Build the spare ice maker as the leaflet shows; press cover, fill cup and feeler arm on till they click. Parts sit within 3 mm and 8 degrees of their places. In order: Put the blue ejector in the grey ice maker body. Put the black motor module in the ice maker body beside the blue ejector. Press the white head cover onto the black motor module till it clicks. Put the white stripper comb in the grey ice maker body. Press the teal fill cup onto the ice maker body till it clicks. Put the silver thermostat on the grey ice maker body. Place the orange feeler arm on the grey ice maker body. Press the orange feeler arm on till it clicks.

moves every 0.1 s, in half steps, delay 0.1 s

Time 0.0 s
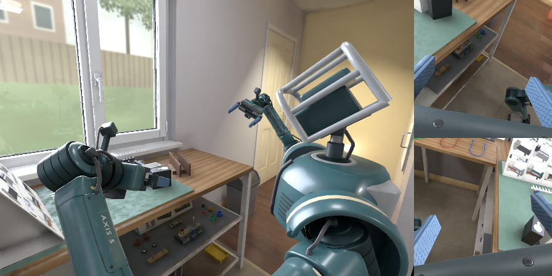C513 R539528483437536431423456547110e616568508 L464554370524547585596499473110e494578286

hold
R500496500 L500496500
R500486500e500484500 L500486500e500486500
R500470500e498472500 L500470500e500470500
R500458500e500458500 L500456500e500458500
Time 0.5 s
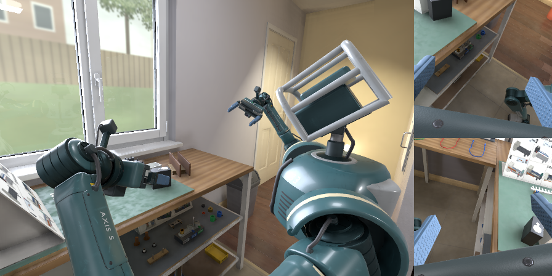C513 R539525483437536431423456547110e617565508 L464551370524547585596498474110e494575286

R500448500e506444500 L500448500e496452502
R500454500e506450500 L500456500e498460502
R500460500e502460500 L500462500e500464502
R500460500e498462500 L500460500e500460500
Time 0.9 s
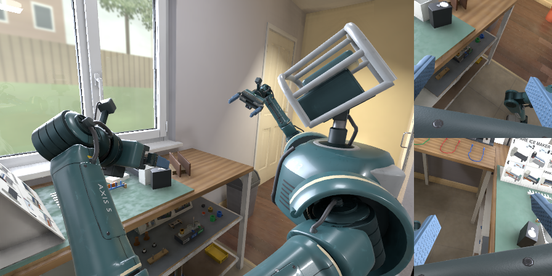C513 R539515483438536431423456547110e618554508 L464541370524547585596499473110e494565287

R500462500e498464500 L500462500e502462498
R500460500e500460500 L500460500e500460500
R500462500e500462500 L500462500e500460500
R500460500e500460500 L500462500e500460500
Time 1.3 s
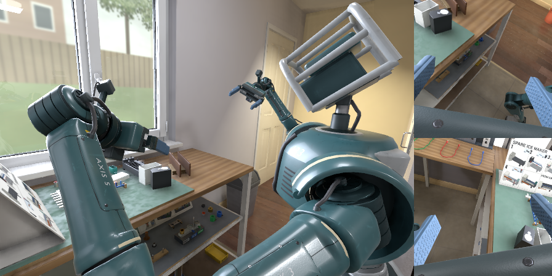C513 R539506483437536431423456547110e617546508 L464532370524547585596499473110e494557287

R500460500e500460500 L500460500e500460500
R500462500e498464500 L500462500e502462498
R500472500e494476500 L500472500e504466496
R500486500e494490500 L500486500e504478496
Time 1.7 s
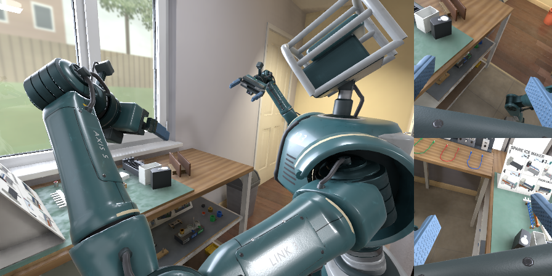C513 R539498483437536431423456547110e617538508 L464525370524547585596499473110e494548287

hold
hold
hold
hold
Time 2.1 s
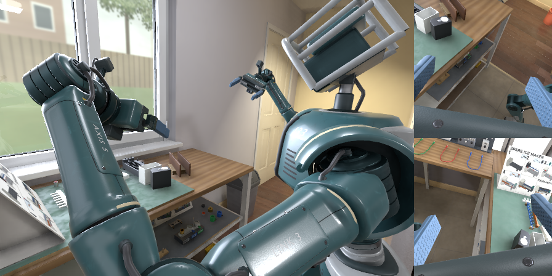C513 R539498483437536431423456547110e616538508 L464524370524547585596499473110e494547286

hold
B503501495
B509502486
B516504474
B523506462
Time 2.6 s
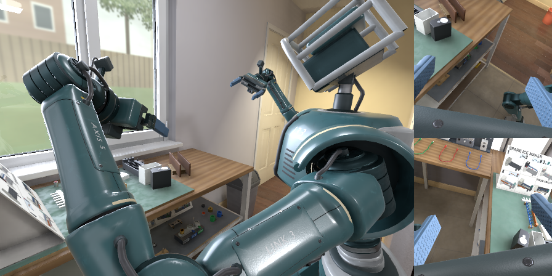C513 R539498484436536432424456548110e617538508 L463524372526547585596499472110e491547288

B530508451
B536509442
B540509435
B544509429
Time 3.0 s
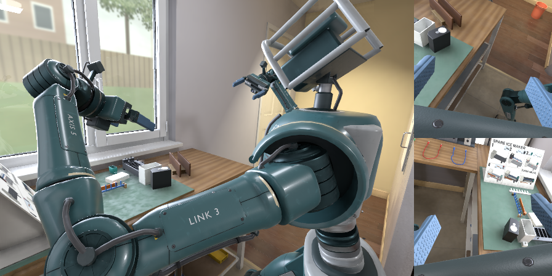C513 R543498493426536443433456560110e625538503 L449524395539547579590499456110e459547311

B546510426
B548510423
B548510422
B546510424
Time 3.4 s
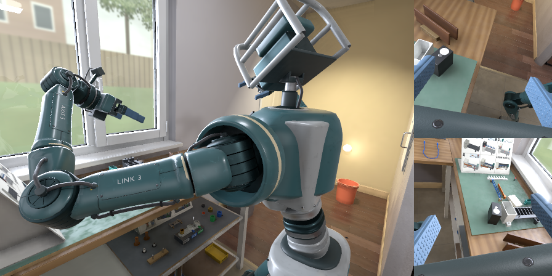C513 R550498504415536462448456573110e633538495 L437524430556547568578498437110e428547346

B544510427
B541509433
B537508440
B532508449
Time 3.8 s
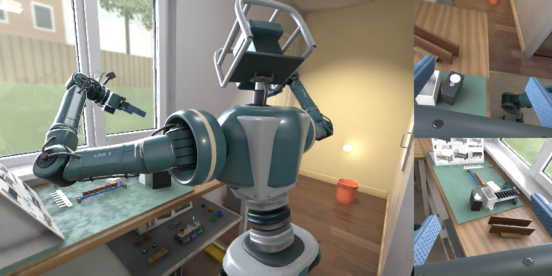C513 R560498513409536480465456583110e638538487 L433524465569547555563498422110e407547383

B525507459
B518505469
B511503481
hold
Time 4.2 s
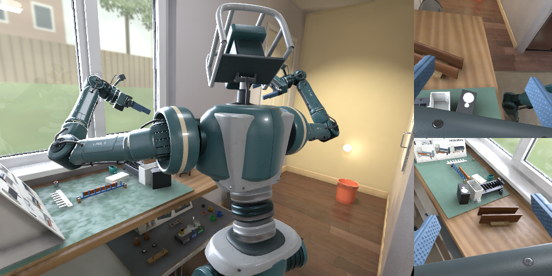C513 R565498517407536491475456586110e640538483 L434524483575547546553498415110e400547402

hold
hold
hold
hold
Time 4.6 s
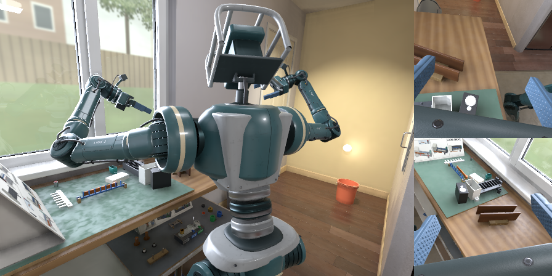C513 R566498517407536491475456586110e640538482 L434524484575547546553499415110e400547402

hold
L498506502
L492520506e497498490
L483540511498498502500e497498480
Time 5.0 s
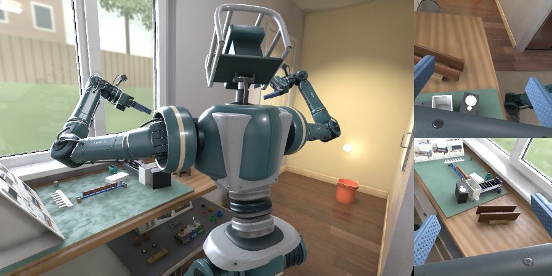C513 R566498517407536491475456586110e640538482 L434526485575547546553498415110e399547401

L473558514496496504500e494492472
L463578512496494504500e494494464
L450598509494492504500e495498458
L440616502494490504500e495492452
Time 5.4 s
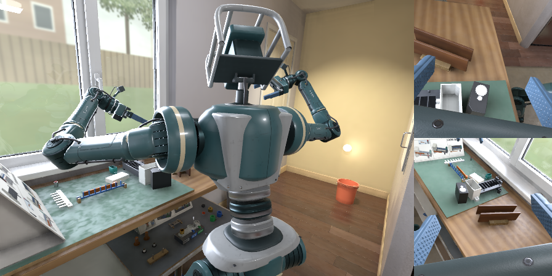C513 R566498517407536491475456586110e640538482 L426543487572551548556498417110e398547394

L429630490494488506500e497490446
L422638475493484510500e499490444
L417640457491482513500e501490444
L418636443491482513500e503488444
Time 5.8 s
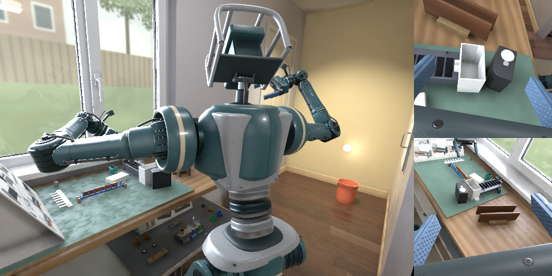C513 R566498517407536491475456586110e640538483 L409572482563558552565497424110e398544383

L422628433491484515500e503490452
L432612430491486515500e505492456
L444590435491488513500e504488466
L459566444493492508500e504490474
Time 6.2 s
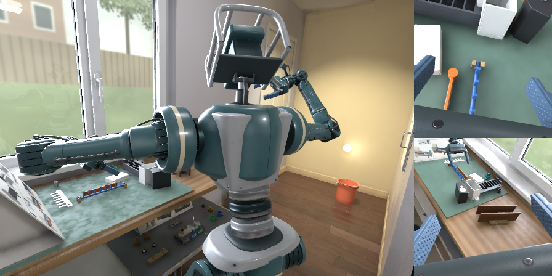C513 R565498517407536491475456586110e640538482 L394596468551567554573500431110e398542373

L474540462494494506500e501496486
L489520483
L496504496
hold
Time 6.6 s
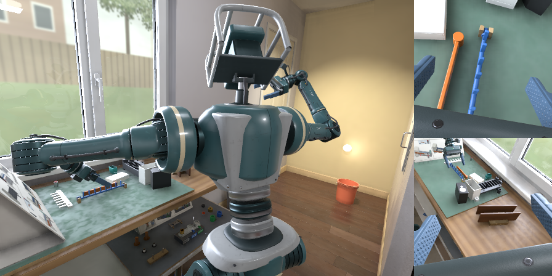C513 R566498517407536491475456586110e640538482 L390602463548569554574500433110e399542371

hold
L500500502500500500489
L500502502500500500477
L500504502
L502504502500500500479
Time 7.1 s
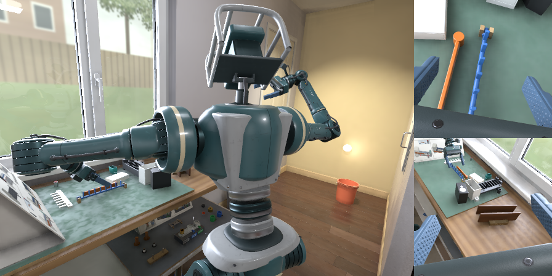C513 R566498517407536491475456586110e640538482 L390602463548569554574500433092e399542371

hold
L500502500500500500485
L500504500
L500504502500500500485
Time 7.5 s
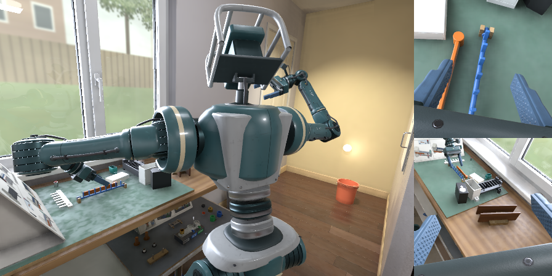C513 R566498517407536491475456586110e640538482 L390603463548569554575500433064e399542371

hold
L500502500500500502486
L500504500
L500506500498500500486
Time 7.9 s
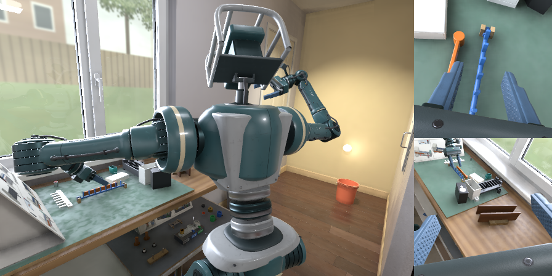C513 R566498517407536491475456586110e640538482 L391603464548570554574501433041e399542371

L500506502
L500508502500500500492
L500518500
L500526500
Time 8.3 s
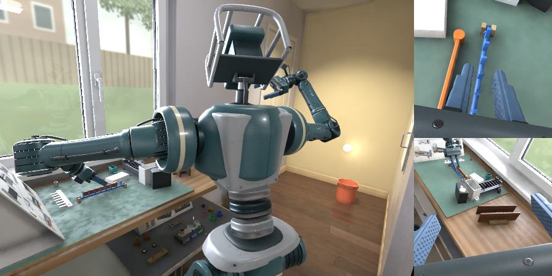C513 R566498517407536491475456586110e640538482 L391605464548570553574500433024e399543372

L500528500
L500522502
L500514500
hold
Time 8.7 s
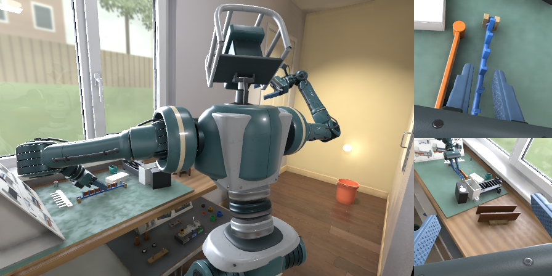C513 R566498517407536491475456586110e640538482 L391610464548570553574500433024e399545374

hold
L500498500500500500476
hold
hold
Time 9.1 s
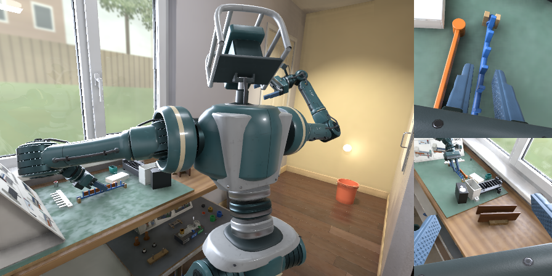C513 R566498517407536491475456586110e640538482 L391611464548570553574500433016e399545373

hold
hold
hold
L500498500
L500492500
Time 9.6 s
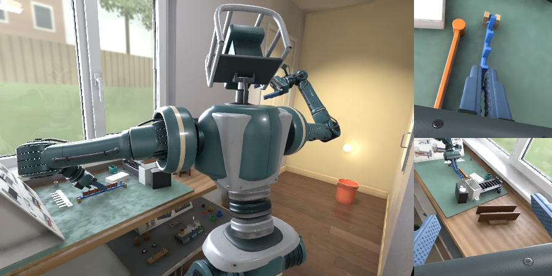C513 R566498517407536491475456586110e640538482 L391610464548570553574500433006e399545373

L500482500
L500466500
L500456500
L500462500
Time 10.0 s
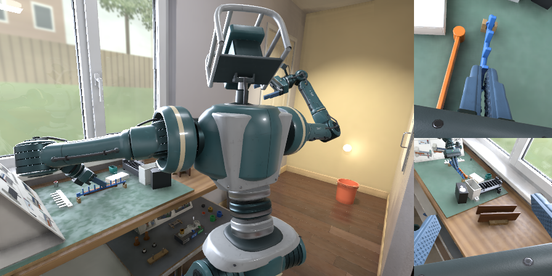C513 R566498517407536491475456586110e640538482 L391604464547570554575500433006e399543372

L500476500
L500488500
hold
hold
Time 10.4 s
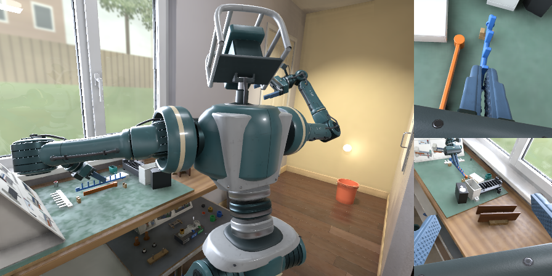C513 R566498517407536491475456586110e640538482 L391601464548570553574500433006e399542371

hold
L503492510500494500500
L503480520500486500500
L504468532500474500500
L506462540500466500500
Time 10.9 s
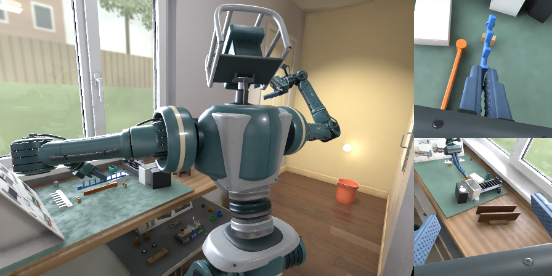C513 R565498517407536491475456586110e640538482 L391598467543570557579500439006e399540370

L507458544500464500500
L507460546502464500500
L505466548500462500500
L507472550500462500500
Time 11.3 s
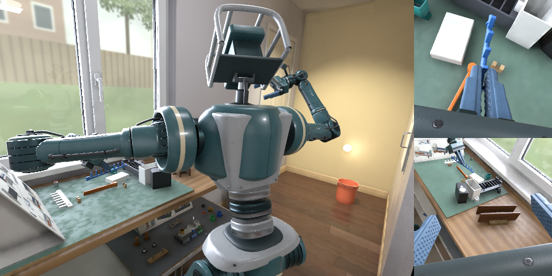C513 R566498517407536491475456586110e640538482 L393589476527570567593501462006e399538369

L509478552500462500500
L509484552500464500500
L509486556500462498500
L509490556500462498500e493496547
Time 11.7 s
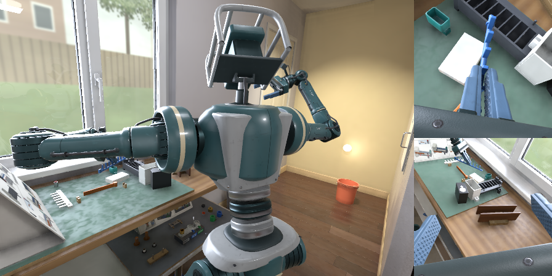C513 R566498517407536491475456586110e640538482 L395585488507570571599501489006e397538376

L509494556500462500500e493498555
L510496558502462500500e496504560
L507500556502462500500e498508566
L507500556500462500500
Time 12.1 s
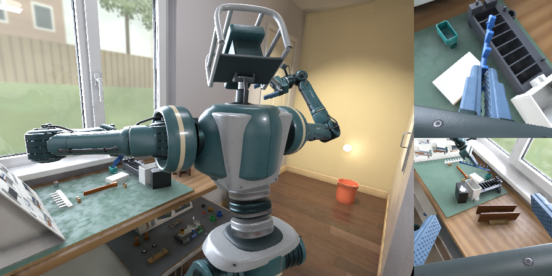C513 R566498517407536491475456586110e640538483 L397584500488569571599500516006e397538388

L509502556500462500500
L512500557502462500500
L511504553500462500500
L511506553500462500500
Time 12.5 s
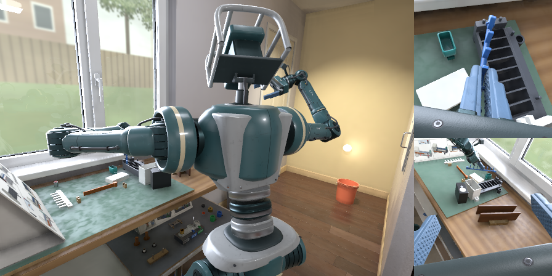C513 R566498517407536491475456586110e640538482 L400584512469569565590500543006e399541406

L511508553500462500500
L511510553500464500500
L511516547500468500500
L511524541500472500500
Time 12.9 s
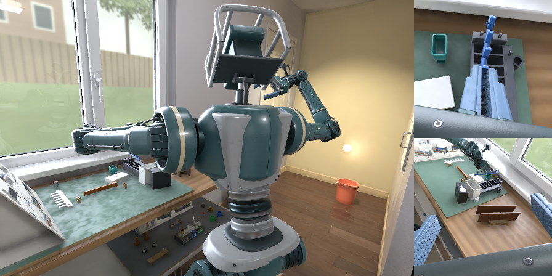C513 R566498517407536491475456586110e640538482 L402586524452569554575500566006e407544424

L507524524500482500500
L502520506
L500516498
L500514500
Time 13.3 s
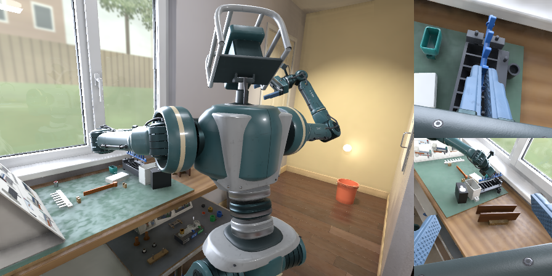C513 R566498517407536491475456586110e640538482 L403591528447569549568500574006e411546429

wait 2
L500500500
hold
L500502498
L504506496
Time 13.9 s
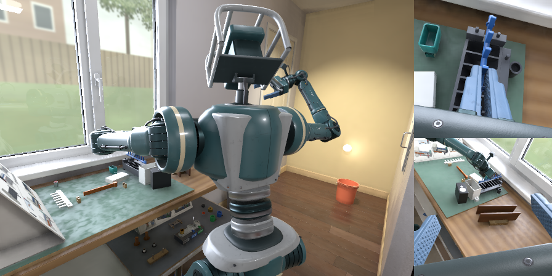C513 R566498517407536491475456586110e640538482 L403592528447569549568500574006e411547430

L508512494502500500500
L510516493
L508516496
L504514498
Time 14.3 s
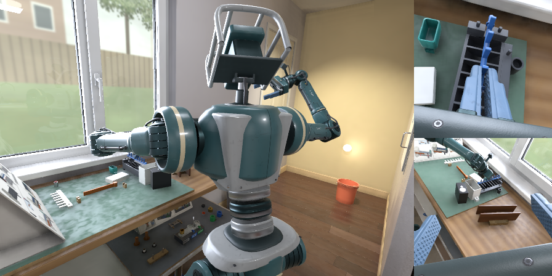C513 R566498517407536491475456586110e640538482 L405595527447569549568500574006e411549429

L502514498
L500512500
L500510500
L500506500
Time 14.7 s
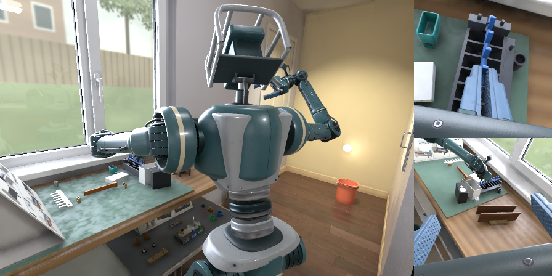C513 R566498517407536491475456586110e640538482 L405597526447569549568500573006e411550429

hold
L500500500
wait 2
L500506500
L500510500
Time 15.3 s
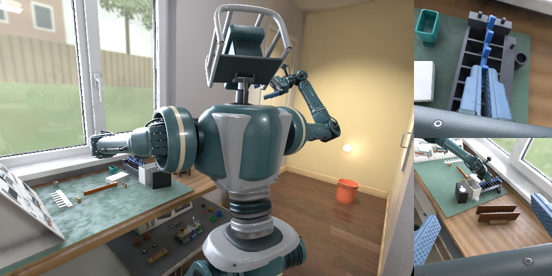C513 R566498517407536491475456586110e640538482 L405598526447569549568500573006e411550429

L500514500
L500512500502500500514
L500508500502500500510
hold
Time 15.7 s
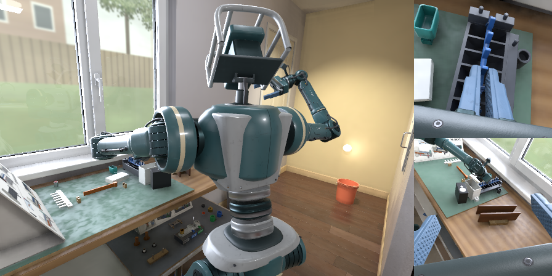C513 R566498517407536491475456586110e640538482 L405601526447568550568499574016e412551428

hold
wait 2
L500488500
L502474500
L508456494e492474498
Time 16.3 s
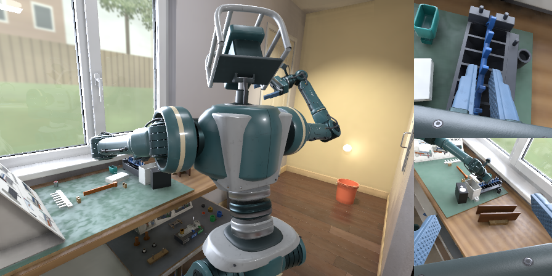C513 R565498517407536491475456586110e640538482 L405599526447568550568499574016e411550428

L513448487498500500503
L519452481500494498500
L525466478500484498507
L534482474498474496500
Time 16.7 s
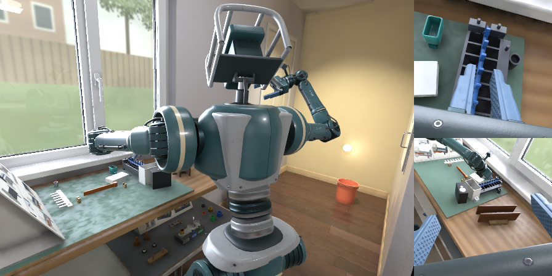C513 R566498517407536491475456586110e640538483 L408589523446569548565498576024e410546428

L540490470498466496507
L540494468500462496500
L542494467500462496506e522490533
L542494467498464494500e522474537
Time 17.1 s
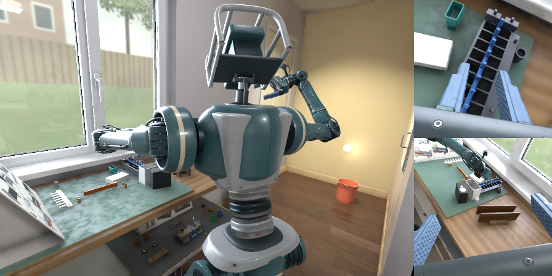C513 R566498517407536491475456586110e640538483 L416587517439570536548497588033e413546432

L542492467498462494507e522468535
L542494467498462496500e524464535
L542494467498464496507e526464534
L542494467498464496500e526464530
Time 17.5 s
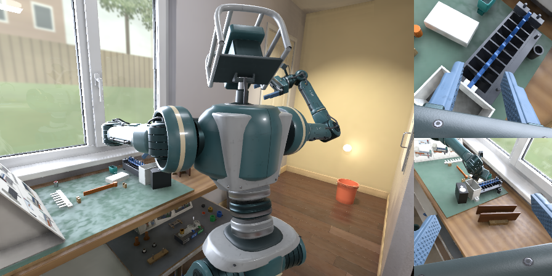C513 R565498517407536491475456586110e640538482 L425586510434573517521497598046e418540439

L542494467500462494507e524468525
L544494467500462494500e526470526
L544494467498464494507e527470522
L546494467498464496500e527470522
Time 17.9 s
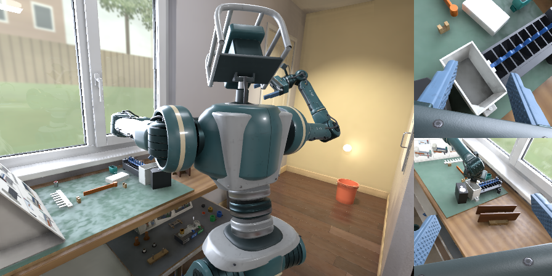C513 R565498517407536491475456586110e640538483 L435584502435576496490497599065e425531447

L546494467500462496506e527468520
L546494467500462494500e525466517
L542498467498464494505e523472515
L534512468498468496500e517480509
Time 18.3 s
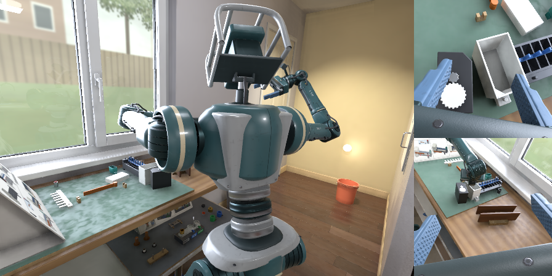C513 R566498517407536491475456586110e640538483 L445583494441578478463498593077e431524450

L520528469500474496500e506492504
L507534478500484498500e502494500
L495528488e502490500
L496516496e502492500
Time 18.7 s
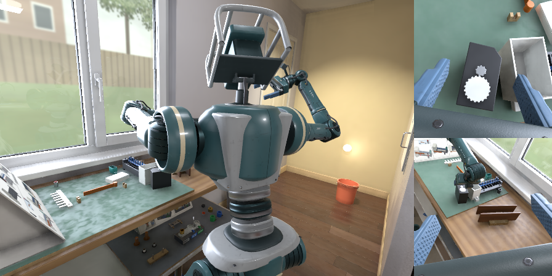C513 R565498517407536491475456586110e640538483 L448589488447578469449499586078e432522451

hold
hold
hold
L496504500500502498493
L492510500500502500490e500492498
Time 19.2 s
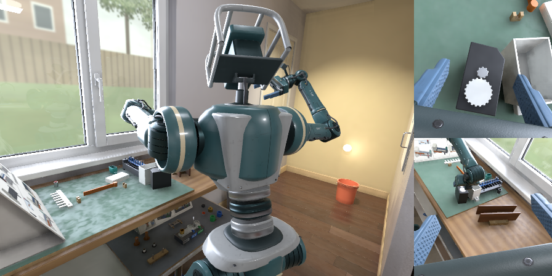C513 R566498517407536491475456586110e640538483 L447590488447579469449500586078e432522450

L494520500500502500500e508486504
L498526502e514486507
L498524502
L498518500
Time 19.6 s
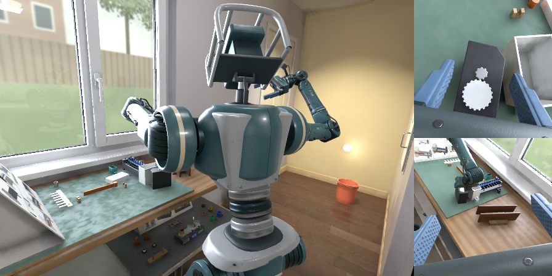C513 R566498517407536491475456586110e640538483 L446594489446579469450500587068e434520452

L500510498
L500504500
hold
L500500500502500500460
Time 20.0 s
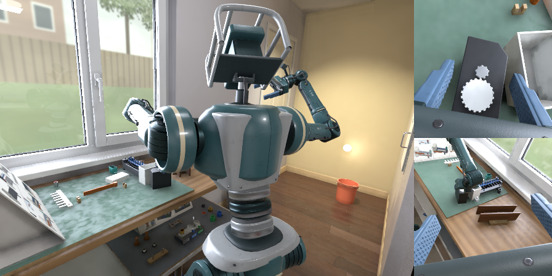C513 R566498517407536491475456586110e640538483 L446596489447579469450500587068e434521452

L500500500502500500460
L500500500500500500460
L500500500500500500460
L500500500500500500490
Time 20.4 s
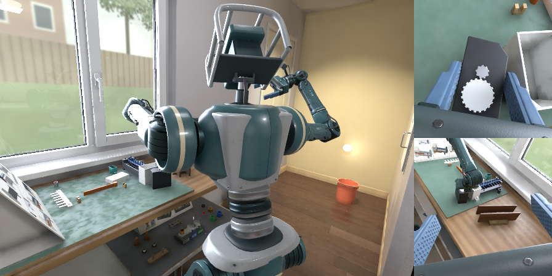C513 R566498517407536491475456586110e640538483 L446596489447579470450499587052e434521452

L500500500500500500490
L500498500498500500490
L500490500
L500478500
L500460500
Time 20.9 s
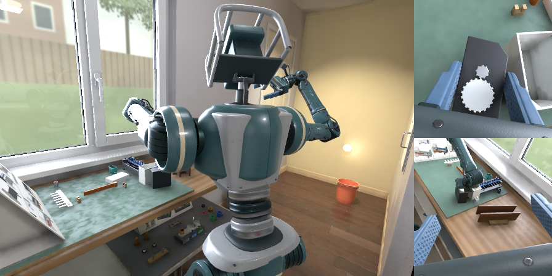C513 R565498517407536491475456586110e640538483 L446594489447579469450500587052e434520451

L500450500e502462492
L500456500e506460494
L502470500e508468496
L502486500
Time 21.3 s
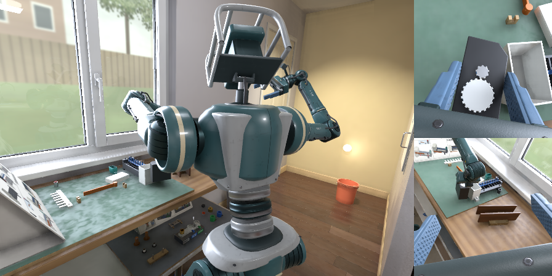C513 R566498517407536491475456586110e640538483 L446585488447579469450500587052e434512450

L500494500
hold
hold
L498494498500508500500
L496486496500516500500
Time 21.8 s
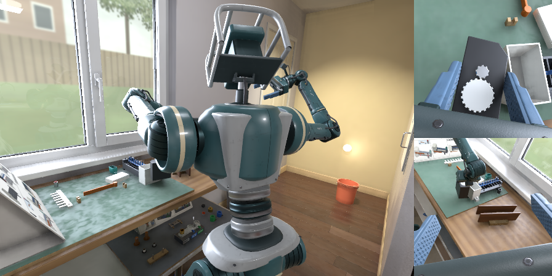C513 R565498517407536491475456586110e640538483 L446585488446579470451500587052e434511449

L496478494502526502500
L493472490500534502500
L491470491498536500500
L493470490498536500500
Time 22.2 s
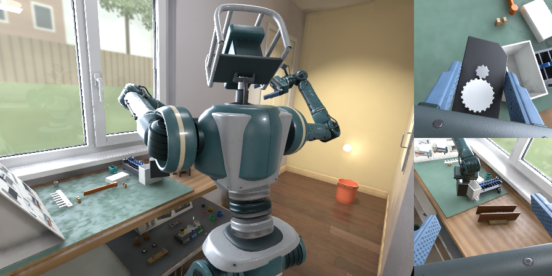C513 R566498517407536491475456586110e640538483 L445580487441579482470499595052e431506445

L493472490500536500500
L494470492500536500500
L494470492500536500500
L494472492500538500500
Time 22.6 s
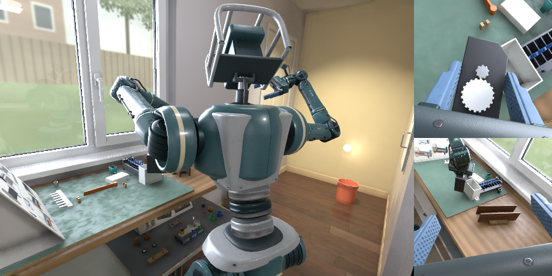C513 R565498517407536491475456586110e640538483 L443574485438579499497500600052e426500438

L496472492500536500500
L496472492500536502500
L494474492500536502500e479478457
L492474494498536500500e477480453
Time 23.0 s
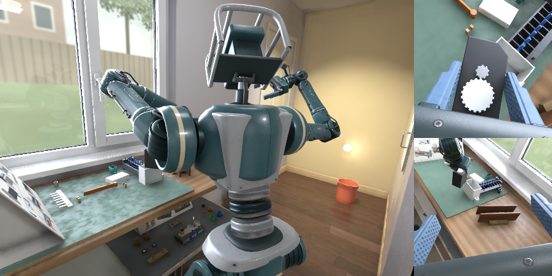C513 R566498517407536491475456586110e640538483 L442568484440578516525499597052e421495429

L492476496498536500500e473488452
L492478496500536500500e473494450
L490478497500536500500e471496446
L490480499500536500500e471502446
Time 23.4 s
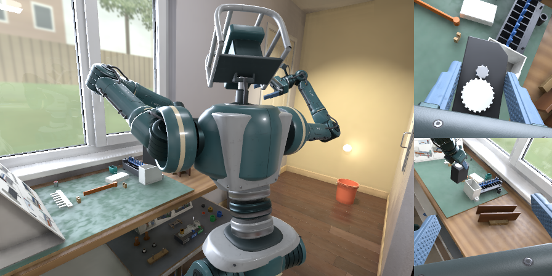C513 R565498517407536491475456586110e640538483 L440563483447579531551500586052e415494419

L488480501500538500500e470506442
L486482503500538502500e472510442
L484484503500536502500e473514444
L484488505500536500500e473520444
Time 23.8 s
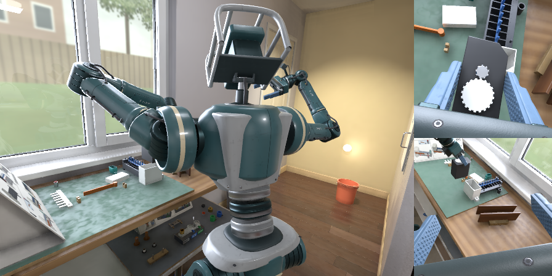C513 R565498517407536491475456586110e640538483 L438559483456578544571500571052e410495409

L482490507500536500500e475524445
L480492507500536500500e479526447
L479494511500536500500e481526449
L479496513500536500500e483528455
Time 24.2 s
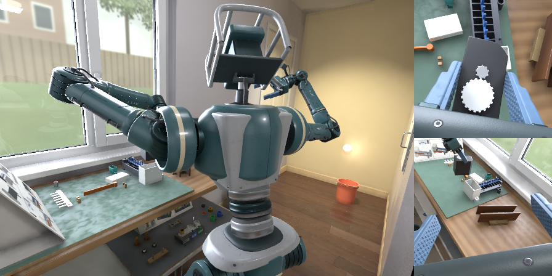C513 R566498517407536491475456586110e640538483 L434557485471579555589500546052e403501395

L479498513500538500500e486528461
L481500513500538500500e488526467
L483502515500538500500e490522473
L485504515500536502500
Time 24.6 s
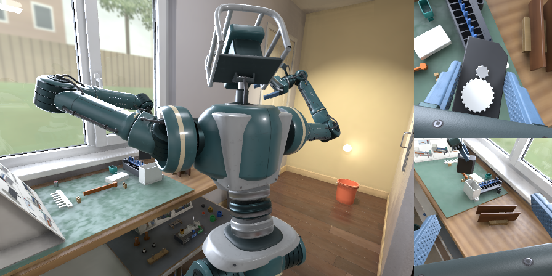C513 R565498517407536491475456586110e640538483 L429557488488579560598500520052e401507388

L487504517500536502500
L491504519500538500500
L495504518500538500500
L497506520502538500500
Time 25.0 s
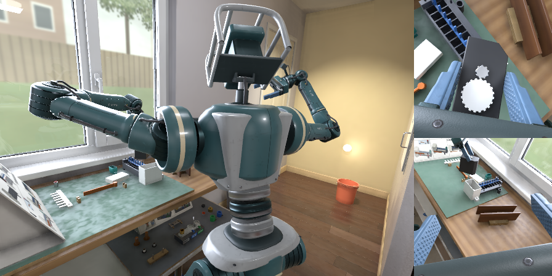C513 R565498517407536491475456586110e640538483 L427559492505579561600500492052e399511388

L503510520502536500500
L507510522502536502500
L511512521500538502500
L513514523500538500500
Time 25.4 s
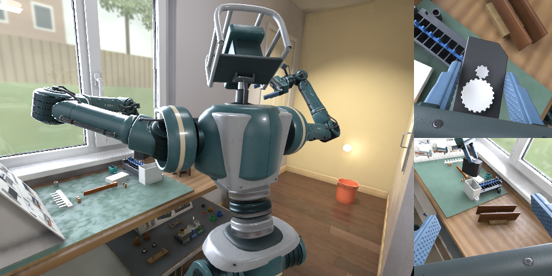C513 R565498517407536491475456586110e640538483 L427561496519579559595501469052e399513390

L515516523500538500500e500512536
L515516523502538500500e502510540
L515520521502534502500
L513526517500530502500
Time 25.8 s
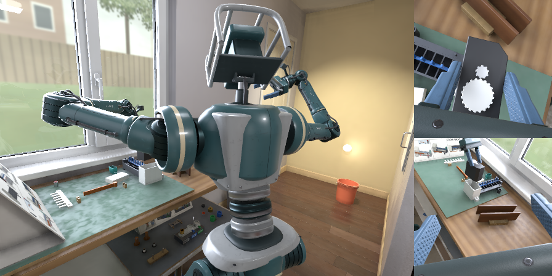C513 R565498517407536491475456586110e640538483 L431564501535578551582501443052e399516399

L507524512500518500500
L500520504500506500500
L500516498
L500514498
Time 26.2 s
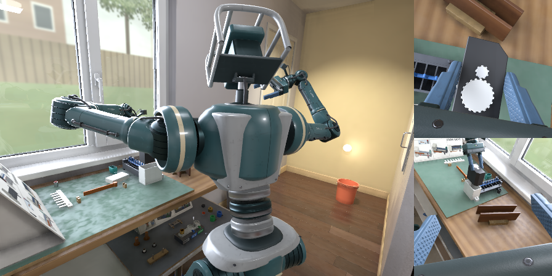C513 R565498517407536491475456586110e640538483 L432569503541579546573501432052e400519404

hold
hold
hold
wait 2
L498506500498500496500
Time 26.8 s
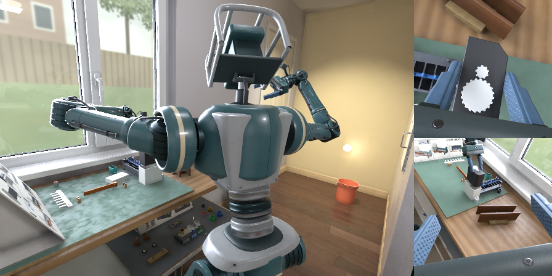C513 R565498517407536491475456586110e640538483 L432571503541579546573501432052e399520404

L496512500498500492500
L496516502497500490500
L498514502498498492500
L498510500
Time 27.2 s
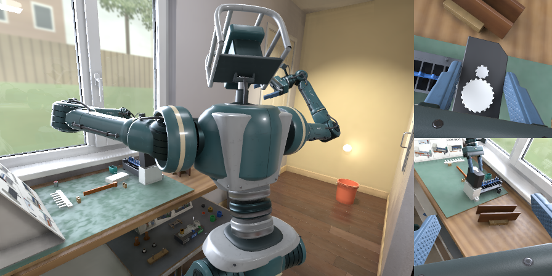C513 R565498517407536491475456586110e640538483 L432574503545577544573496432052e399523405

L498504500500500498500
L494502500
L492502498
L496502498500500502500
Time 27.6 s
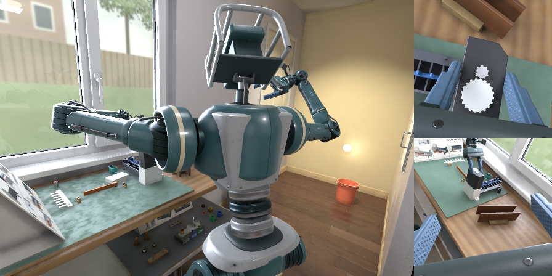C513 R565498517407536491475456586110e640538483 L431575503546577544574494433052e399523405

L500502500502500508500
L504506500503500512500
L506508498503500512500
hold
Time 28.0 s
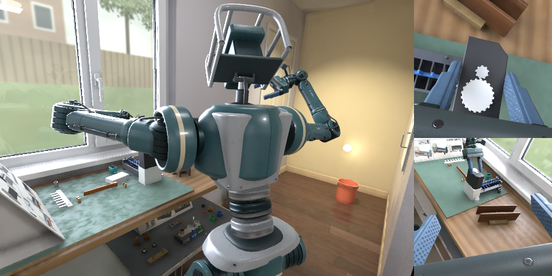C513 R566498517407536491475456586110e640538483 L432576503542579545574499432052e399522405

L500500500
hold
hold
L500510500
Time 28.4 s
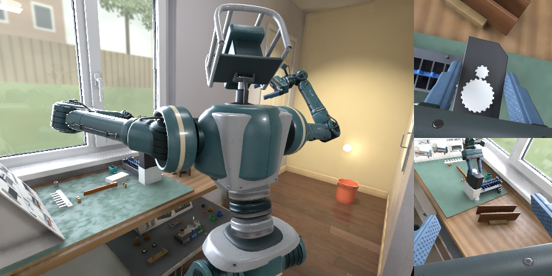C513 R566498517407536491475456586110e640538483 L432577503541579545574500432052e399522405

L500524500
L500536500
L500542500
L502544500
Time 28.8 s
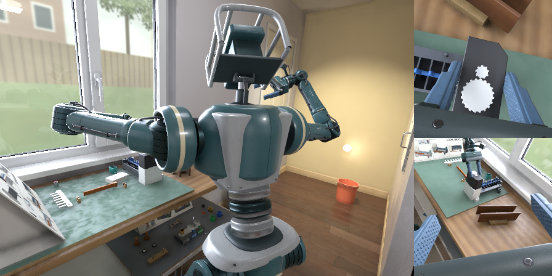C513 R566498517407536491475456586110e640538483 L432583503541579545574500432052e399525405

L502544500
L502538500e500510506
L502530500e503504510
L500520500e500504504
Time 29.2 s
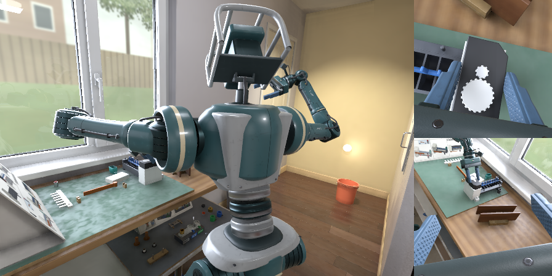C513 R565498517407536491475456586110e640538483 L432592503541579545574500432052e399528407

L500514500500500500515
L500506500500500500510
hold
hold
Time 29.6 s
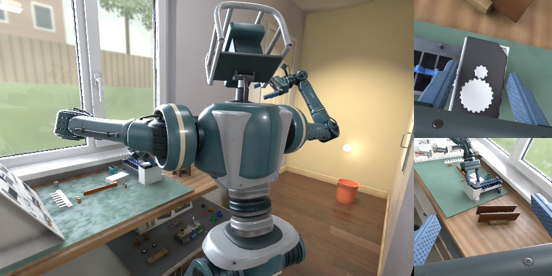C513 R565498517407536491475456586110e639539483 L432594503541579545574500432062e399529407

hold
hold
L500488500
L498474498
L494458492
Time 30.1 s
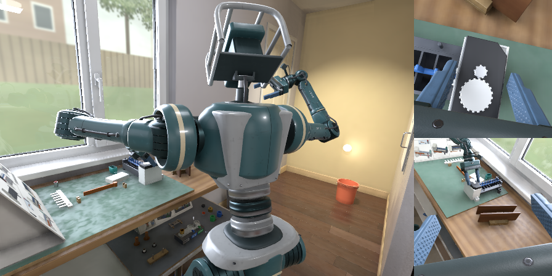C513 R565498517407536491475456586110e639539483 L432593503541579545574500432062e399528407

L489446489500500500505
L479448489500498500500
L465460490502496498500
L440472494504494498500
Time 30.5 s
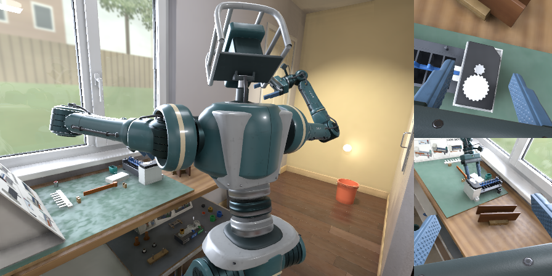C513 R566498517407536491475456586110e639539483 L429582501541579546574501433067e398525402

L417482493506492496506
L403490494506490496500
L395500494506488496506
L399524494508486496500e498520494
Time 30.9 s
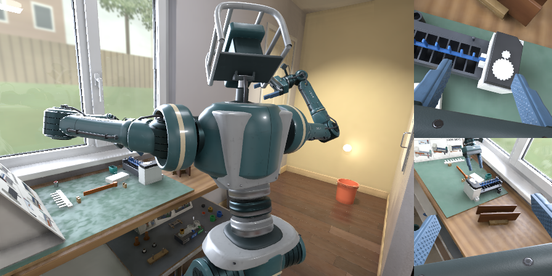C513 R566498517407536491475456586110e639539483 L410579500540576551579501438077e397528398

L409550493508486494505e500526498
L426572497508486494500
L444586501508486496500
L466588508506490498500
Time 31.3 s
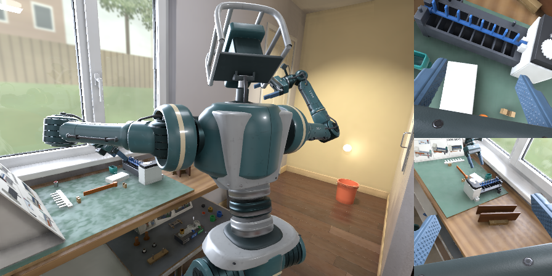C513 R565498517407536491475456586110e639539483 L392591499538571559584500446084e398535399

L483580513504494498500
L497556516502496500500
L505536514500498500505
L505516510
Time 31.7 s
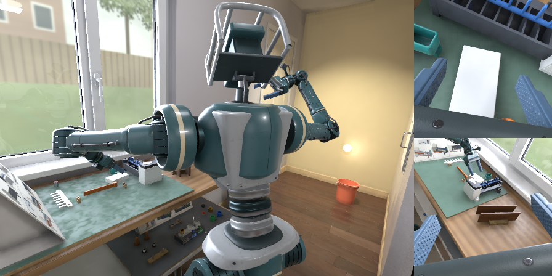C513 R565498517407536491475456586110e639539483 L389605501536569562586500450084e399542403

hold
hold
L500500498500500502505
L500500498500500500505
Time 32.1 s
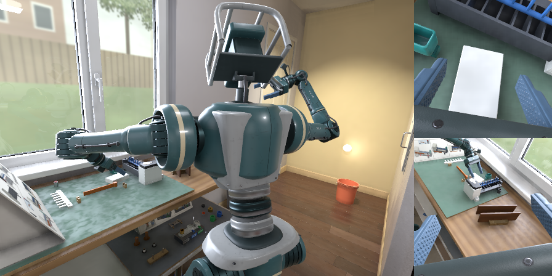C513 R566498517407536491475456586110e639539483 L390607502536569562587500450085e400543404

L500500500500500500500
hold
hold
hold
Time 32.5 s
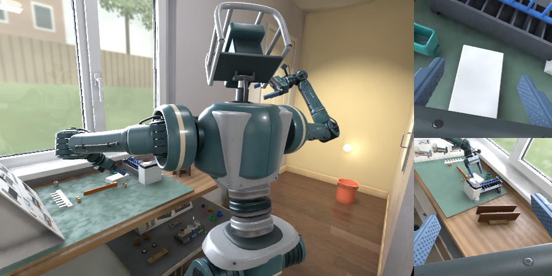C513 R566498517407536491475456586110e639539483 L390607502536570562587500450089e400543404

L498506502500498500490
L498514504500498500487
L500524502
L500530502
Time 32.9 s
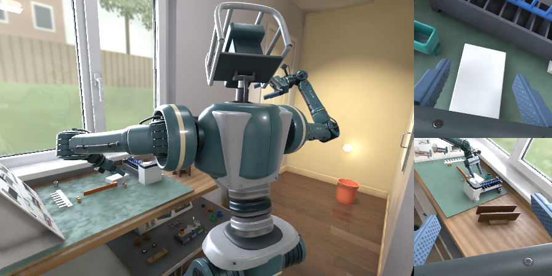C513 R566498517407536491475456586110e639539483 L390610503535570563587500451076e400545405

L500530502
L500522500
hold
L500502500
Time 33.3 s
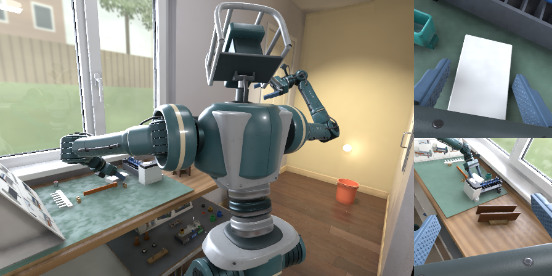C513 R566498517407536491475456586110e639539483 L390614503535570562587500451076e401547406

L500500502500500502460
L500500502500500500460
L502500500500500500460
L500500498500500500460
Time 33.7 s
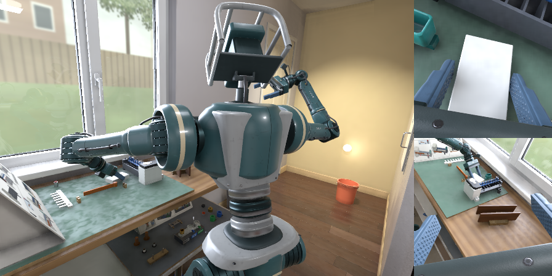C513 R566498517407536491475456586110e639539483 L390614503535570563587500451060e401548406

L500500498500500500460
L500500500500500500490
L500498500500500500490
L500492500500500500490
L500484500
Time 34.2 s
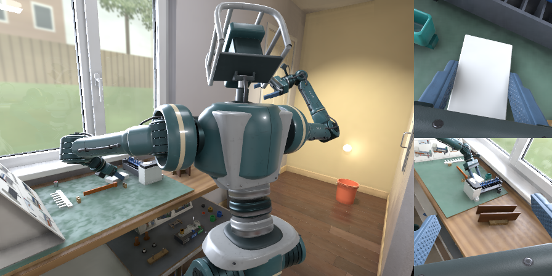C513 R566498517407536491475456586110e639539483 L390614503535570563587500451059e401547406

L500470500
L500462500
L500468500
L500478500
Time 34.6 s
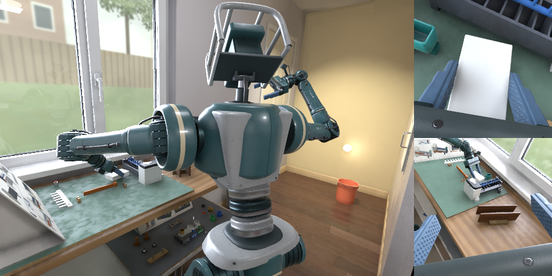C513 R566498517407536491475456586110e639539483 L390608503535570563587501451059e400544404

L498490500
L500496500
hold
hold
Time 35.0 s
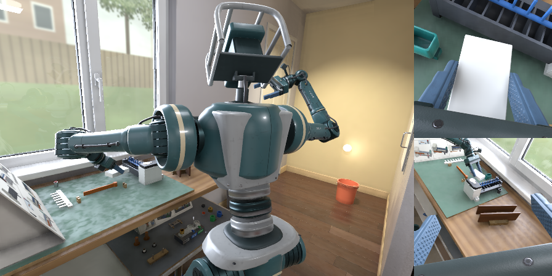C513 R566498517407536491475456586110e639539483 L390606503535570563587500451059e399543404

L504490500500502500500
L508476500
L518454499500504500500e493468490
L526434500500508500500
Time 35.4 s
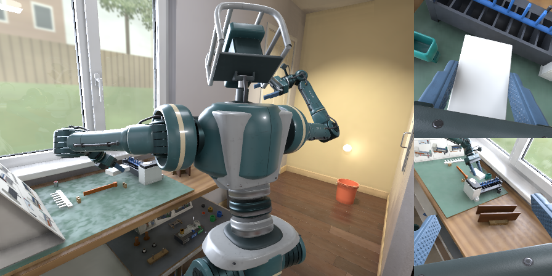C513 R565498517407536491475456586110e639539483 L392601503536570562586500449059e399540402

L534418502500510500500
L542414499500512500500
L558420500500512500500
L572434502500512500500
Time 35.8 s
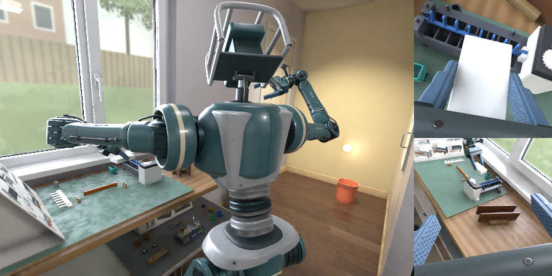C513 R565498517407536491475456586110e639539483 L401583503541570559582501443059e398531399

L586460503500512500500
L594486502500512498500
L598504502500512498500
L594512502500512500500e503488514
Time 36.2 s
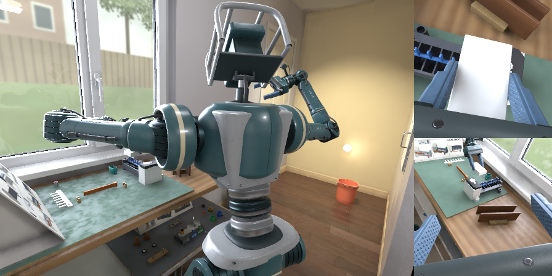C513 R566498517407536491475456586110e639539483 L421578503546570555577500436059e397528399

L574522503500508500500e503492518
L548526503500504500500e501508514
L524526501e500514506
L506520500e500508502
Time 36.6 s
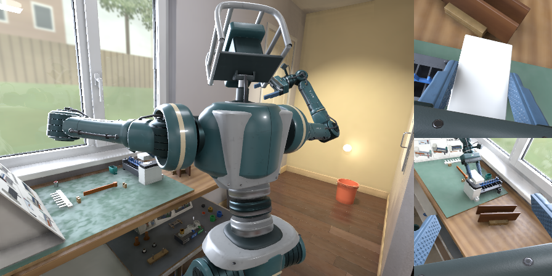C513 R566498517407536491475456586110e639539483 L433583503548570553574501433059e398528401

L500518498e500508500
L500512500e500504500
Le500502502
hold
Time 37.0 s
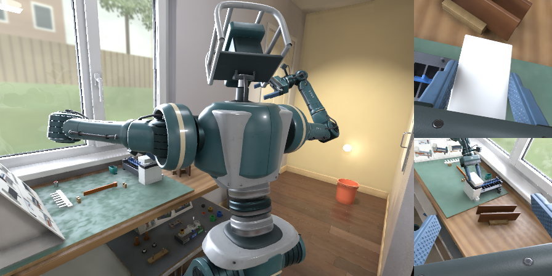C513 R566498517407536491475456586110e639539483 L433586503548570553574501433059e398530402

hold
hold
L498506500500502496500
L496512500499502490500
L494516500497500488500
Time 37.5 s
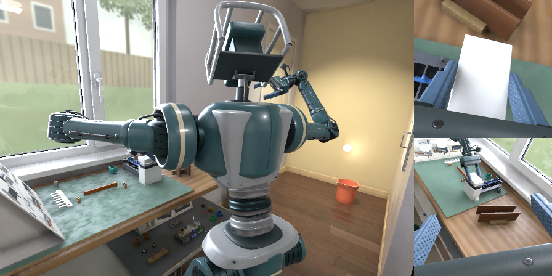C513 R566498517407536491475456586110e639539483 L432587503550569553573499432059e398531402

L494514500497500490500
L498510500
L500508500
L504502502
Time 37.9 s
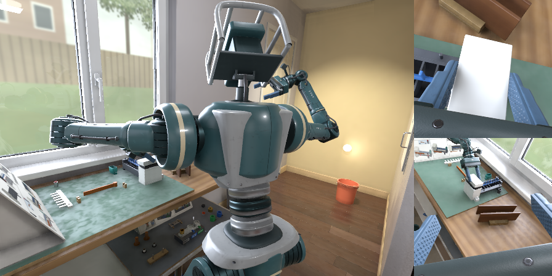C513 R566498517407536491475456586110e639539483 L432590503554567552573494432059e398534403

L510502501
L508502500500500504500
L504504500502500506500
L500504500502500508500
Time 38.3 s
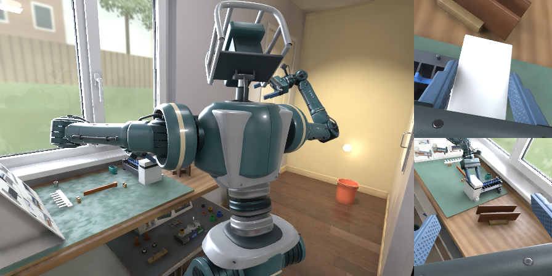C513 R566498517407536491475456586110e639539483 L433590503552567552573495432059e398533403

L500506500502500508500
L500504500500500506500
hold
hold
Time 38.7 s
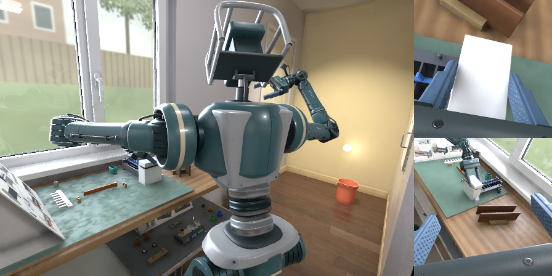C513 R566498517407536491475456586110e639539483 L433591503549569553573500432059e398533403

hold
L498504500
L496508498
L498508498
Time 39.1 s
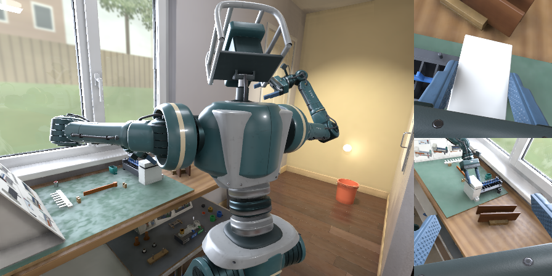C513 R566498517407536491475456586110e639539483 L433592503549569553573500432059e398533403

L498508500
L500508500
L500510500
L500510500
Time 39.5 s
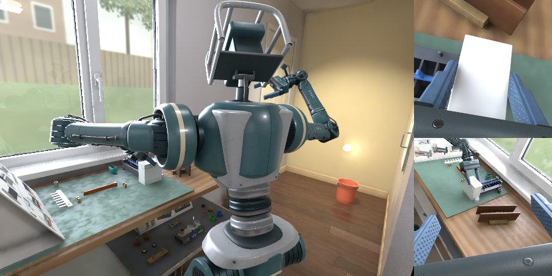C513 R566498517407536491475456586110e639539483 L433593503549569553573500432059e398534403

L500510500
L500504500
L500498500
hold
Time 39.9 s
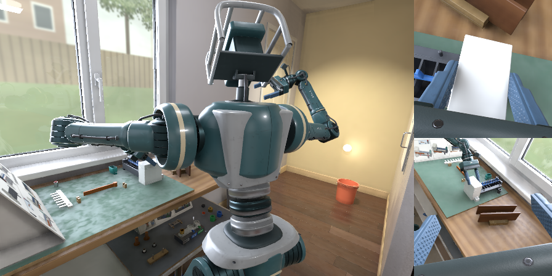C513 R566498517407536491475456586110e639539483 L433593503549569553573500432059e398534403

L500498500500500500500
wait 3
L500498500500500500515
L500498500500500500511
L500488500
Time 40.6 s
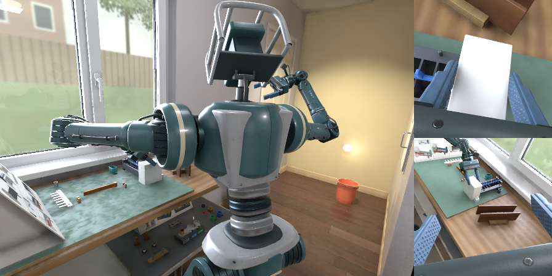C513 R566498517407536491475456586110e639539483 L433593503549569553573500432064e398533403

L498476498
L494458492
Re500502500 L487448485e497472478
L479452479500496500500
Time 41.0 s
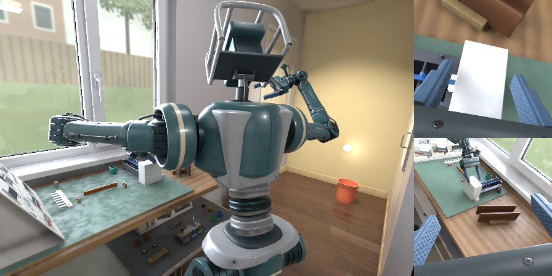C513 R566498517407536491475456586110e639539483 L431586502549569553574500432070e398530400

L470466476498488500496
L458480470496478498500
L444488463496470500497
L437492458496466500500
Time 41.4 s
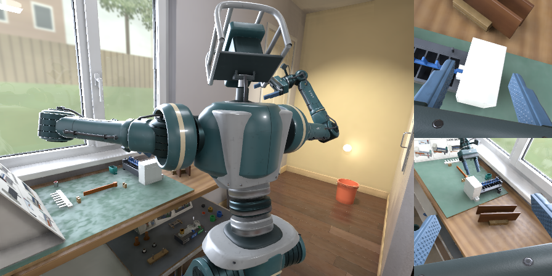C513 R566498517407536491475456586110e639539483 L425580498544570556579499439066e397527393

L437494458498466500497
L437496456496464500500
L435496456496464500497
L433498456496464498500
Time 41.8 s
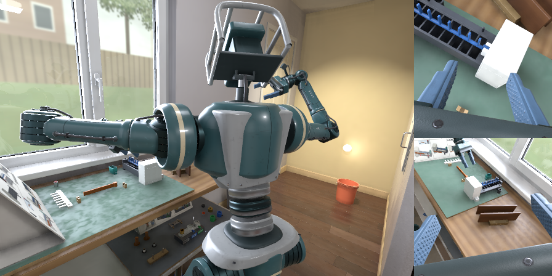C513 R566498517407536491475456586110e639539483 L410578487526572565594498465057e397526376

L433500456496464498497
L435500454496464500500
L437500454496466500497
L437502454496466500500
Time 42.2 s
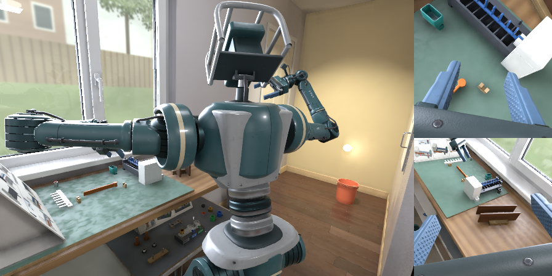C513 R566498517407536491475456586110e639539483 L395578478508573568600497491051e399528366

L437504456496464500497
L437508456496464500500
L439512458496464500497
L441520457496464500500
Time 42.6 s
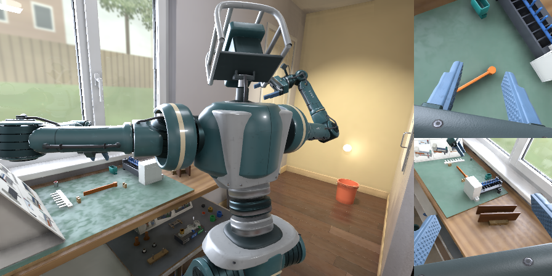C513 R566498517407536491475456586110e639539483 L383579470493575566599497514048e401529360

L443524457496464500497
L445530459496464500500
L448536461496464500497
L452544463496466500500
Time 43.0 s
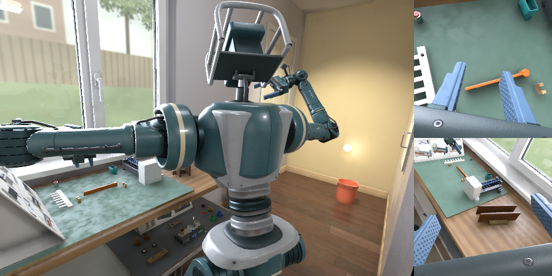C513 R566498517407536491475456586110e639539483 L369585460474577558590498544039e403531356

L454550463496466500497
L454554465496464500500
L456556469496466500500
L461562478498472500500
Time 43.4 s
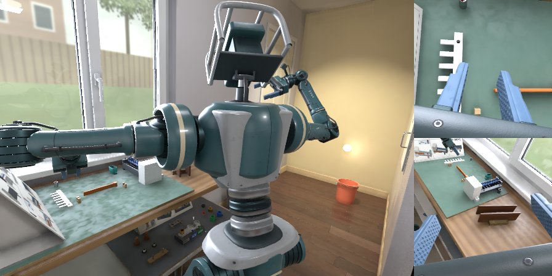C513 R566498517407536491475456586110e639539483 L359596452460578547576499565036e402531358

L465562490498480500500
L478550501
L488534505500498500503
L496516504
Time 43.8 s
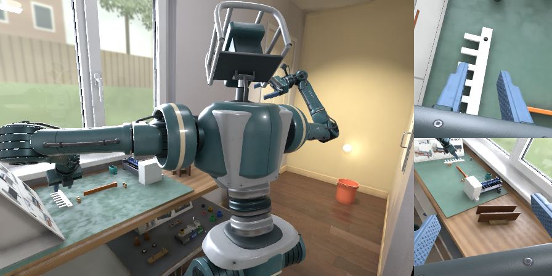C513 R565498517407536491475456586110e639539483 L353608451455579541568500574037e400532364

L498504502500500500496
hold
hold
hold
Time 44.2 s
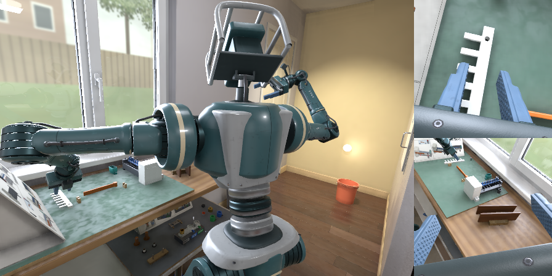C513 R566498517407536491475456586110e639539483 L352609451455579541568500574035e400533365

hold
L498506500500500500492
L496514502500500500490
L498522502
L498522500e495498512
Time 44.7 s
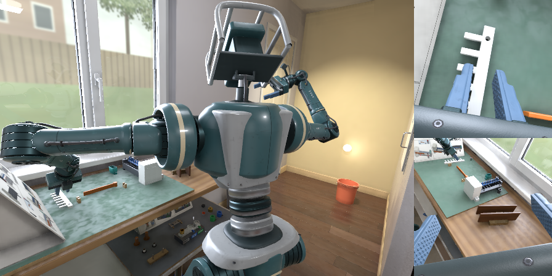C513 R566498517407536491475456586110e639539483 L352611451455579541568500574025e399533366

L500520498e495496510
L500512502
L500508500
hold
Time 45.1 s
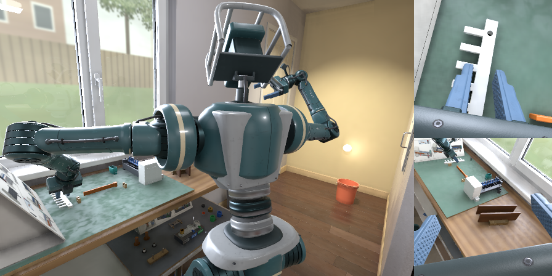C513 R566498517407536491475456586110e639539483 L352614452455579542568500574025e399533368

hold
L500500500500498500475
hold
hold
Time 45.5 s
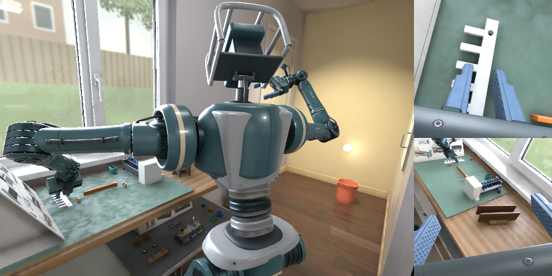C513 R566498517407536491475456586110e639539483 L352615451454579541567500574020e399533368

hold
L500498500
L500492500
L500482500
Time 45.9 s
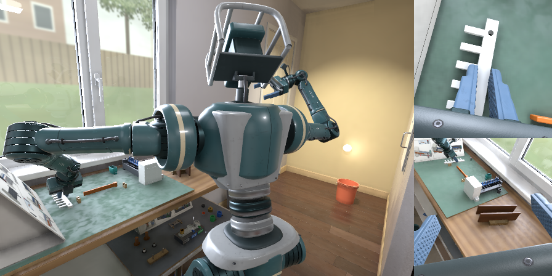C513 R566498517407536491475456586110e639539483 L352615451454579541567500574015e399533368

L500470500
L500462500
L500466500
L500478500
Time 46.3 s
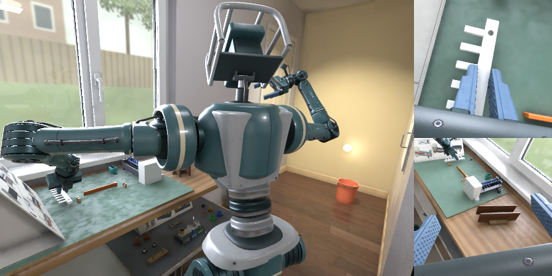C513 R566498517407536491475456586110e639539483 L352608451454579541567500574015e400532365

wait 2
L500500500
hold
L500498502
L501492510
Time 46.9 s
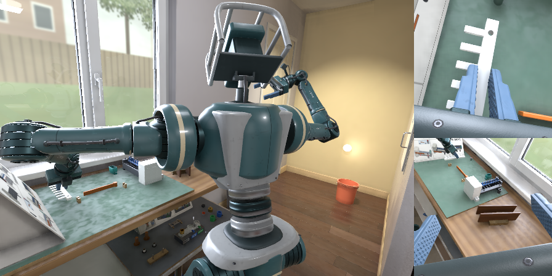C513 R566498517407536491475456586110e639539483 L352606451454579541567500574015e400532364

L501484524
L503472548
L504460568
L507452584500502500500
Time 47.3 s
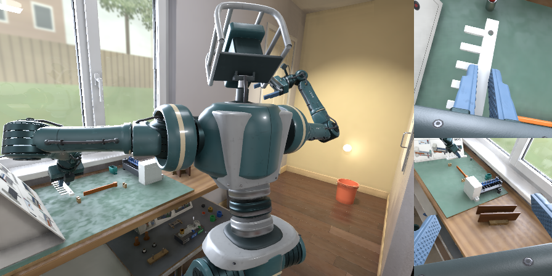C513 R565498517407536491475456586110e639539483 L352601459454579541567500574015e398530371

L512450591
L520454595e493474579
L530464596
L538474596
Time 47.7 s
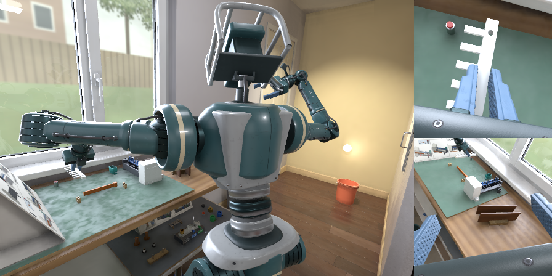C513 R565498517407536491475456586110e639539483 L356592478455579542568500574015e397526388

L546482595
L552488595
L556494593
L559500589e523492585
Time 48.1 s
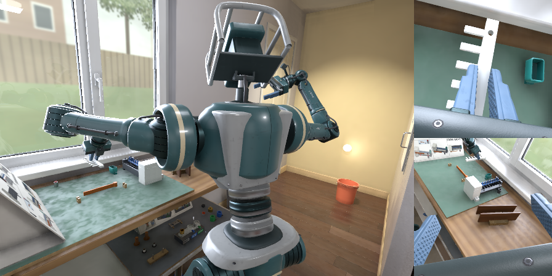C513 R566498517407536491475456586110e639539483 L366588499455579541567500574015e399525407

L563500586
L567498582
L573504580
L577504573
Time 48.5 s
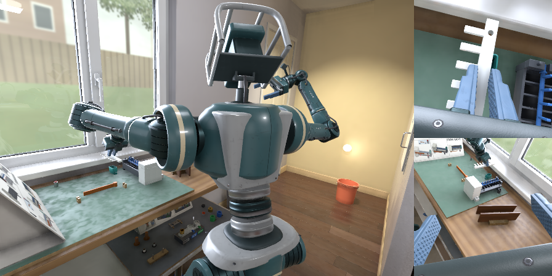C513 R566498517407536491475456586110e639539483 L381588517454579541567500574015e407525424

L582506567500502502500
L588508559
L591510553
L581516539e539504546
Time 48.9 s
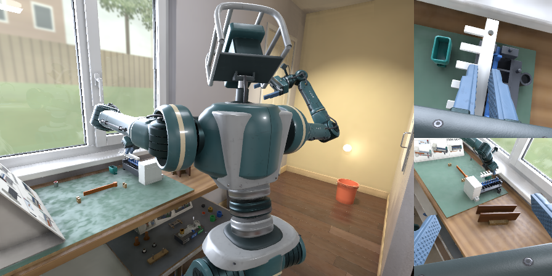C513 R565498517407536491475456586110e639539483 L399590531454578542568501573015e416527438

L560520528e532504534
L533522516
L510522505
L500518500
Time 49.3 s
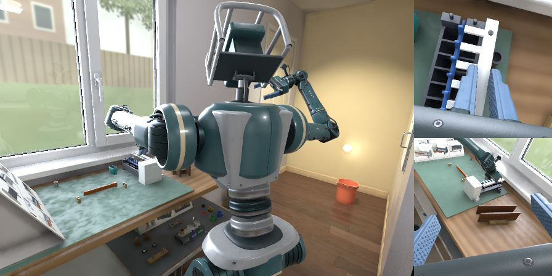C513 R566498517407536491475456586110e639539483 L410593536454578542568501573015e421528443

L500514500
L500506500
hold
hold
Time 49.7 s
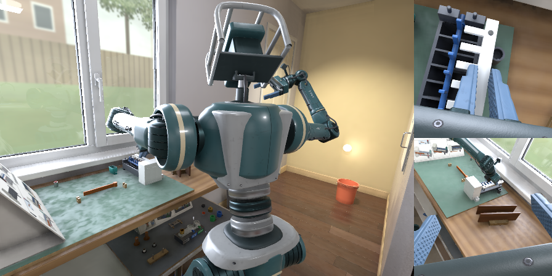C513 R566498517407536491475456586110e639539483 L410596536454578542568501573015e421529443

hold
L500508500500500498500
L500516500
L500520500
L498518500
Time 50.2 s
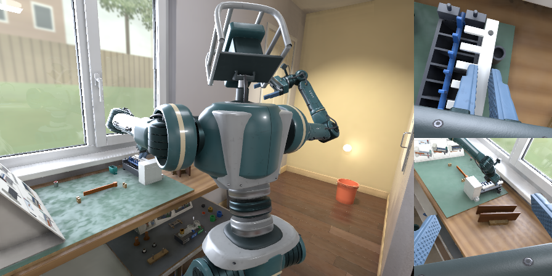C513 R566498517407536491475456586110e639539483 L410599536455579542568500573015e421531443

L500514500
L500510500
L500508500
hold
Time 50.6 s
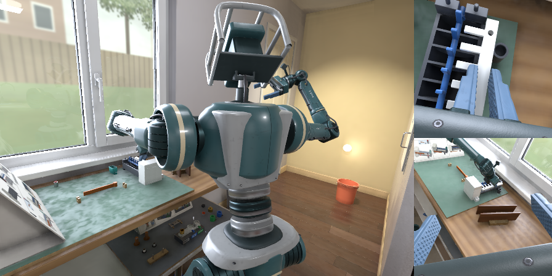C513 R566498517407536491475456586110e639539483 L410601536455579542568500573015e422532444

hold
hold
L500504500
L500508500
L500510500
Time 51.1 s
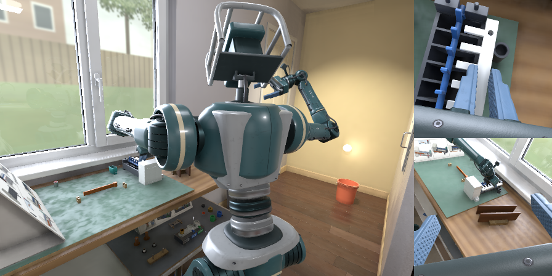C513 R566498517407536491475456586110e639539483 L410602536455579542568500573015e422533444

L500510500500500500514
L500506500500500500510
hold
hold
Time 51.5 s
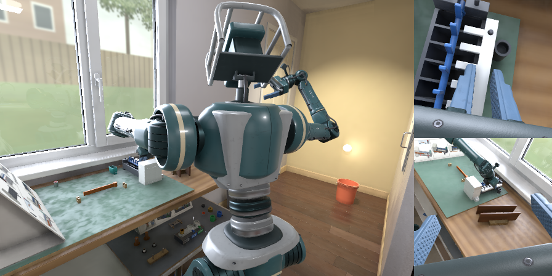C513 R566498517407536491475456586110e639539483 L410604536455579542568500573025e422534444

hold
hold
L500490500
L500476498
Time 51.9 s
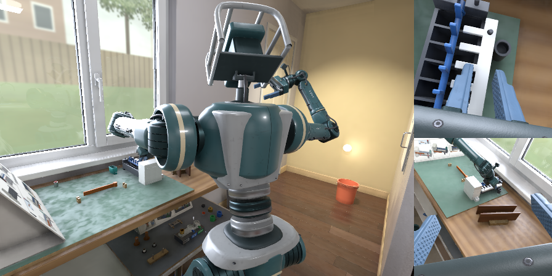C513 R566498517407536491475456586110e639539483 L410603536455579542568500573025e422533444

L506456494
L511444491
L511452491
L507466492
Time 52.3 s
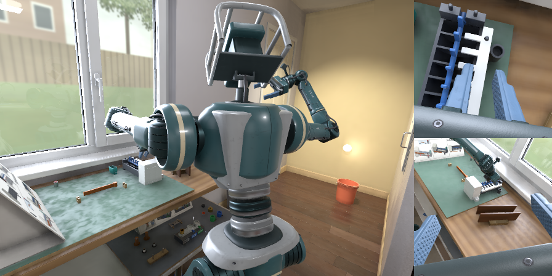C513 R566498517407536491475456586110e639539483 L412593534455579542568500573025e420527442

L504468496
L500460500
L500454500
L500458500
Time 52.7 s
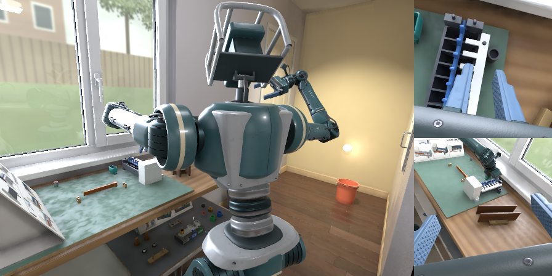C513 R566498517407536491475456586110e639539483 L412586534455579542568500573025e419524441

L500472500
hold
hold
hold
B501498497
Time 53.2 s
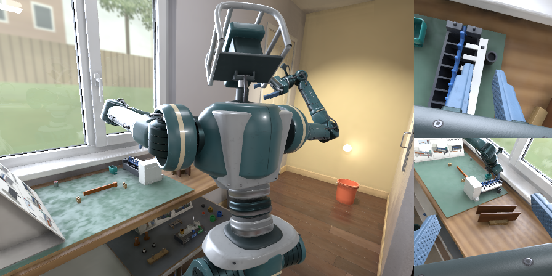C513 R566498517407536491475456586110e639539483 L412581534455579542568500573025e419522440

B504494487
B508488472
B513481458
B516475446
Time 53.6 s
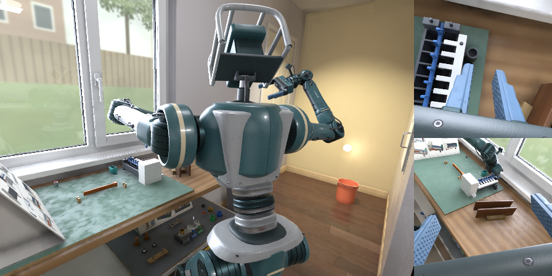C513 R576498518407536498482456588110e648539480 L425581547458579545573500568025e424522453

B519470436
B521468429
B521467428
B521466427
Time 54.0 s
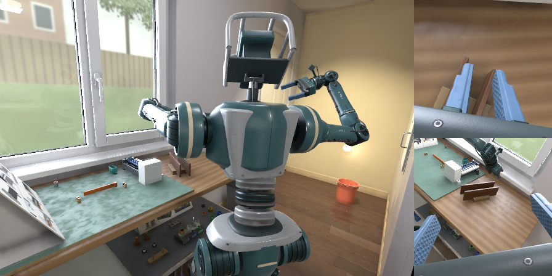C513 R608498521408536517500456590110e669539468 L465582579468579553586500552025e445522487

B520467430
B518471436
B515476446
B512482458
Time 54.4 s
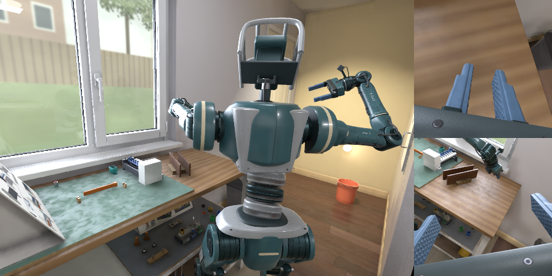C513 R638498516413536535517456588110e688539453 L509581601479579558594500534025e472522515

B509488472
B505494486
hold
hold
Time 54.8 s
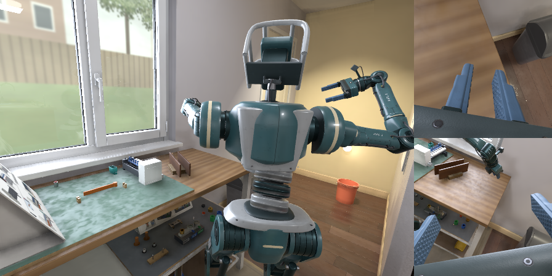C513 R646498514415536540522456587110e692539448 L522581606482579559596500529025e480522522

hold
hold
L490500493500498500504
L475498483500496500503
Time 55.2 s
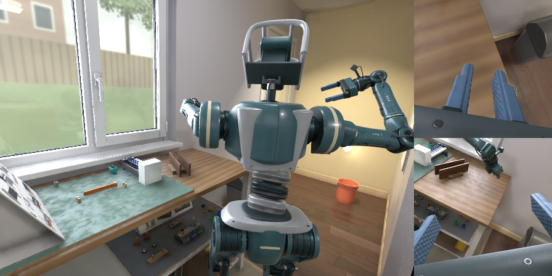C513 R645498514415536539522456587110e692539448 L521581605482579559596500530026e479522521

L452494469500494500500
L431494456500492500500
L417494447500490500500
L412492443500490500504
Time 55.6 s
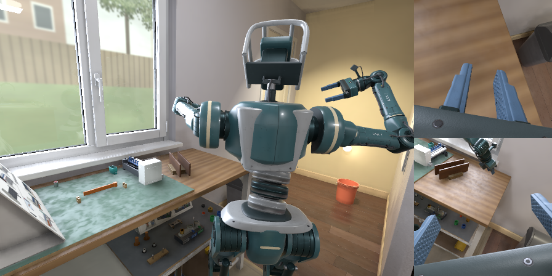C513 R645498514415536539522456587110e692539448 L507580597478579558594500535028e465519516

L410492441500490500500
L408494439498488500500e426490442
L408496439498488500500e432490438
L408498439500488500504
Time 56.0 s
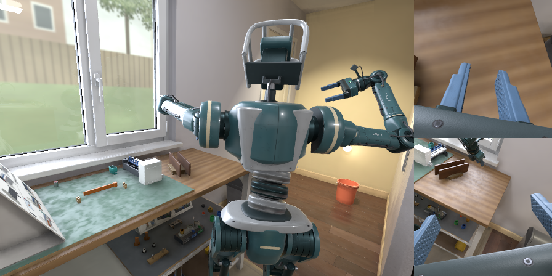C513 R645498514415536539522456587110e692539448 L490579586475579556591500541032e452518507

L410498439500488500500
L408498439498488502500
L408500439498488502500
L408500439500488500504
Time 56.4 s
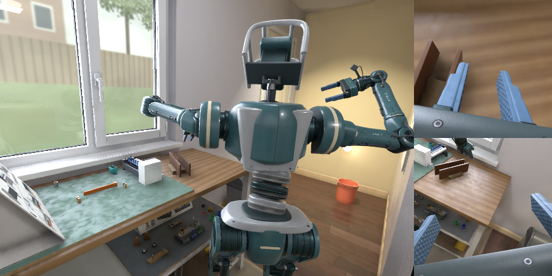C513 R645498514415536539522456587110e692539448 L467578571469579553587500550036e435521487

L410500439500488500500
L408498441500488500500
L408500441498488500500
L410500439498488500504
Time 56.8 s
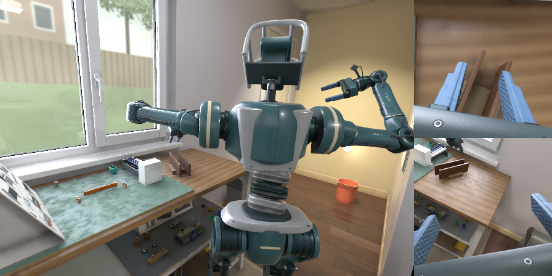C513 R645498514415536539522456587110e692539448 L449578560465579551582500557040e427525473

L410502439500488502500
L410502439500488502500
L408504437500488500500
L408506439500488500504e503538420
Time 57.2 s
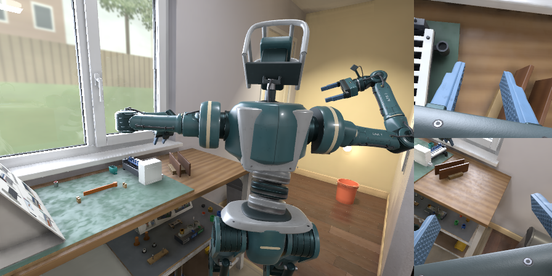C513 R645498514415536539522456587110e692539448 L427579546460579547577500564044e423533449

L408510439500488500500
L410510441500490500500
L410514439500488500500
L410516437500488500504
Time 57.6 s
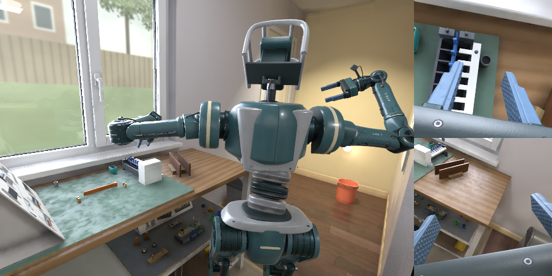C513 R645498514415536539522456587110e692539448 L407581533457579544571500571048e425540434

L410520439500488500500e515524453
L412522441500488502500e514520463
L415526445500488502500e512514469
L417528449500490500500e509510479
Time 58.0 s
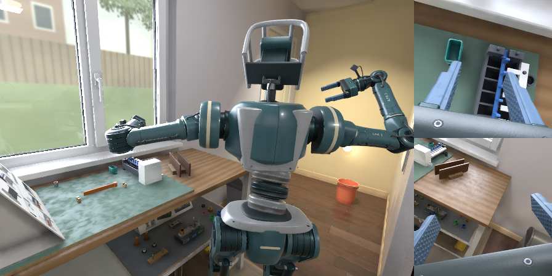C513 R645498514415536539522456587110e692539448 L388586521453579540564500576052e427544425

L428536464500494500500e505506488
L441540480500498502505e500500500
L457534491e497502510
L472522498
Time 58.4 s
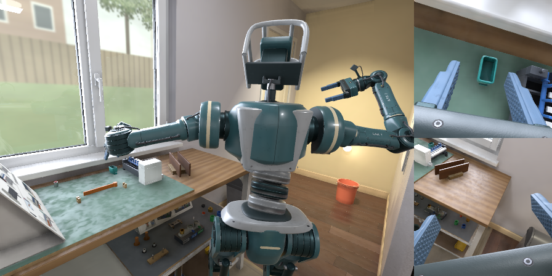C513 R645498514415536539522456587110e692539448 L375593515452579538563500578057e428545424

L486512499500500500497
hold
hold
hold
hold
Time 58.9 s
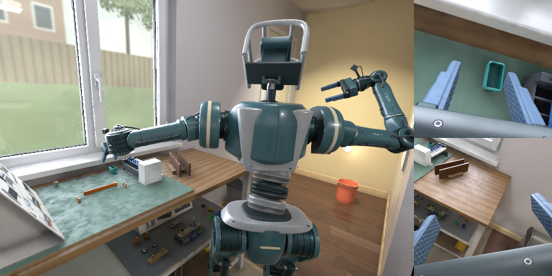C513 R645498514415536539522456587110e692539448 L373595515452579538563500578054e428545425

hold
L502506506
L503514514
L506524526
L508532532
L506526528
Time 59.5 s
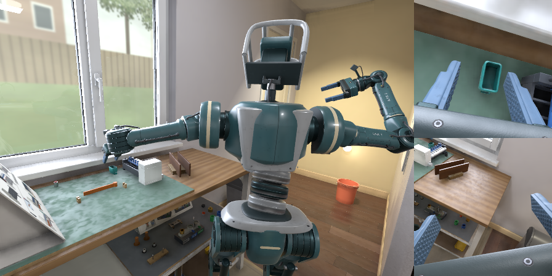C513 R645498514415536539522456587110e692539448 L374599519452579538563500578054e426544430

L503518518
L502510508
hold
L500500500
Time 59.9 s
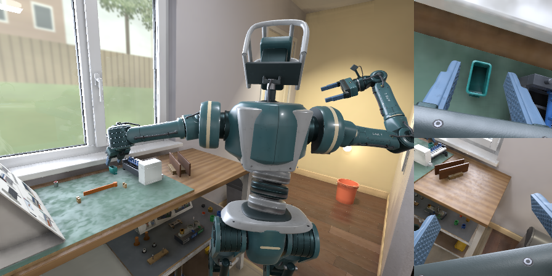C513 R645498514415536539522456587110e692539448 L374603522452579538562500578054e425543432

hold
L500500500500500500493
L498508500
L496516500500502500492
L496530500
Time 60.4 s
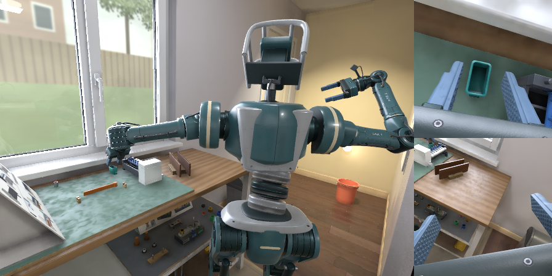C513 R645498514415536539522456587110e692539448 L374604522452579538563500578044e425542433

L498536502e495488516
L500534500e495480514
L500524500
L500512500
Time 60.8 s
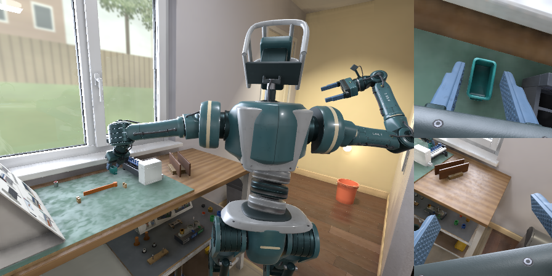C513 R645498514415536539522456587110e692539448 L374611523452579539563500577044e424539436

hold
hold
L500500500500500500460
L500500500500500500460
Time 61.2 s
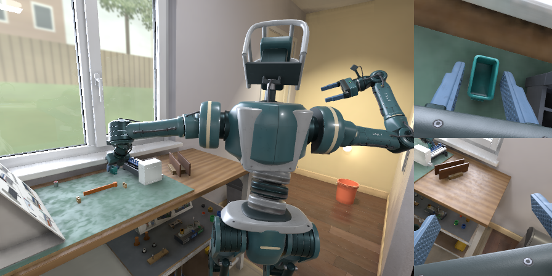C513 R645498514415536539522456587110e692539448 L374611522452579539563500577042e424539436

L500500500500500500462
hold
L500498500
L500492500
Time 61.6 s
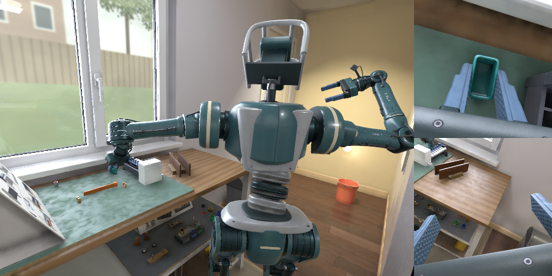C513 R645498514415536539522456587110e692539448 L374611522452579539563500577027e424539436

L500484500
L500472500
L500462500
L502466500
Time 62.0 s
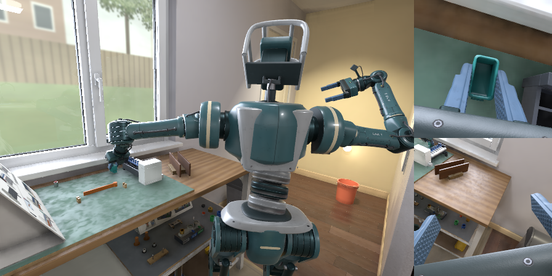C513 R645498514415536539522456587110e692539448 L374608523452579539563500578027e424539435

L500478500
L500490500
hold
L500500500
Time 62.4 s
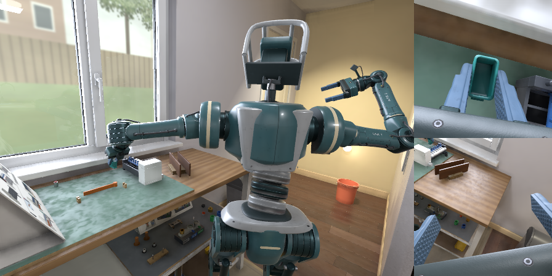C513 R645498514415536539522456587110e692539448 L374603523452579539563500577027e425540433

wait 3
L500494502500494500500
L500486502500486500500
L502476504500476500500
L502468504500468500500
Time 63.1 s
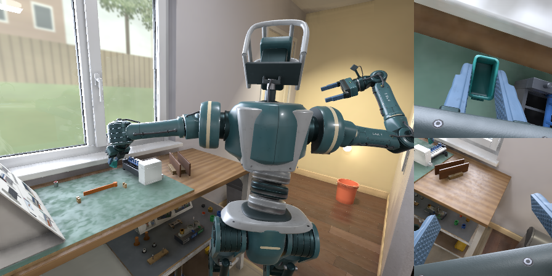C513 R645498514415536539522456587110e692539448 L374601523449579535558500582027e424539435

L502464506500464500500
L502464506500464500500
L504464506500464500500
L504466504500464500500
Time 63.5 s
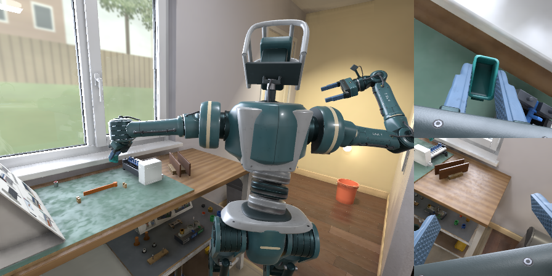C513 R645498514415536539522456587110e692539448 L374594524443579523537500593027e424537440

L504468506500464500500
L504470508498464500500
L506472508498464500500
L509474509500464500500
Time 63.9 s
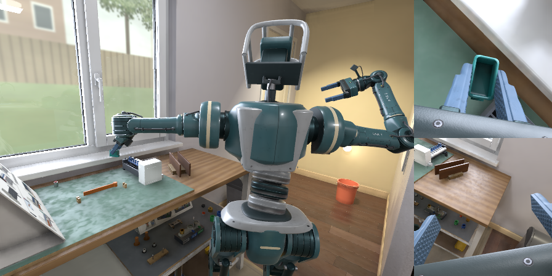C513 R645498514415536539522456587110e692539448 L375586525438579505508500600027e423533451

L511478513500464500500
L511482515500464500500
L513488517500464500500
L515492519500466500500e514474567
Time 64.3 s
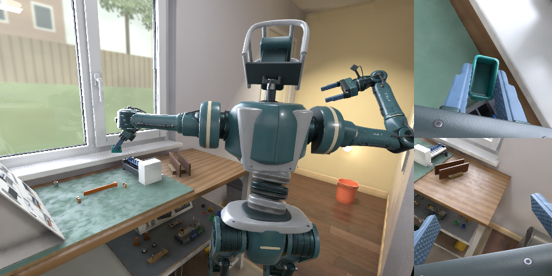C513 R645498514415536539522456587110e692539448 L378582528439579488480500598027e424529463

L517496523498466500500
L520498527500464500500
L520504527500464500500
L520504527500466500500
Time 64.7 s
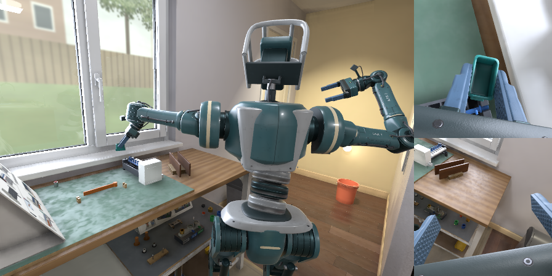C513 R645498514415536539522456587110e692539448 L382581533445578472455500589027e430525478

L520508527500466500500
L520512527500466500500
L517520523500470500500
L515526519500474500500
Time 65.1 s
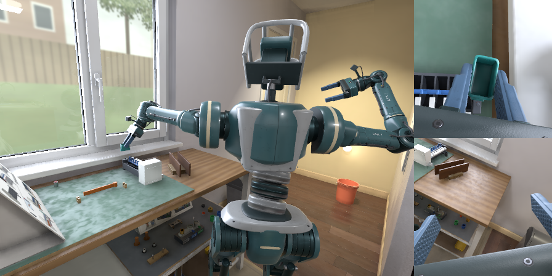C513 R645498514415536539522456587110e692539448 L386583539454578459434500575027e438527494

L509524511502484500500
L502520504
L498516498
L500512500
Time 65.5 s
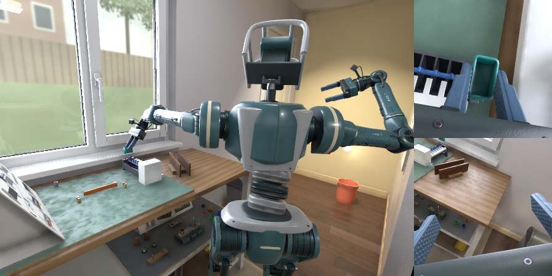C513 R645498514415536539522456587110e692539448 L387588541458579455427499568027e442531499

L500506502
L500502500
hold
hold
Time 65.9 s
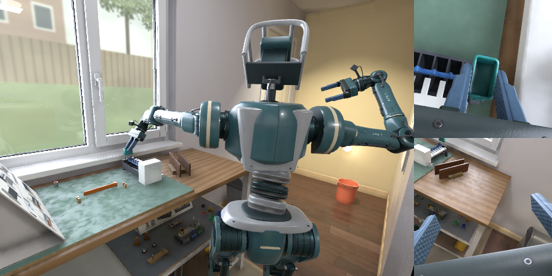C513 R645498514415536539522456587110e692539448 L387589541458579455427499568027e442531499

hold
hold
L500508502498500500500
L500516502
L500520502
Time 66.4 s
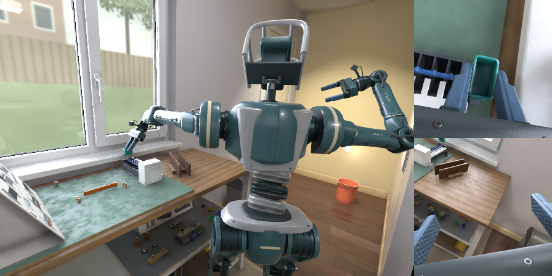C513 R645498514415536539522456587110e692539448 L387590541458578455427500568027e443532499

L498516500
L500514500
L500510502
L500506500
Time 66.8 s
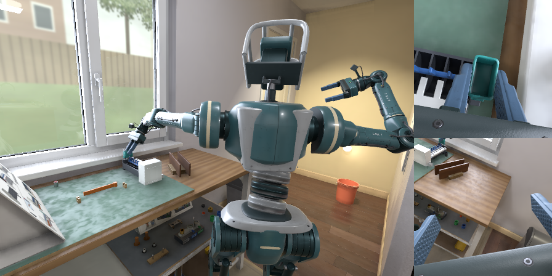C513 R645498514415536539522456587110e692539448 L387594541458578454427500568027e444534501

L500502500
hold
hold
L500504500
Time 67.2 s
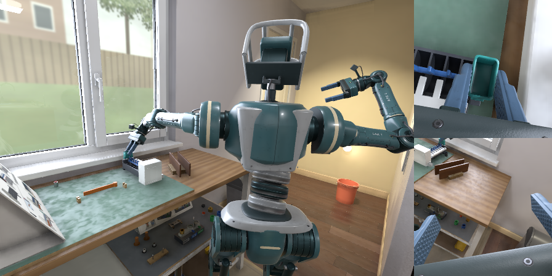C513 R645498514415536539522456587110e692539448 L387594541458578455427500568027e444535501

L500510500
L500510500
L500510500
L500512500
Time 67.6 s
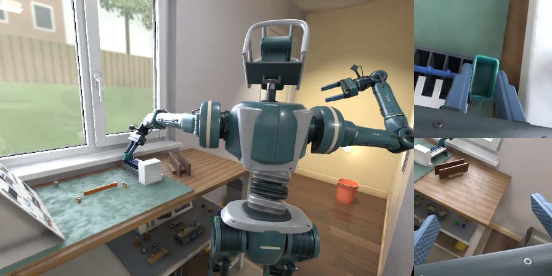C513 R645498514415536539522456587110e692539448 L387595541457578454427500568027e445536501

hold
L500506500
L500500500
L500498500
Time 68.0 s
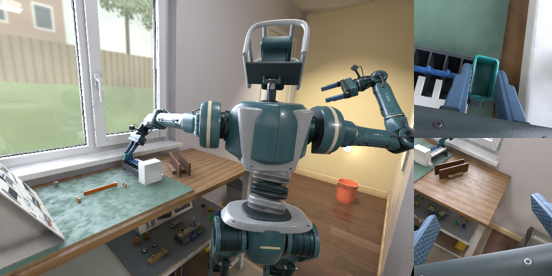C513 R645498514415536539522456587110e692539448 L387595541457578454427500568027e445535501

hold
hold
L500498500500500500514
L500500500500500500511
hold
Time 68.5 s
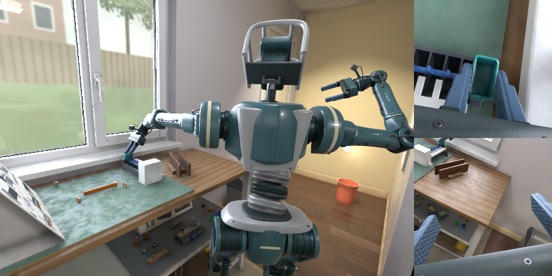C513 R645498514415536539522456587110e692539448 L387595541457578455427499568035e445535501

hold
L500494500
L500482500
L502466504
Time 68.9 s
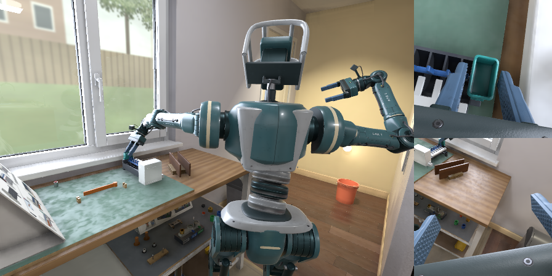C513 R645498514415536539522456587110e692539448 L387594541457578454427500568038e444534501

L509450509
L506448506500502500500
L498458494500506500500
L478472473498512502500
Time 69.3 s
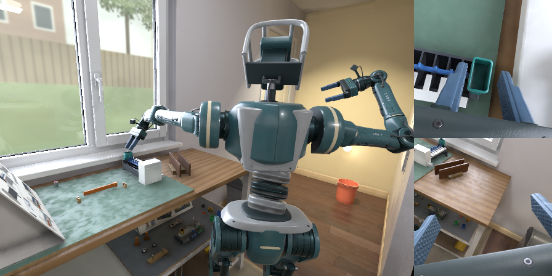C513 R645498514415536539522456587110e692539448 L388585542457578455428500569038e442529498

L459480452498520504500
L444486435498526504500
L437490424500530502500
L435492420500532502500
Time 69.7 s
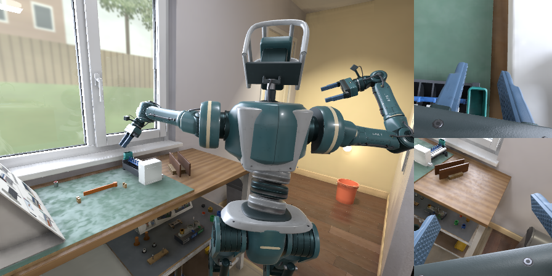C513 R645498514415536539522456587110e692539448 L380581533449577461437499578038e433525485

L433496420498532504500
L433496418498532506500
L435498420498532504500
L435500420498532504504
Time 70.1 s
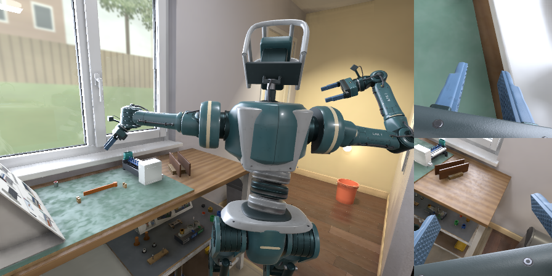C513 R645498514415536539522456587110e692539448 L364580514439575476461498592038e423532454

L433502422498532506500e504548406
L433508420498532506500
L437518424498534504497
L439528424498534504500
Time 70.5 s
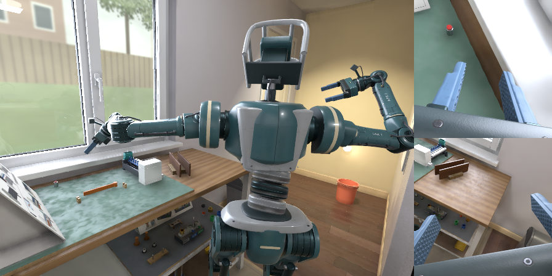C513 R645498514415536539522456587110e692539448 L349581497432573491485498599042e425541435

L439538426498534506500
L444548431498532506508e519530451
L448556439500532504500
L453564451500528504500
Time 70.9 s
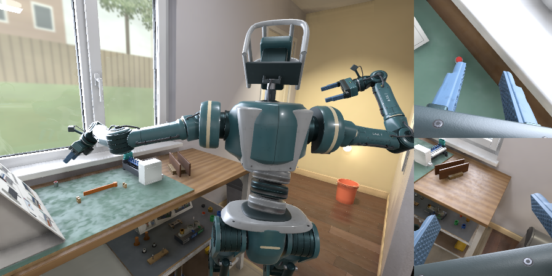C513 R645498514415536539522456587110e692539448 L338588484430571505507500600042e427545426

L458566466500520504500
L467556484500510502500
L478538497500504500500
L488522505
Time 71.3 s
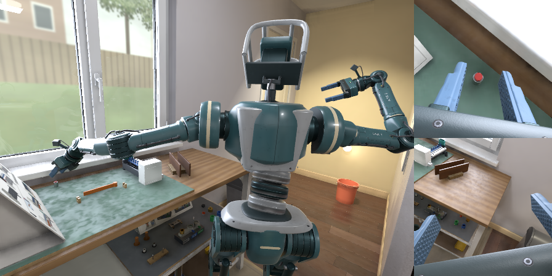C513 R645498514415536539522456587110e692539448 L328603476430569516522500598040e428548427

L494508502
hold
hold
hold
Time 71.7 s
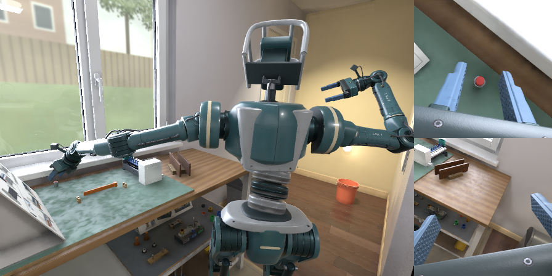C513 R645498514415536539522456587110e692539448 L327605476430570516522500597040e427548428

L498506502500500500493
L496514502500500500490
L496524502498500500500
L496530500e499514516
L498526500
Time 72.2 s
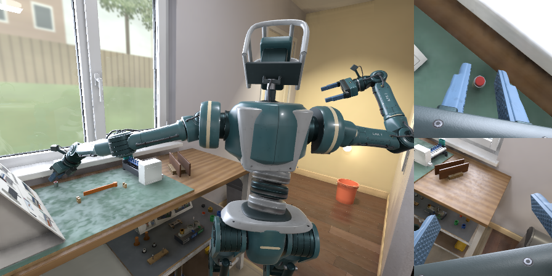C513 R645498514415536539522456587110e692539448 L326608476430570516522501597030e427549431

L500520498
L500510500
hold
hold
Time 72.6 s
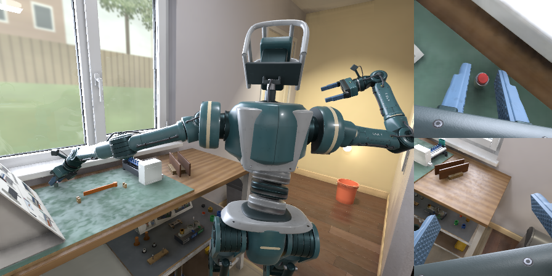C513 R645498514415536539522456587110e692539448 L326612476430570516523501597030e427551433

L500500500500500500470
hold
hold
hold
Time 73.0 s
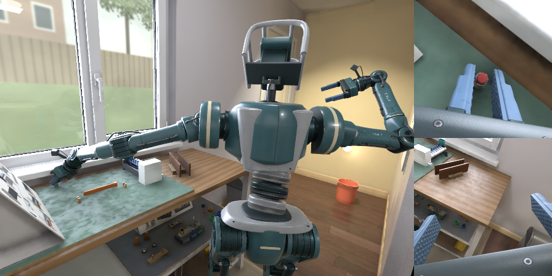C513 R645498514415536539522456587110e692539448 L326612476430570516523501597015e427551433

hold
hold
L500498500
L500492500
L500484500
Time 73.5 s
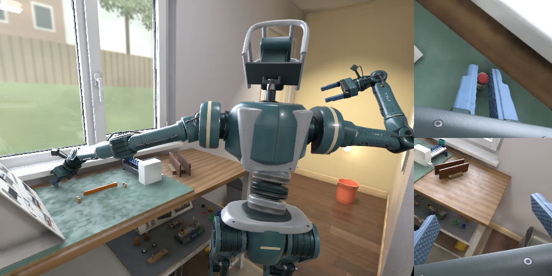C513 R645498514415536539522456587110e692539448 L326611476430570516523501597015e427551432

L500472500
L500462500
L500466500
L500478498
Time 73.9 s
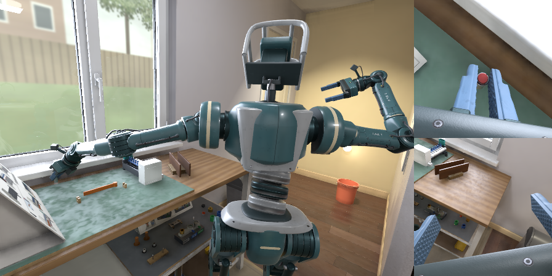C513 R645498514415536539522456587110e692539448 L326605476430570516523501597015e427549430

L500490500
hold
hold
L510492503500498500500
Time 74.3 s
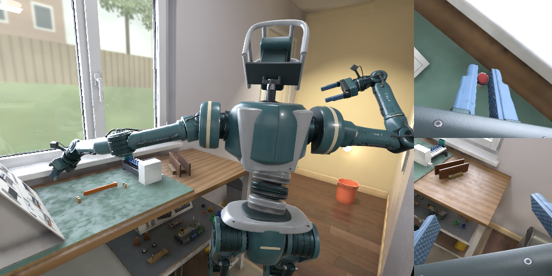C513 R645498514415536539522456587110e692539448 L326603476430570516522501597015e427548429

L522484507500494500500
L543468511500486500500
L561454514500480500500e514502463
L573444520500478500500e512504469
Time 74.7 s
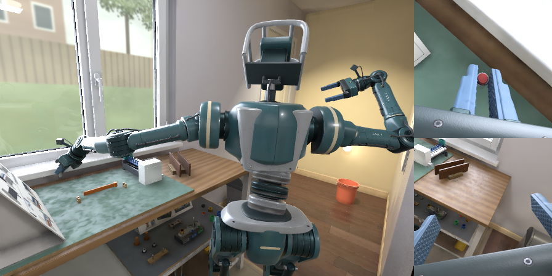C513 R645498514415536539522456587110e692539448 L335597478429569509513501599015e429547423

L580442523500476500500e509496477
L584446531500472500500e500492496
L587454539500472500500e493494514
L585466549500472498500e486492533
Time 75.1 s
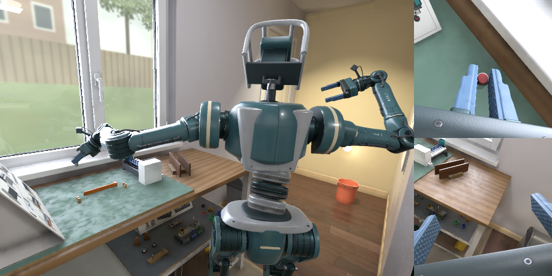C513 R645498514415536539522456587110e692539448 L353585484427569496495500600015e429547421

L586474557500472498500
L582482563500472498500
L582488569500472500500
L580496571498474498500
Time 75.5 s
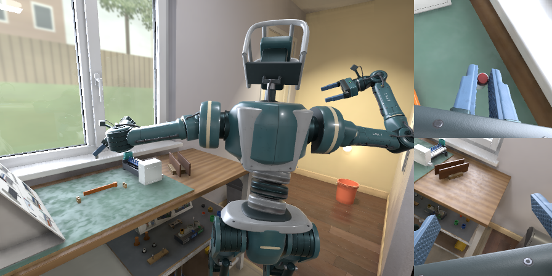C513 R645498514415536539522456587110e692539448 L371580497430569482474499597015e425541434

L579500573498474498500
L575504576500474498500
L571508580500474500500
L567514580500474500500
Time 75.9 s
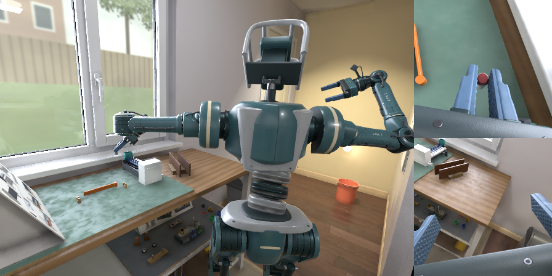C513 R645498514415536539522456587110e692539448 L387581513435569468456500590015e423531456

L563518584502474498500
L553524587502474498500
L545530587500474500500
L537536588500476500500
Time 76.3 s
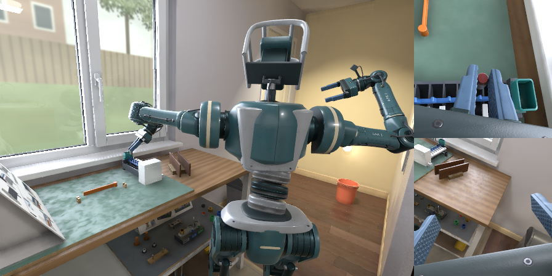C513 R645498514415536539522456587110e692539448 L399586531442568455439500579015e432526484

L531540588502478500500
L525542575502480500500
L519540557502486500500
L508532532502492500500
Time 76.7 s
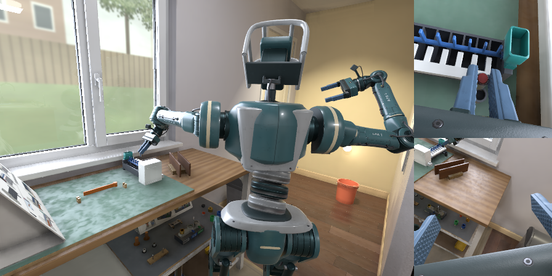C513 R645498514415536539522456587110e692539448 L406595547450569448428500569015e449534506

L501524512
L498518500
L500514500
hold
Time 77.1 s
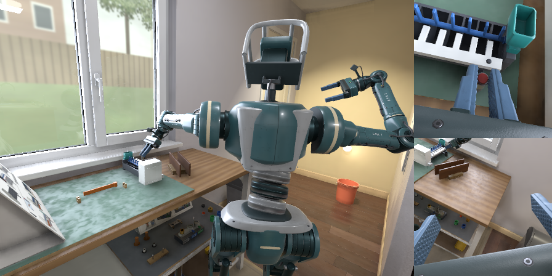C513 R645498514415536539522456587110e692539448 L406599548450569447427499568015e453538509

L500502500
hold
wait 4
L498500498
hold
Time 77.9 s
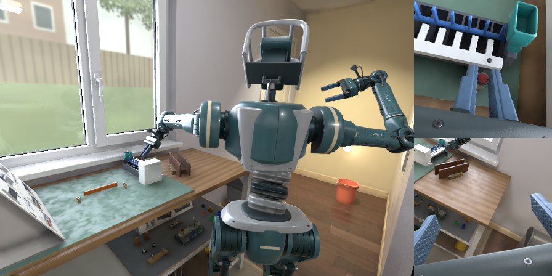C513 R645498514415536539522456587110e692539448 L406600548450569447427499568015e453538508

hold
hold
L498506498498500500500
L496514494
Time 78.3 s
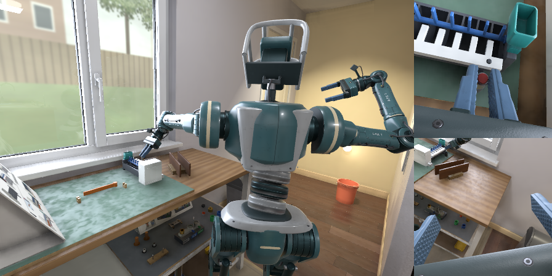C513 R645498514415536539522456587110e692539448 L405600548450569447427500568015e453539509

L496518494498500502500
L496516496
L498516498
L500512500
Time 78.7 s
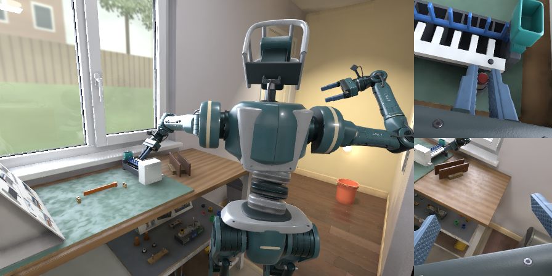C513 R645498514415536539522456587110e692539448 L405604547450568446427499568015e454541509

hold
L500502500
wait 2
L500504500
L500508500
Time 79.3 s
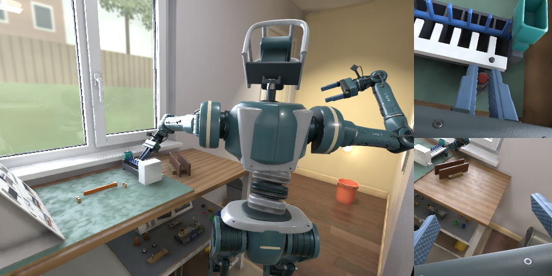C513 R645498514415536539522456587110e692539448 L405605547450568446427499568015e455542509

L500510500
L500508500500500500514
L500504502500500500512
hold
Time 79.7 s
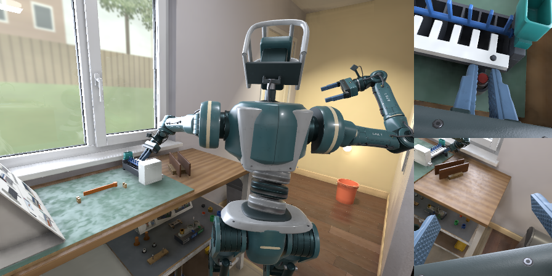C513 R645498514415536539522456587110e692539448 L405606547450568446427499568023e456544510

L500500500
hold
hold
L500488500
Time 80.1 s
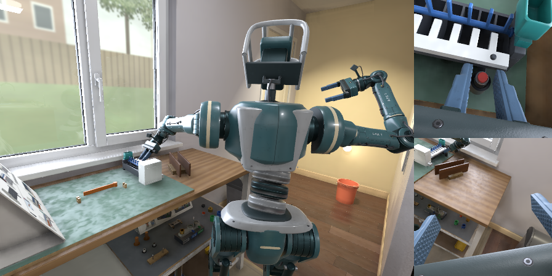C513 R645498514415536539522456587110e692539448 L405606547450568446427499568027e456544510

L502474500
L506456506
L511444511
L510444505
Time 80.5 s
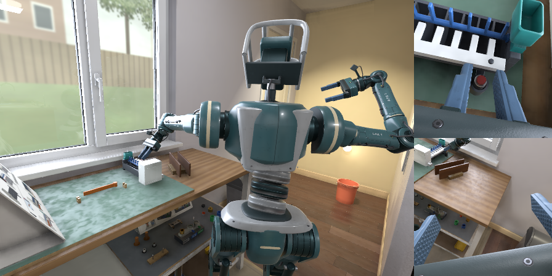C513 R645498514415536539522456587110e692539448 L406600548450568447427499568027e454538509

L507448490502496502505
L502446464506492504500
L494446438508490504500
L481462417512492497500
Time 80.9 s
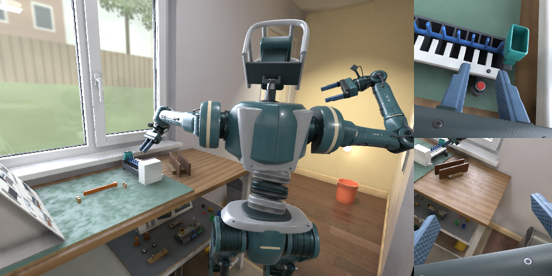C513 R645498514415536539522456587110e692539448 L407588543450569447424496565032e442528499

L472482404514494493500
L466500398513496489500
L464510400513500487500
L464514402513502485500
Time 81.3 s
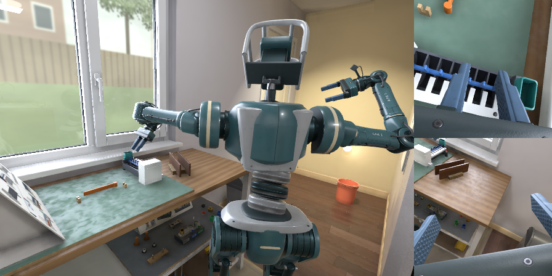C513 R645498514415536539522456587110e692539448 L400585523456577453422494562032e427527472

L462518402513502485500
L460520402513502485500
L460522404515502485504e499542384
L462524404515504485500e507544389
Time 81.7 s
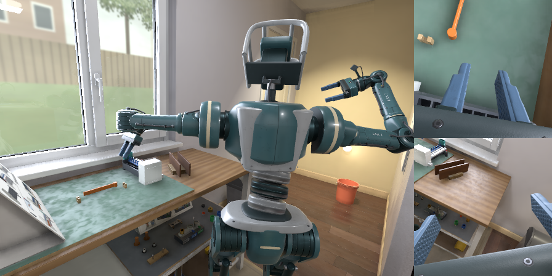C513 R645498514415536539522456587110e692539448 L392589502465586462423496563033e423535446

L462524404513504485500e516546401
L460522404513504485500
L462524404513504485500
L462524404513504485500
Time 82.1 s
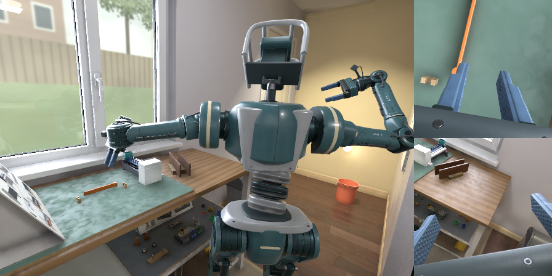C513 R645498514415536539522456587110e692539448 L383594482474593473425498566036e427543426

L462526408513504487503e528524438
L468536428511502491500e523522456
L477550447508502494495e515516475
L486546473e507514492
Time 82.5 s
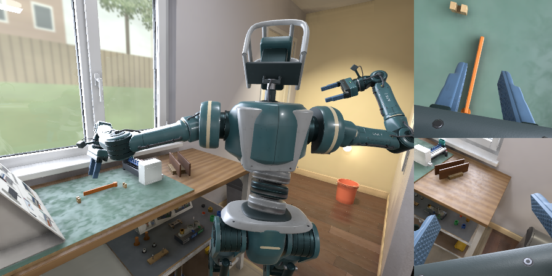C513 R645498514415536539522456587110e692539448 L376600465482596481426499567039e431547416

L493534490
L498518498
hold
hold
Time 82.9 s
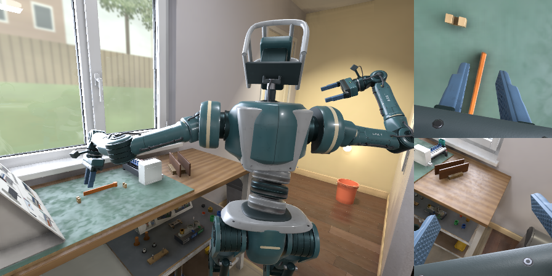C513 R645498514415536539522456587110e692539448 L374607462483597482426500568034e432549415

hold
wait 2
L500506498500500500493
L500512498500498500489
L500522498
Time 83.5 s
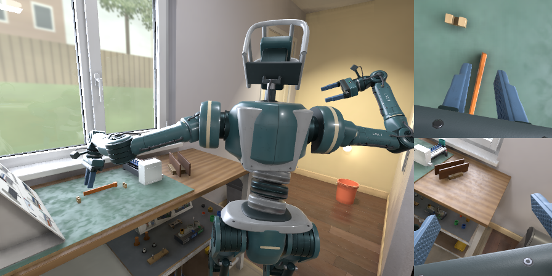C513 R645498514415536539522456587110e692539448 L374609461483597482426500567023e432549415

L500526498
L500524498
L500518500
L500510500
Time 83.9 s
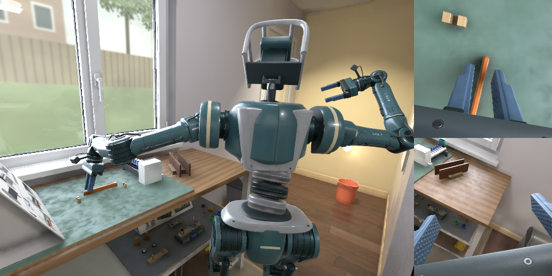C513 R645498514415536539522456587110e692539448 L374614461483597482426500567023e432549416

hold
hold
L500500500500500500478
hold
hold
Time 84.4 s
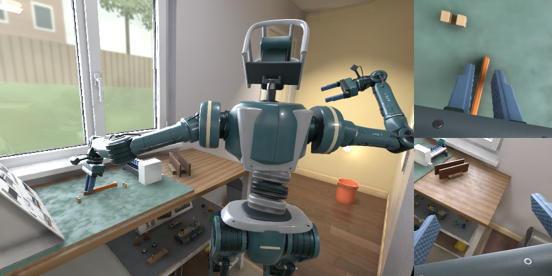C513 R645498514415536539522456587110e692539448 L374614461483597482426500567014e432550416

hold
hold
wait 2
L500494500
L500484500
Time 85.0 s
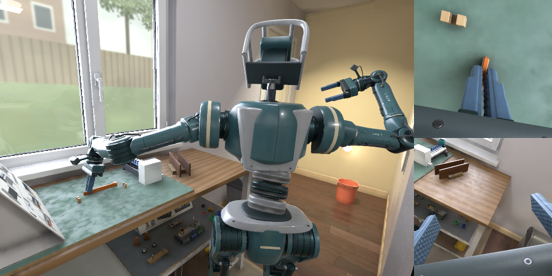C513 R645498514415536539522456587110e692539448 L374614461483597482426500567005e432549416

L500470500
L500462500e500498498
L500468498
L500478500
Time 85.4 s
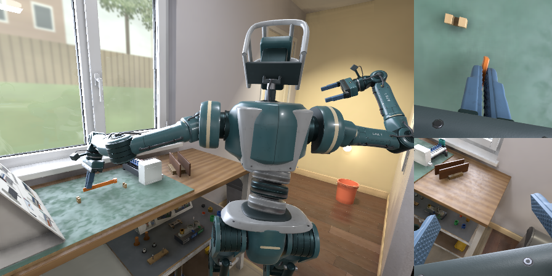C513 R645498514415536539522456587110e692539448 L374607461483597482426500567005e432549415

L500490500
hold
L500500500
hold
L500498500
L500486502500504500500
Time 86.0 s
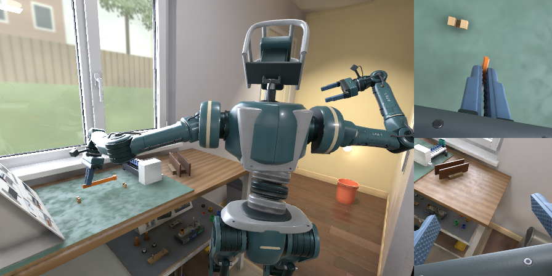C513 R645498514415536539522456587110e692539448 L374605461483597482426500567005e432548415

L502472504500512500500
L504446508500520500500
L507426512500528500500e500486494
L509420519500532500500e498488498
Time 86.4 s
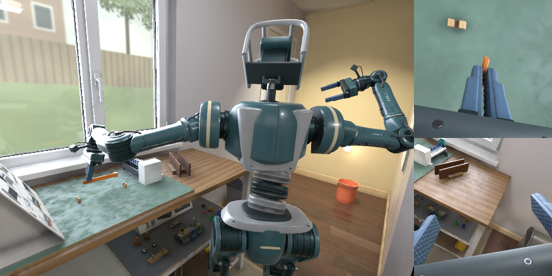C513 R645498514415536539522456587110e692539448 L374597462481597484434500575005e432545413

L516424529498536500500e496486502
L525438543498536500500e491480511
L531454554500536498500e491468509
L538468564500538498500
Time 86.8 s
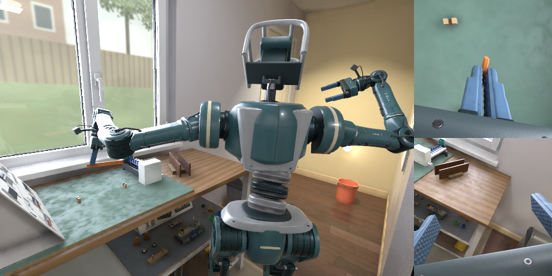C513 R645498514415536539522456587110e692539448 L378583468478597488452500588005e432543414

L544476571500538500500
L547484577500536500500
L549490581500536500500e484498537
L551496583502536500500
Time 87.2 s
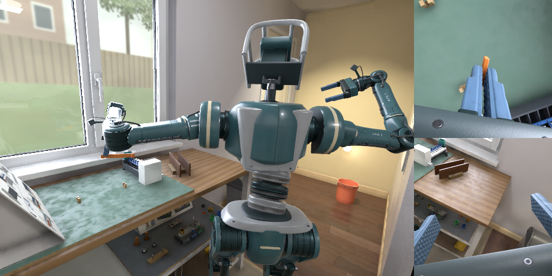C513 R645498514415536539522456587110e692539448 L389577485476597495482501598005e428538421

L551498583502536500500
L551500585500536498500
L553500585500536498500
L553502585500538500500
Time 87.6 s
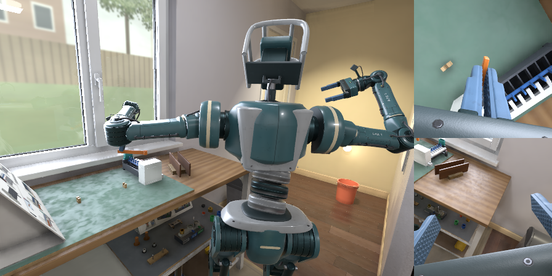C513 R645498514415536539522456587110e692539448 L400577503476597502509501600005e425535431

L551506583500536500500
L551510581502536500500
L549514577502536500500
L547520573500538500500
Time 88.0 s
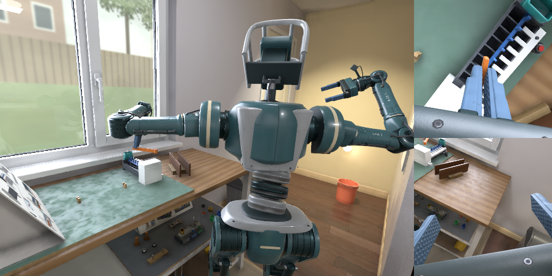C513 R645498514415536539522456587110e692539448 L412578521477597508536501593005e423532443

L542530566500538500500
L533552552500536500500
L522570537502534498500
L513574523502528498500
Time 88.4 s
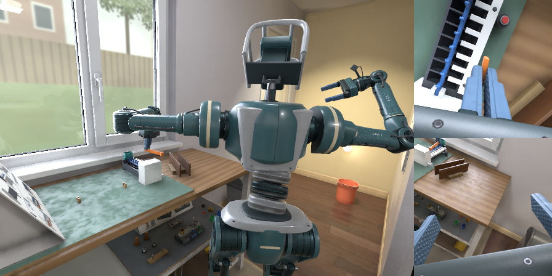C513 R645498514415536539522456587110e692539448 L420587534480597514560501580005e423531452

L507566514502520500500
L504548506500512500500
L502530500
L500518498
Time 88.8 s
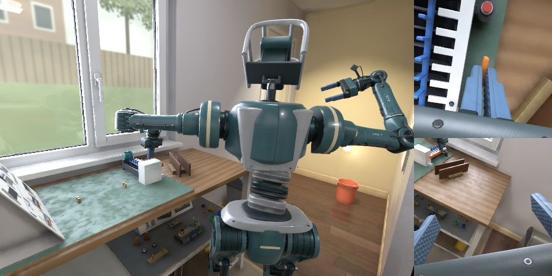C513 R645498514415536539522456587110e692539448 L422600536483597517570500571005e423532454

L498514500
hold
L500502500
hold
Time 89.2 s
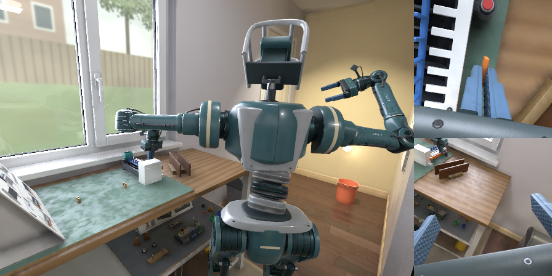C513 R645498514415536539522456587110e692539448 L422602536483597517570500571005e423532454

hold
L498504496
L496510492500500502500
L496514492
L496516494
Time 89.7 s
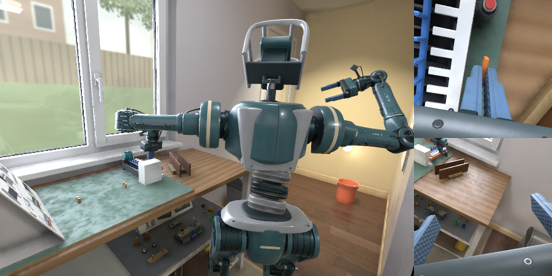C513 R645498514415536539522456587110e692539448 L421604535482597517570501571005e423532454

L496514496
L498512498
L500510500
L500508500
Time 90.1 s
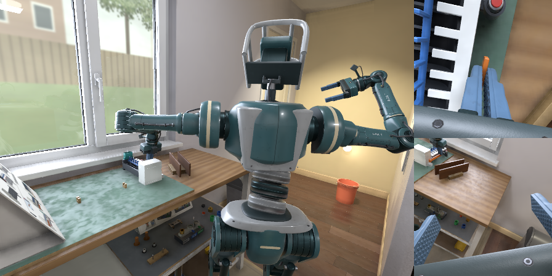C513 R645498514415536539522456587110e692539448 L421606534482597517570501571005e423532454

L500506500
hold
hold
hold
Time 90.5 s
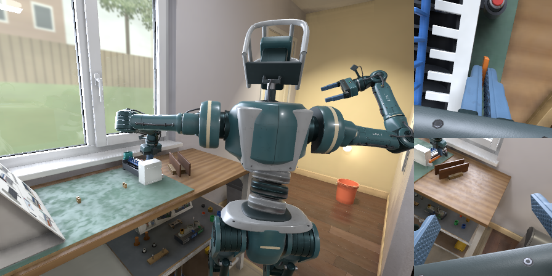C513 R645498514415536539522456587110e692539448 L421608534482597517570501571005e423532454

L500504500
L500508500498500502514
L500508500498500502505
hold
hold
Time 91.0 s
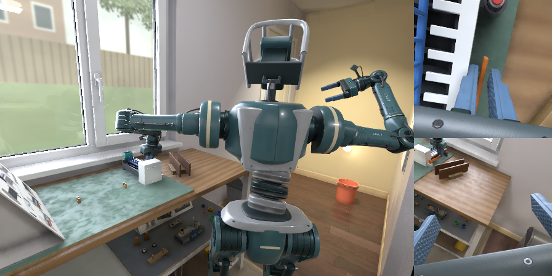C513 R645498514415536539522456587110e692539448 L421609535481597516570502571013e423532455

hold
hold
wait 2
L500490500
L502482500500500498500
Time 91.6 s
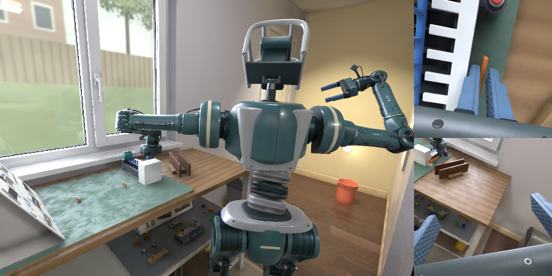C513 R645498514415536539522456587110e692539448 L421609534481597516570502571010e423532455

L508480506496498494500
L515486509491498489500
L525496515485496481500
L531506514483496477500
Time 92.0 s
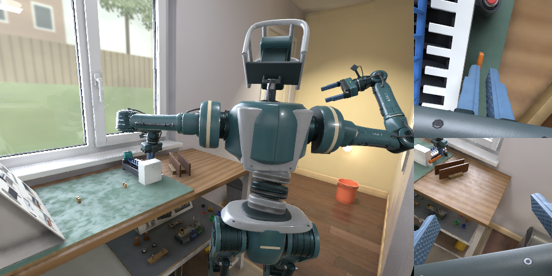C513 R645498514415536539522456587110e692539448 L423605536487599511569501572010e424532459

L528518504489496485500
L519524489496498494500
L511518481
L503508482
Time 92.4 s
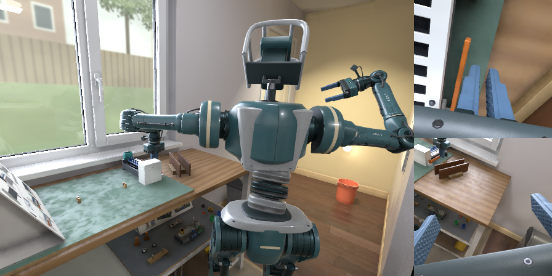C513 R645498514415536539522456587110e692539448 L428609535496600504568500573010e424532461

L501502482
L501498484
L507492490
L517484491
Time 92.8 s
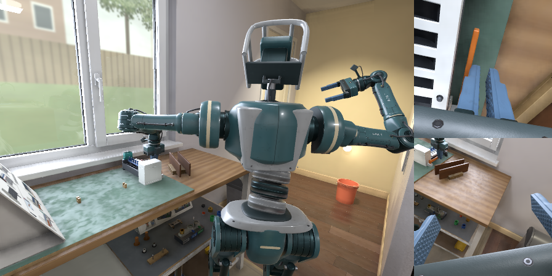C513 R645498514415536539522456587110e692539448 L429609532496600504568500573010e424532458

L535470478
L550462463
L557472450
Re498500500 L557488444e499508456
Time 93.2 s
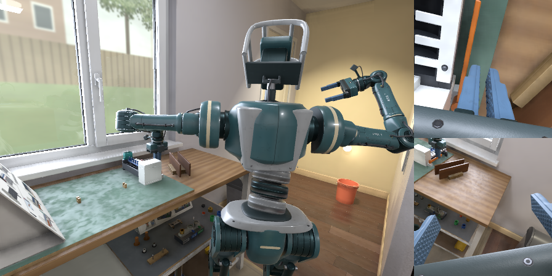C513 R645498514415536539522456587110e692539448 L437603526496600504568500573010e423531451

L545498453
L530500472
L515502485
hold
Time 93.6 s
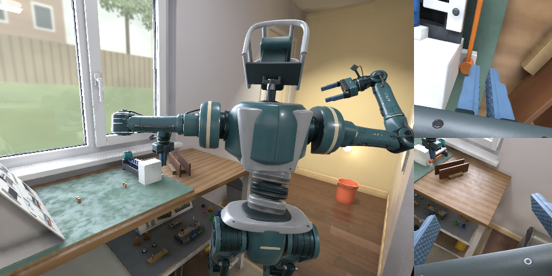C513 R645498514415536539522456587110e692539448 L445602517496600504568500573010e423533446

L500500500
hold
hold
hold
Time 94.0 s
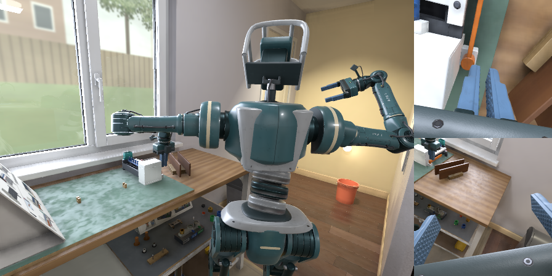C513 R645498514415536539522456587110e692539448 L446602517496600504568500573010e423533446

L498506498
L496512496
L494516494
L494518494
L496516496
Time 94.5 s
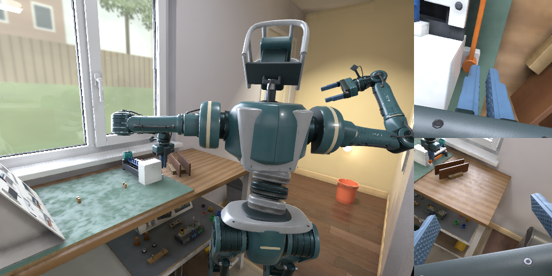C513 R645498514415536539522456587110e692539448 L445605516496600504568500574010e423533445

L498512498
L500508498
L500508500
L500508500
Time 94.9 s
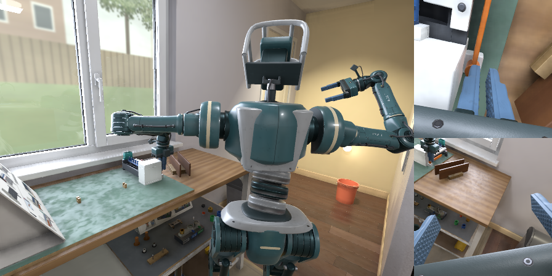C513 R645498514415536539522456587110e692539448 L444607516496600504568500573010e423533445

L500510500
hold
hold
L500502500
L500492500
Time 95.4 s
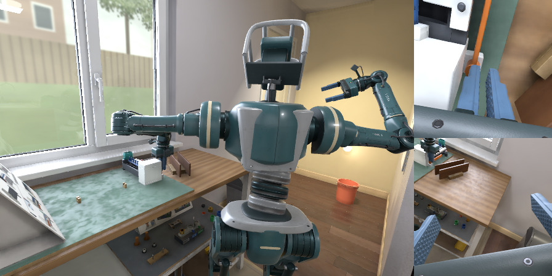C513 R645498514415536539522456587110e692539448 L444607516496600504568500573010e423533445

L504474504
L509456509500500500504
L513438515
L517426519500500500513
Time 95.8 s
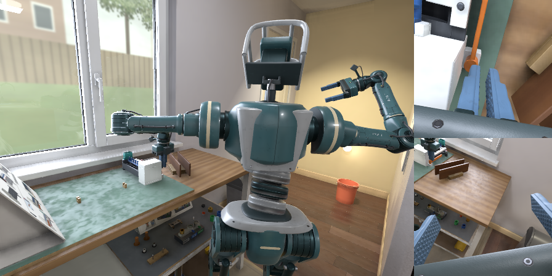C513 R645498514415536539522456587110e692539448 L445600517496600504568500574014e423532446

L519428521
L519434521500500500512
L517440521
L515446517498500500506
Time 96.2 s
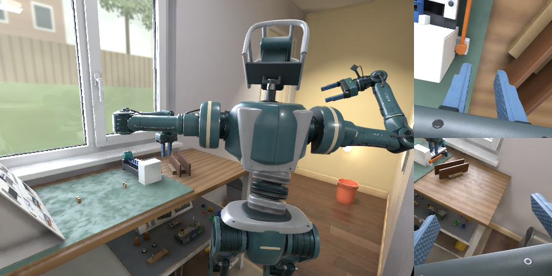C513 R645498514415536539522456587110e692539448 L449585522496600504568500573035e423531451

L513458513
L509474509
L504488506
hold
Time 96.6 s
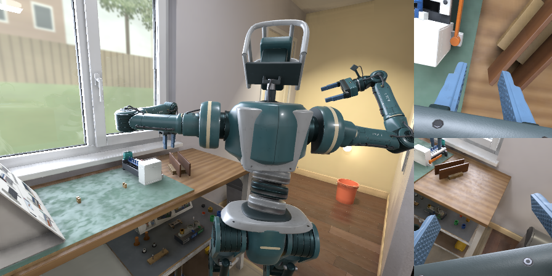C513 R645498514415536539522456587110e692539448 L452577524496600503568501573039e423530455

hold
hold
hold
hold
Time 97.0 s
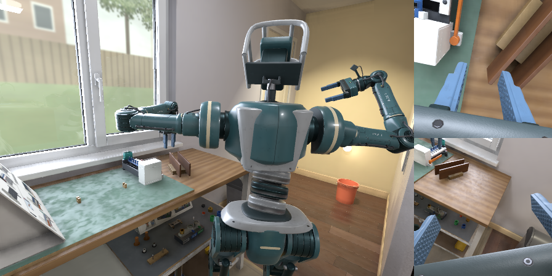C513 R645498514415536539522456587110e692539448 L452577524496600503568501573039e423530455

hold
hold
hold
hold
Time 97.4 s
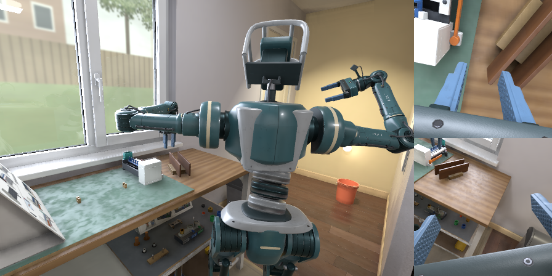C513 R645498514415536539522456587110e692539448 L452577524496600503568501573039e423530455

done
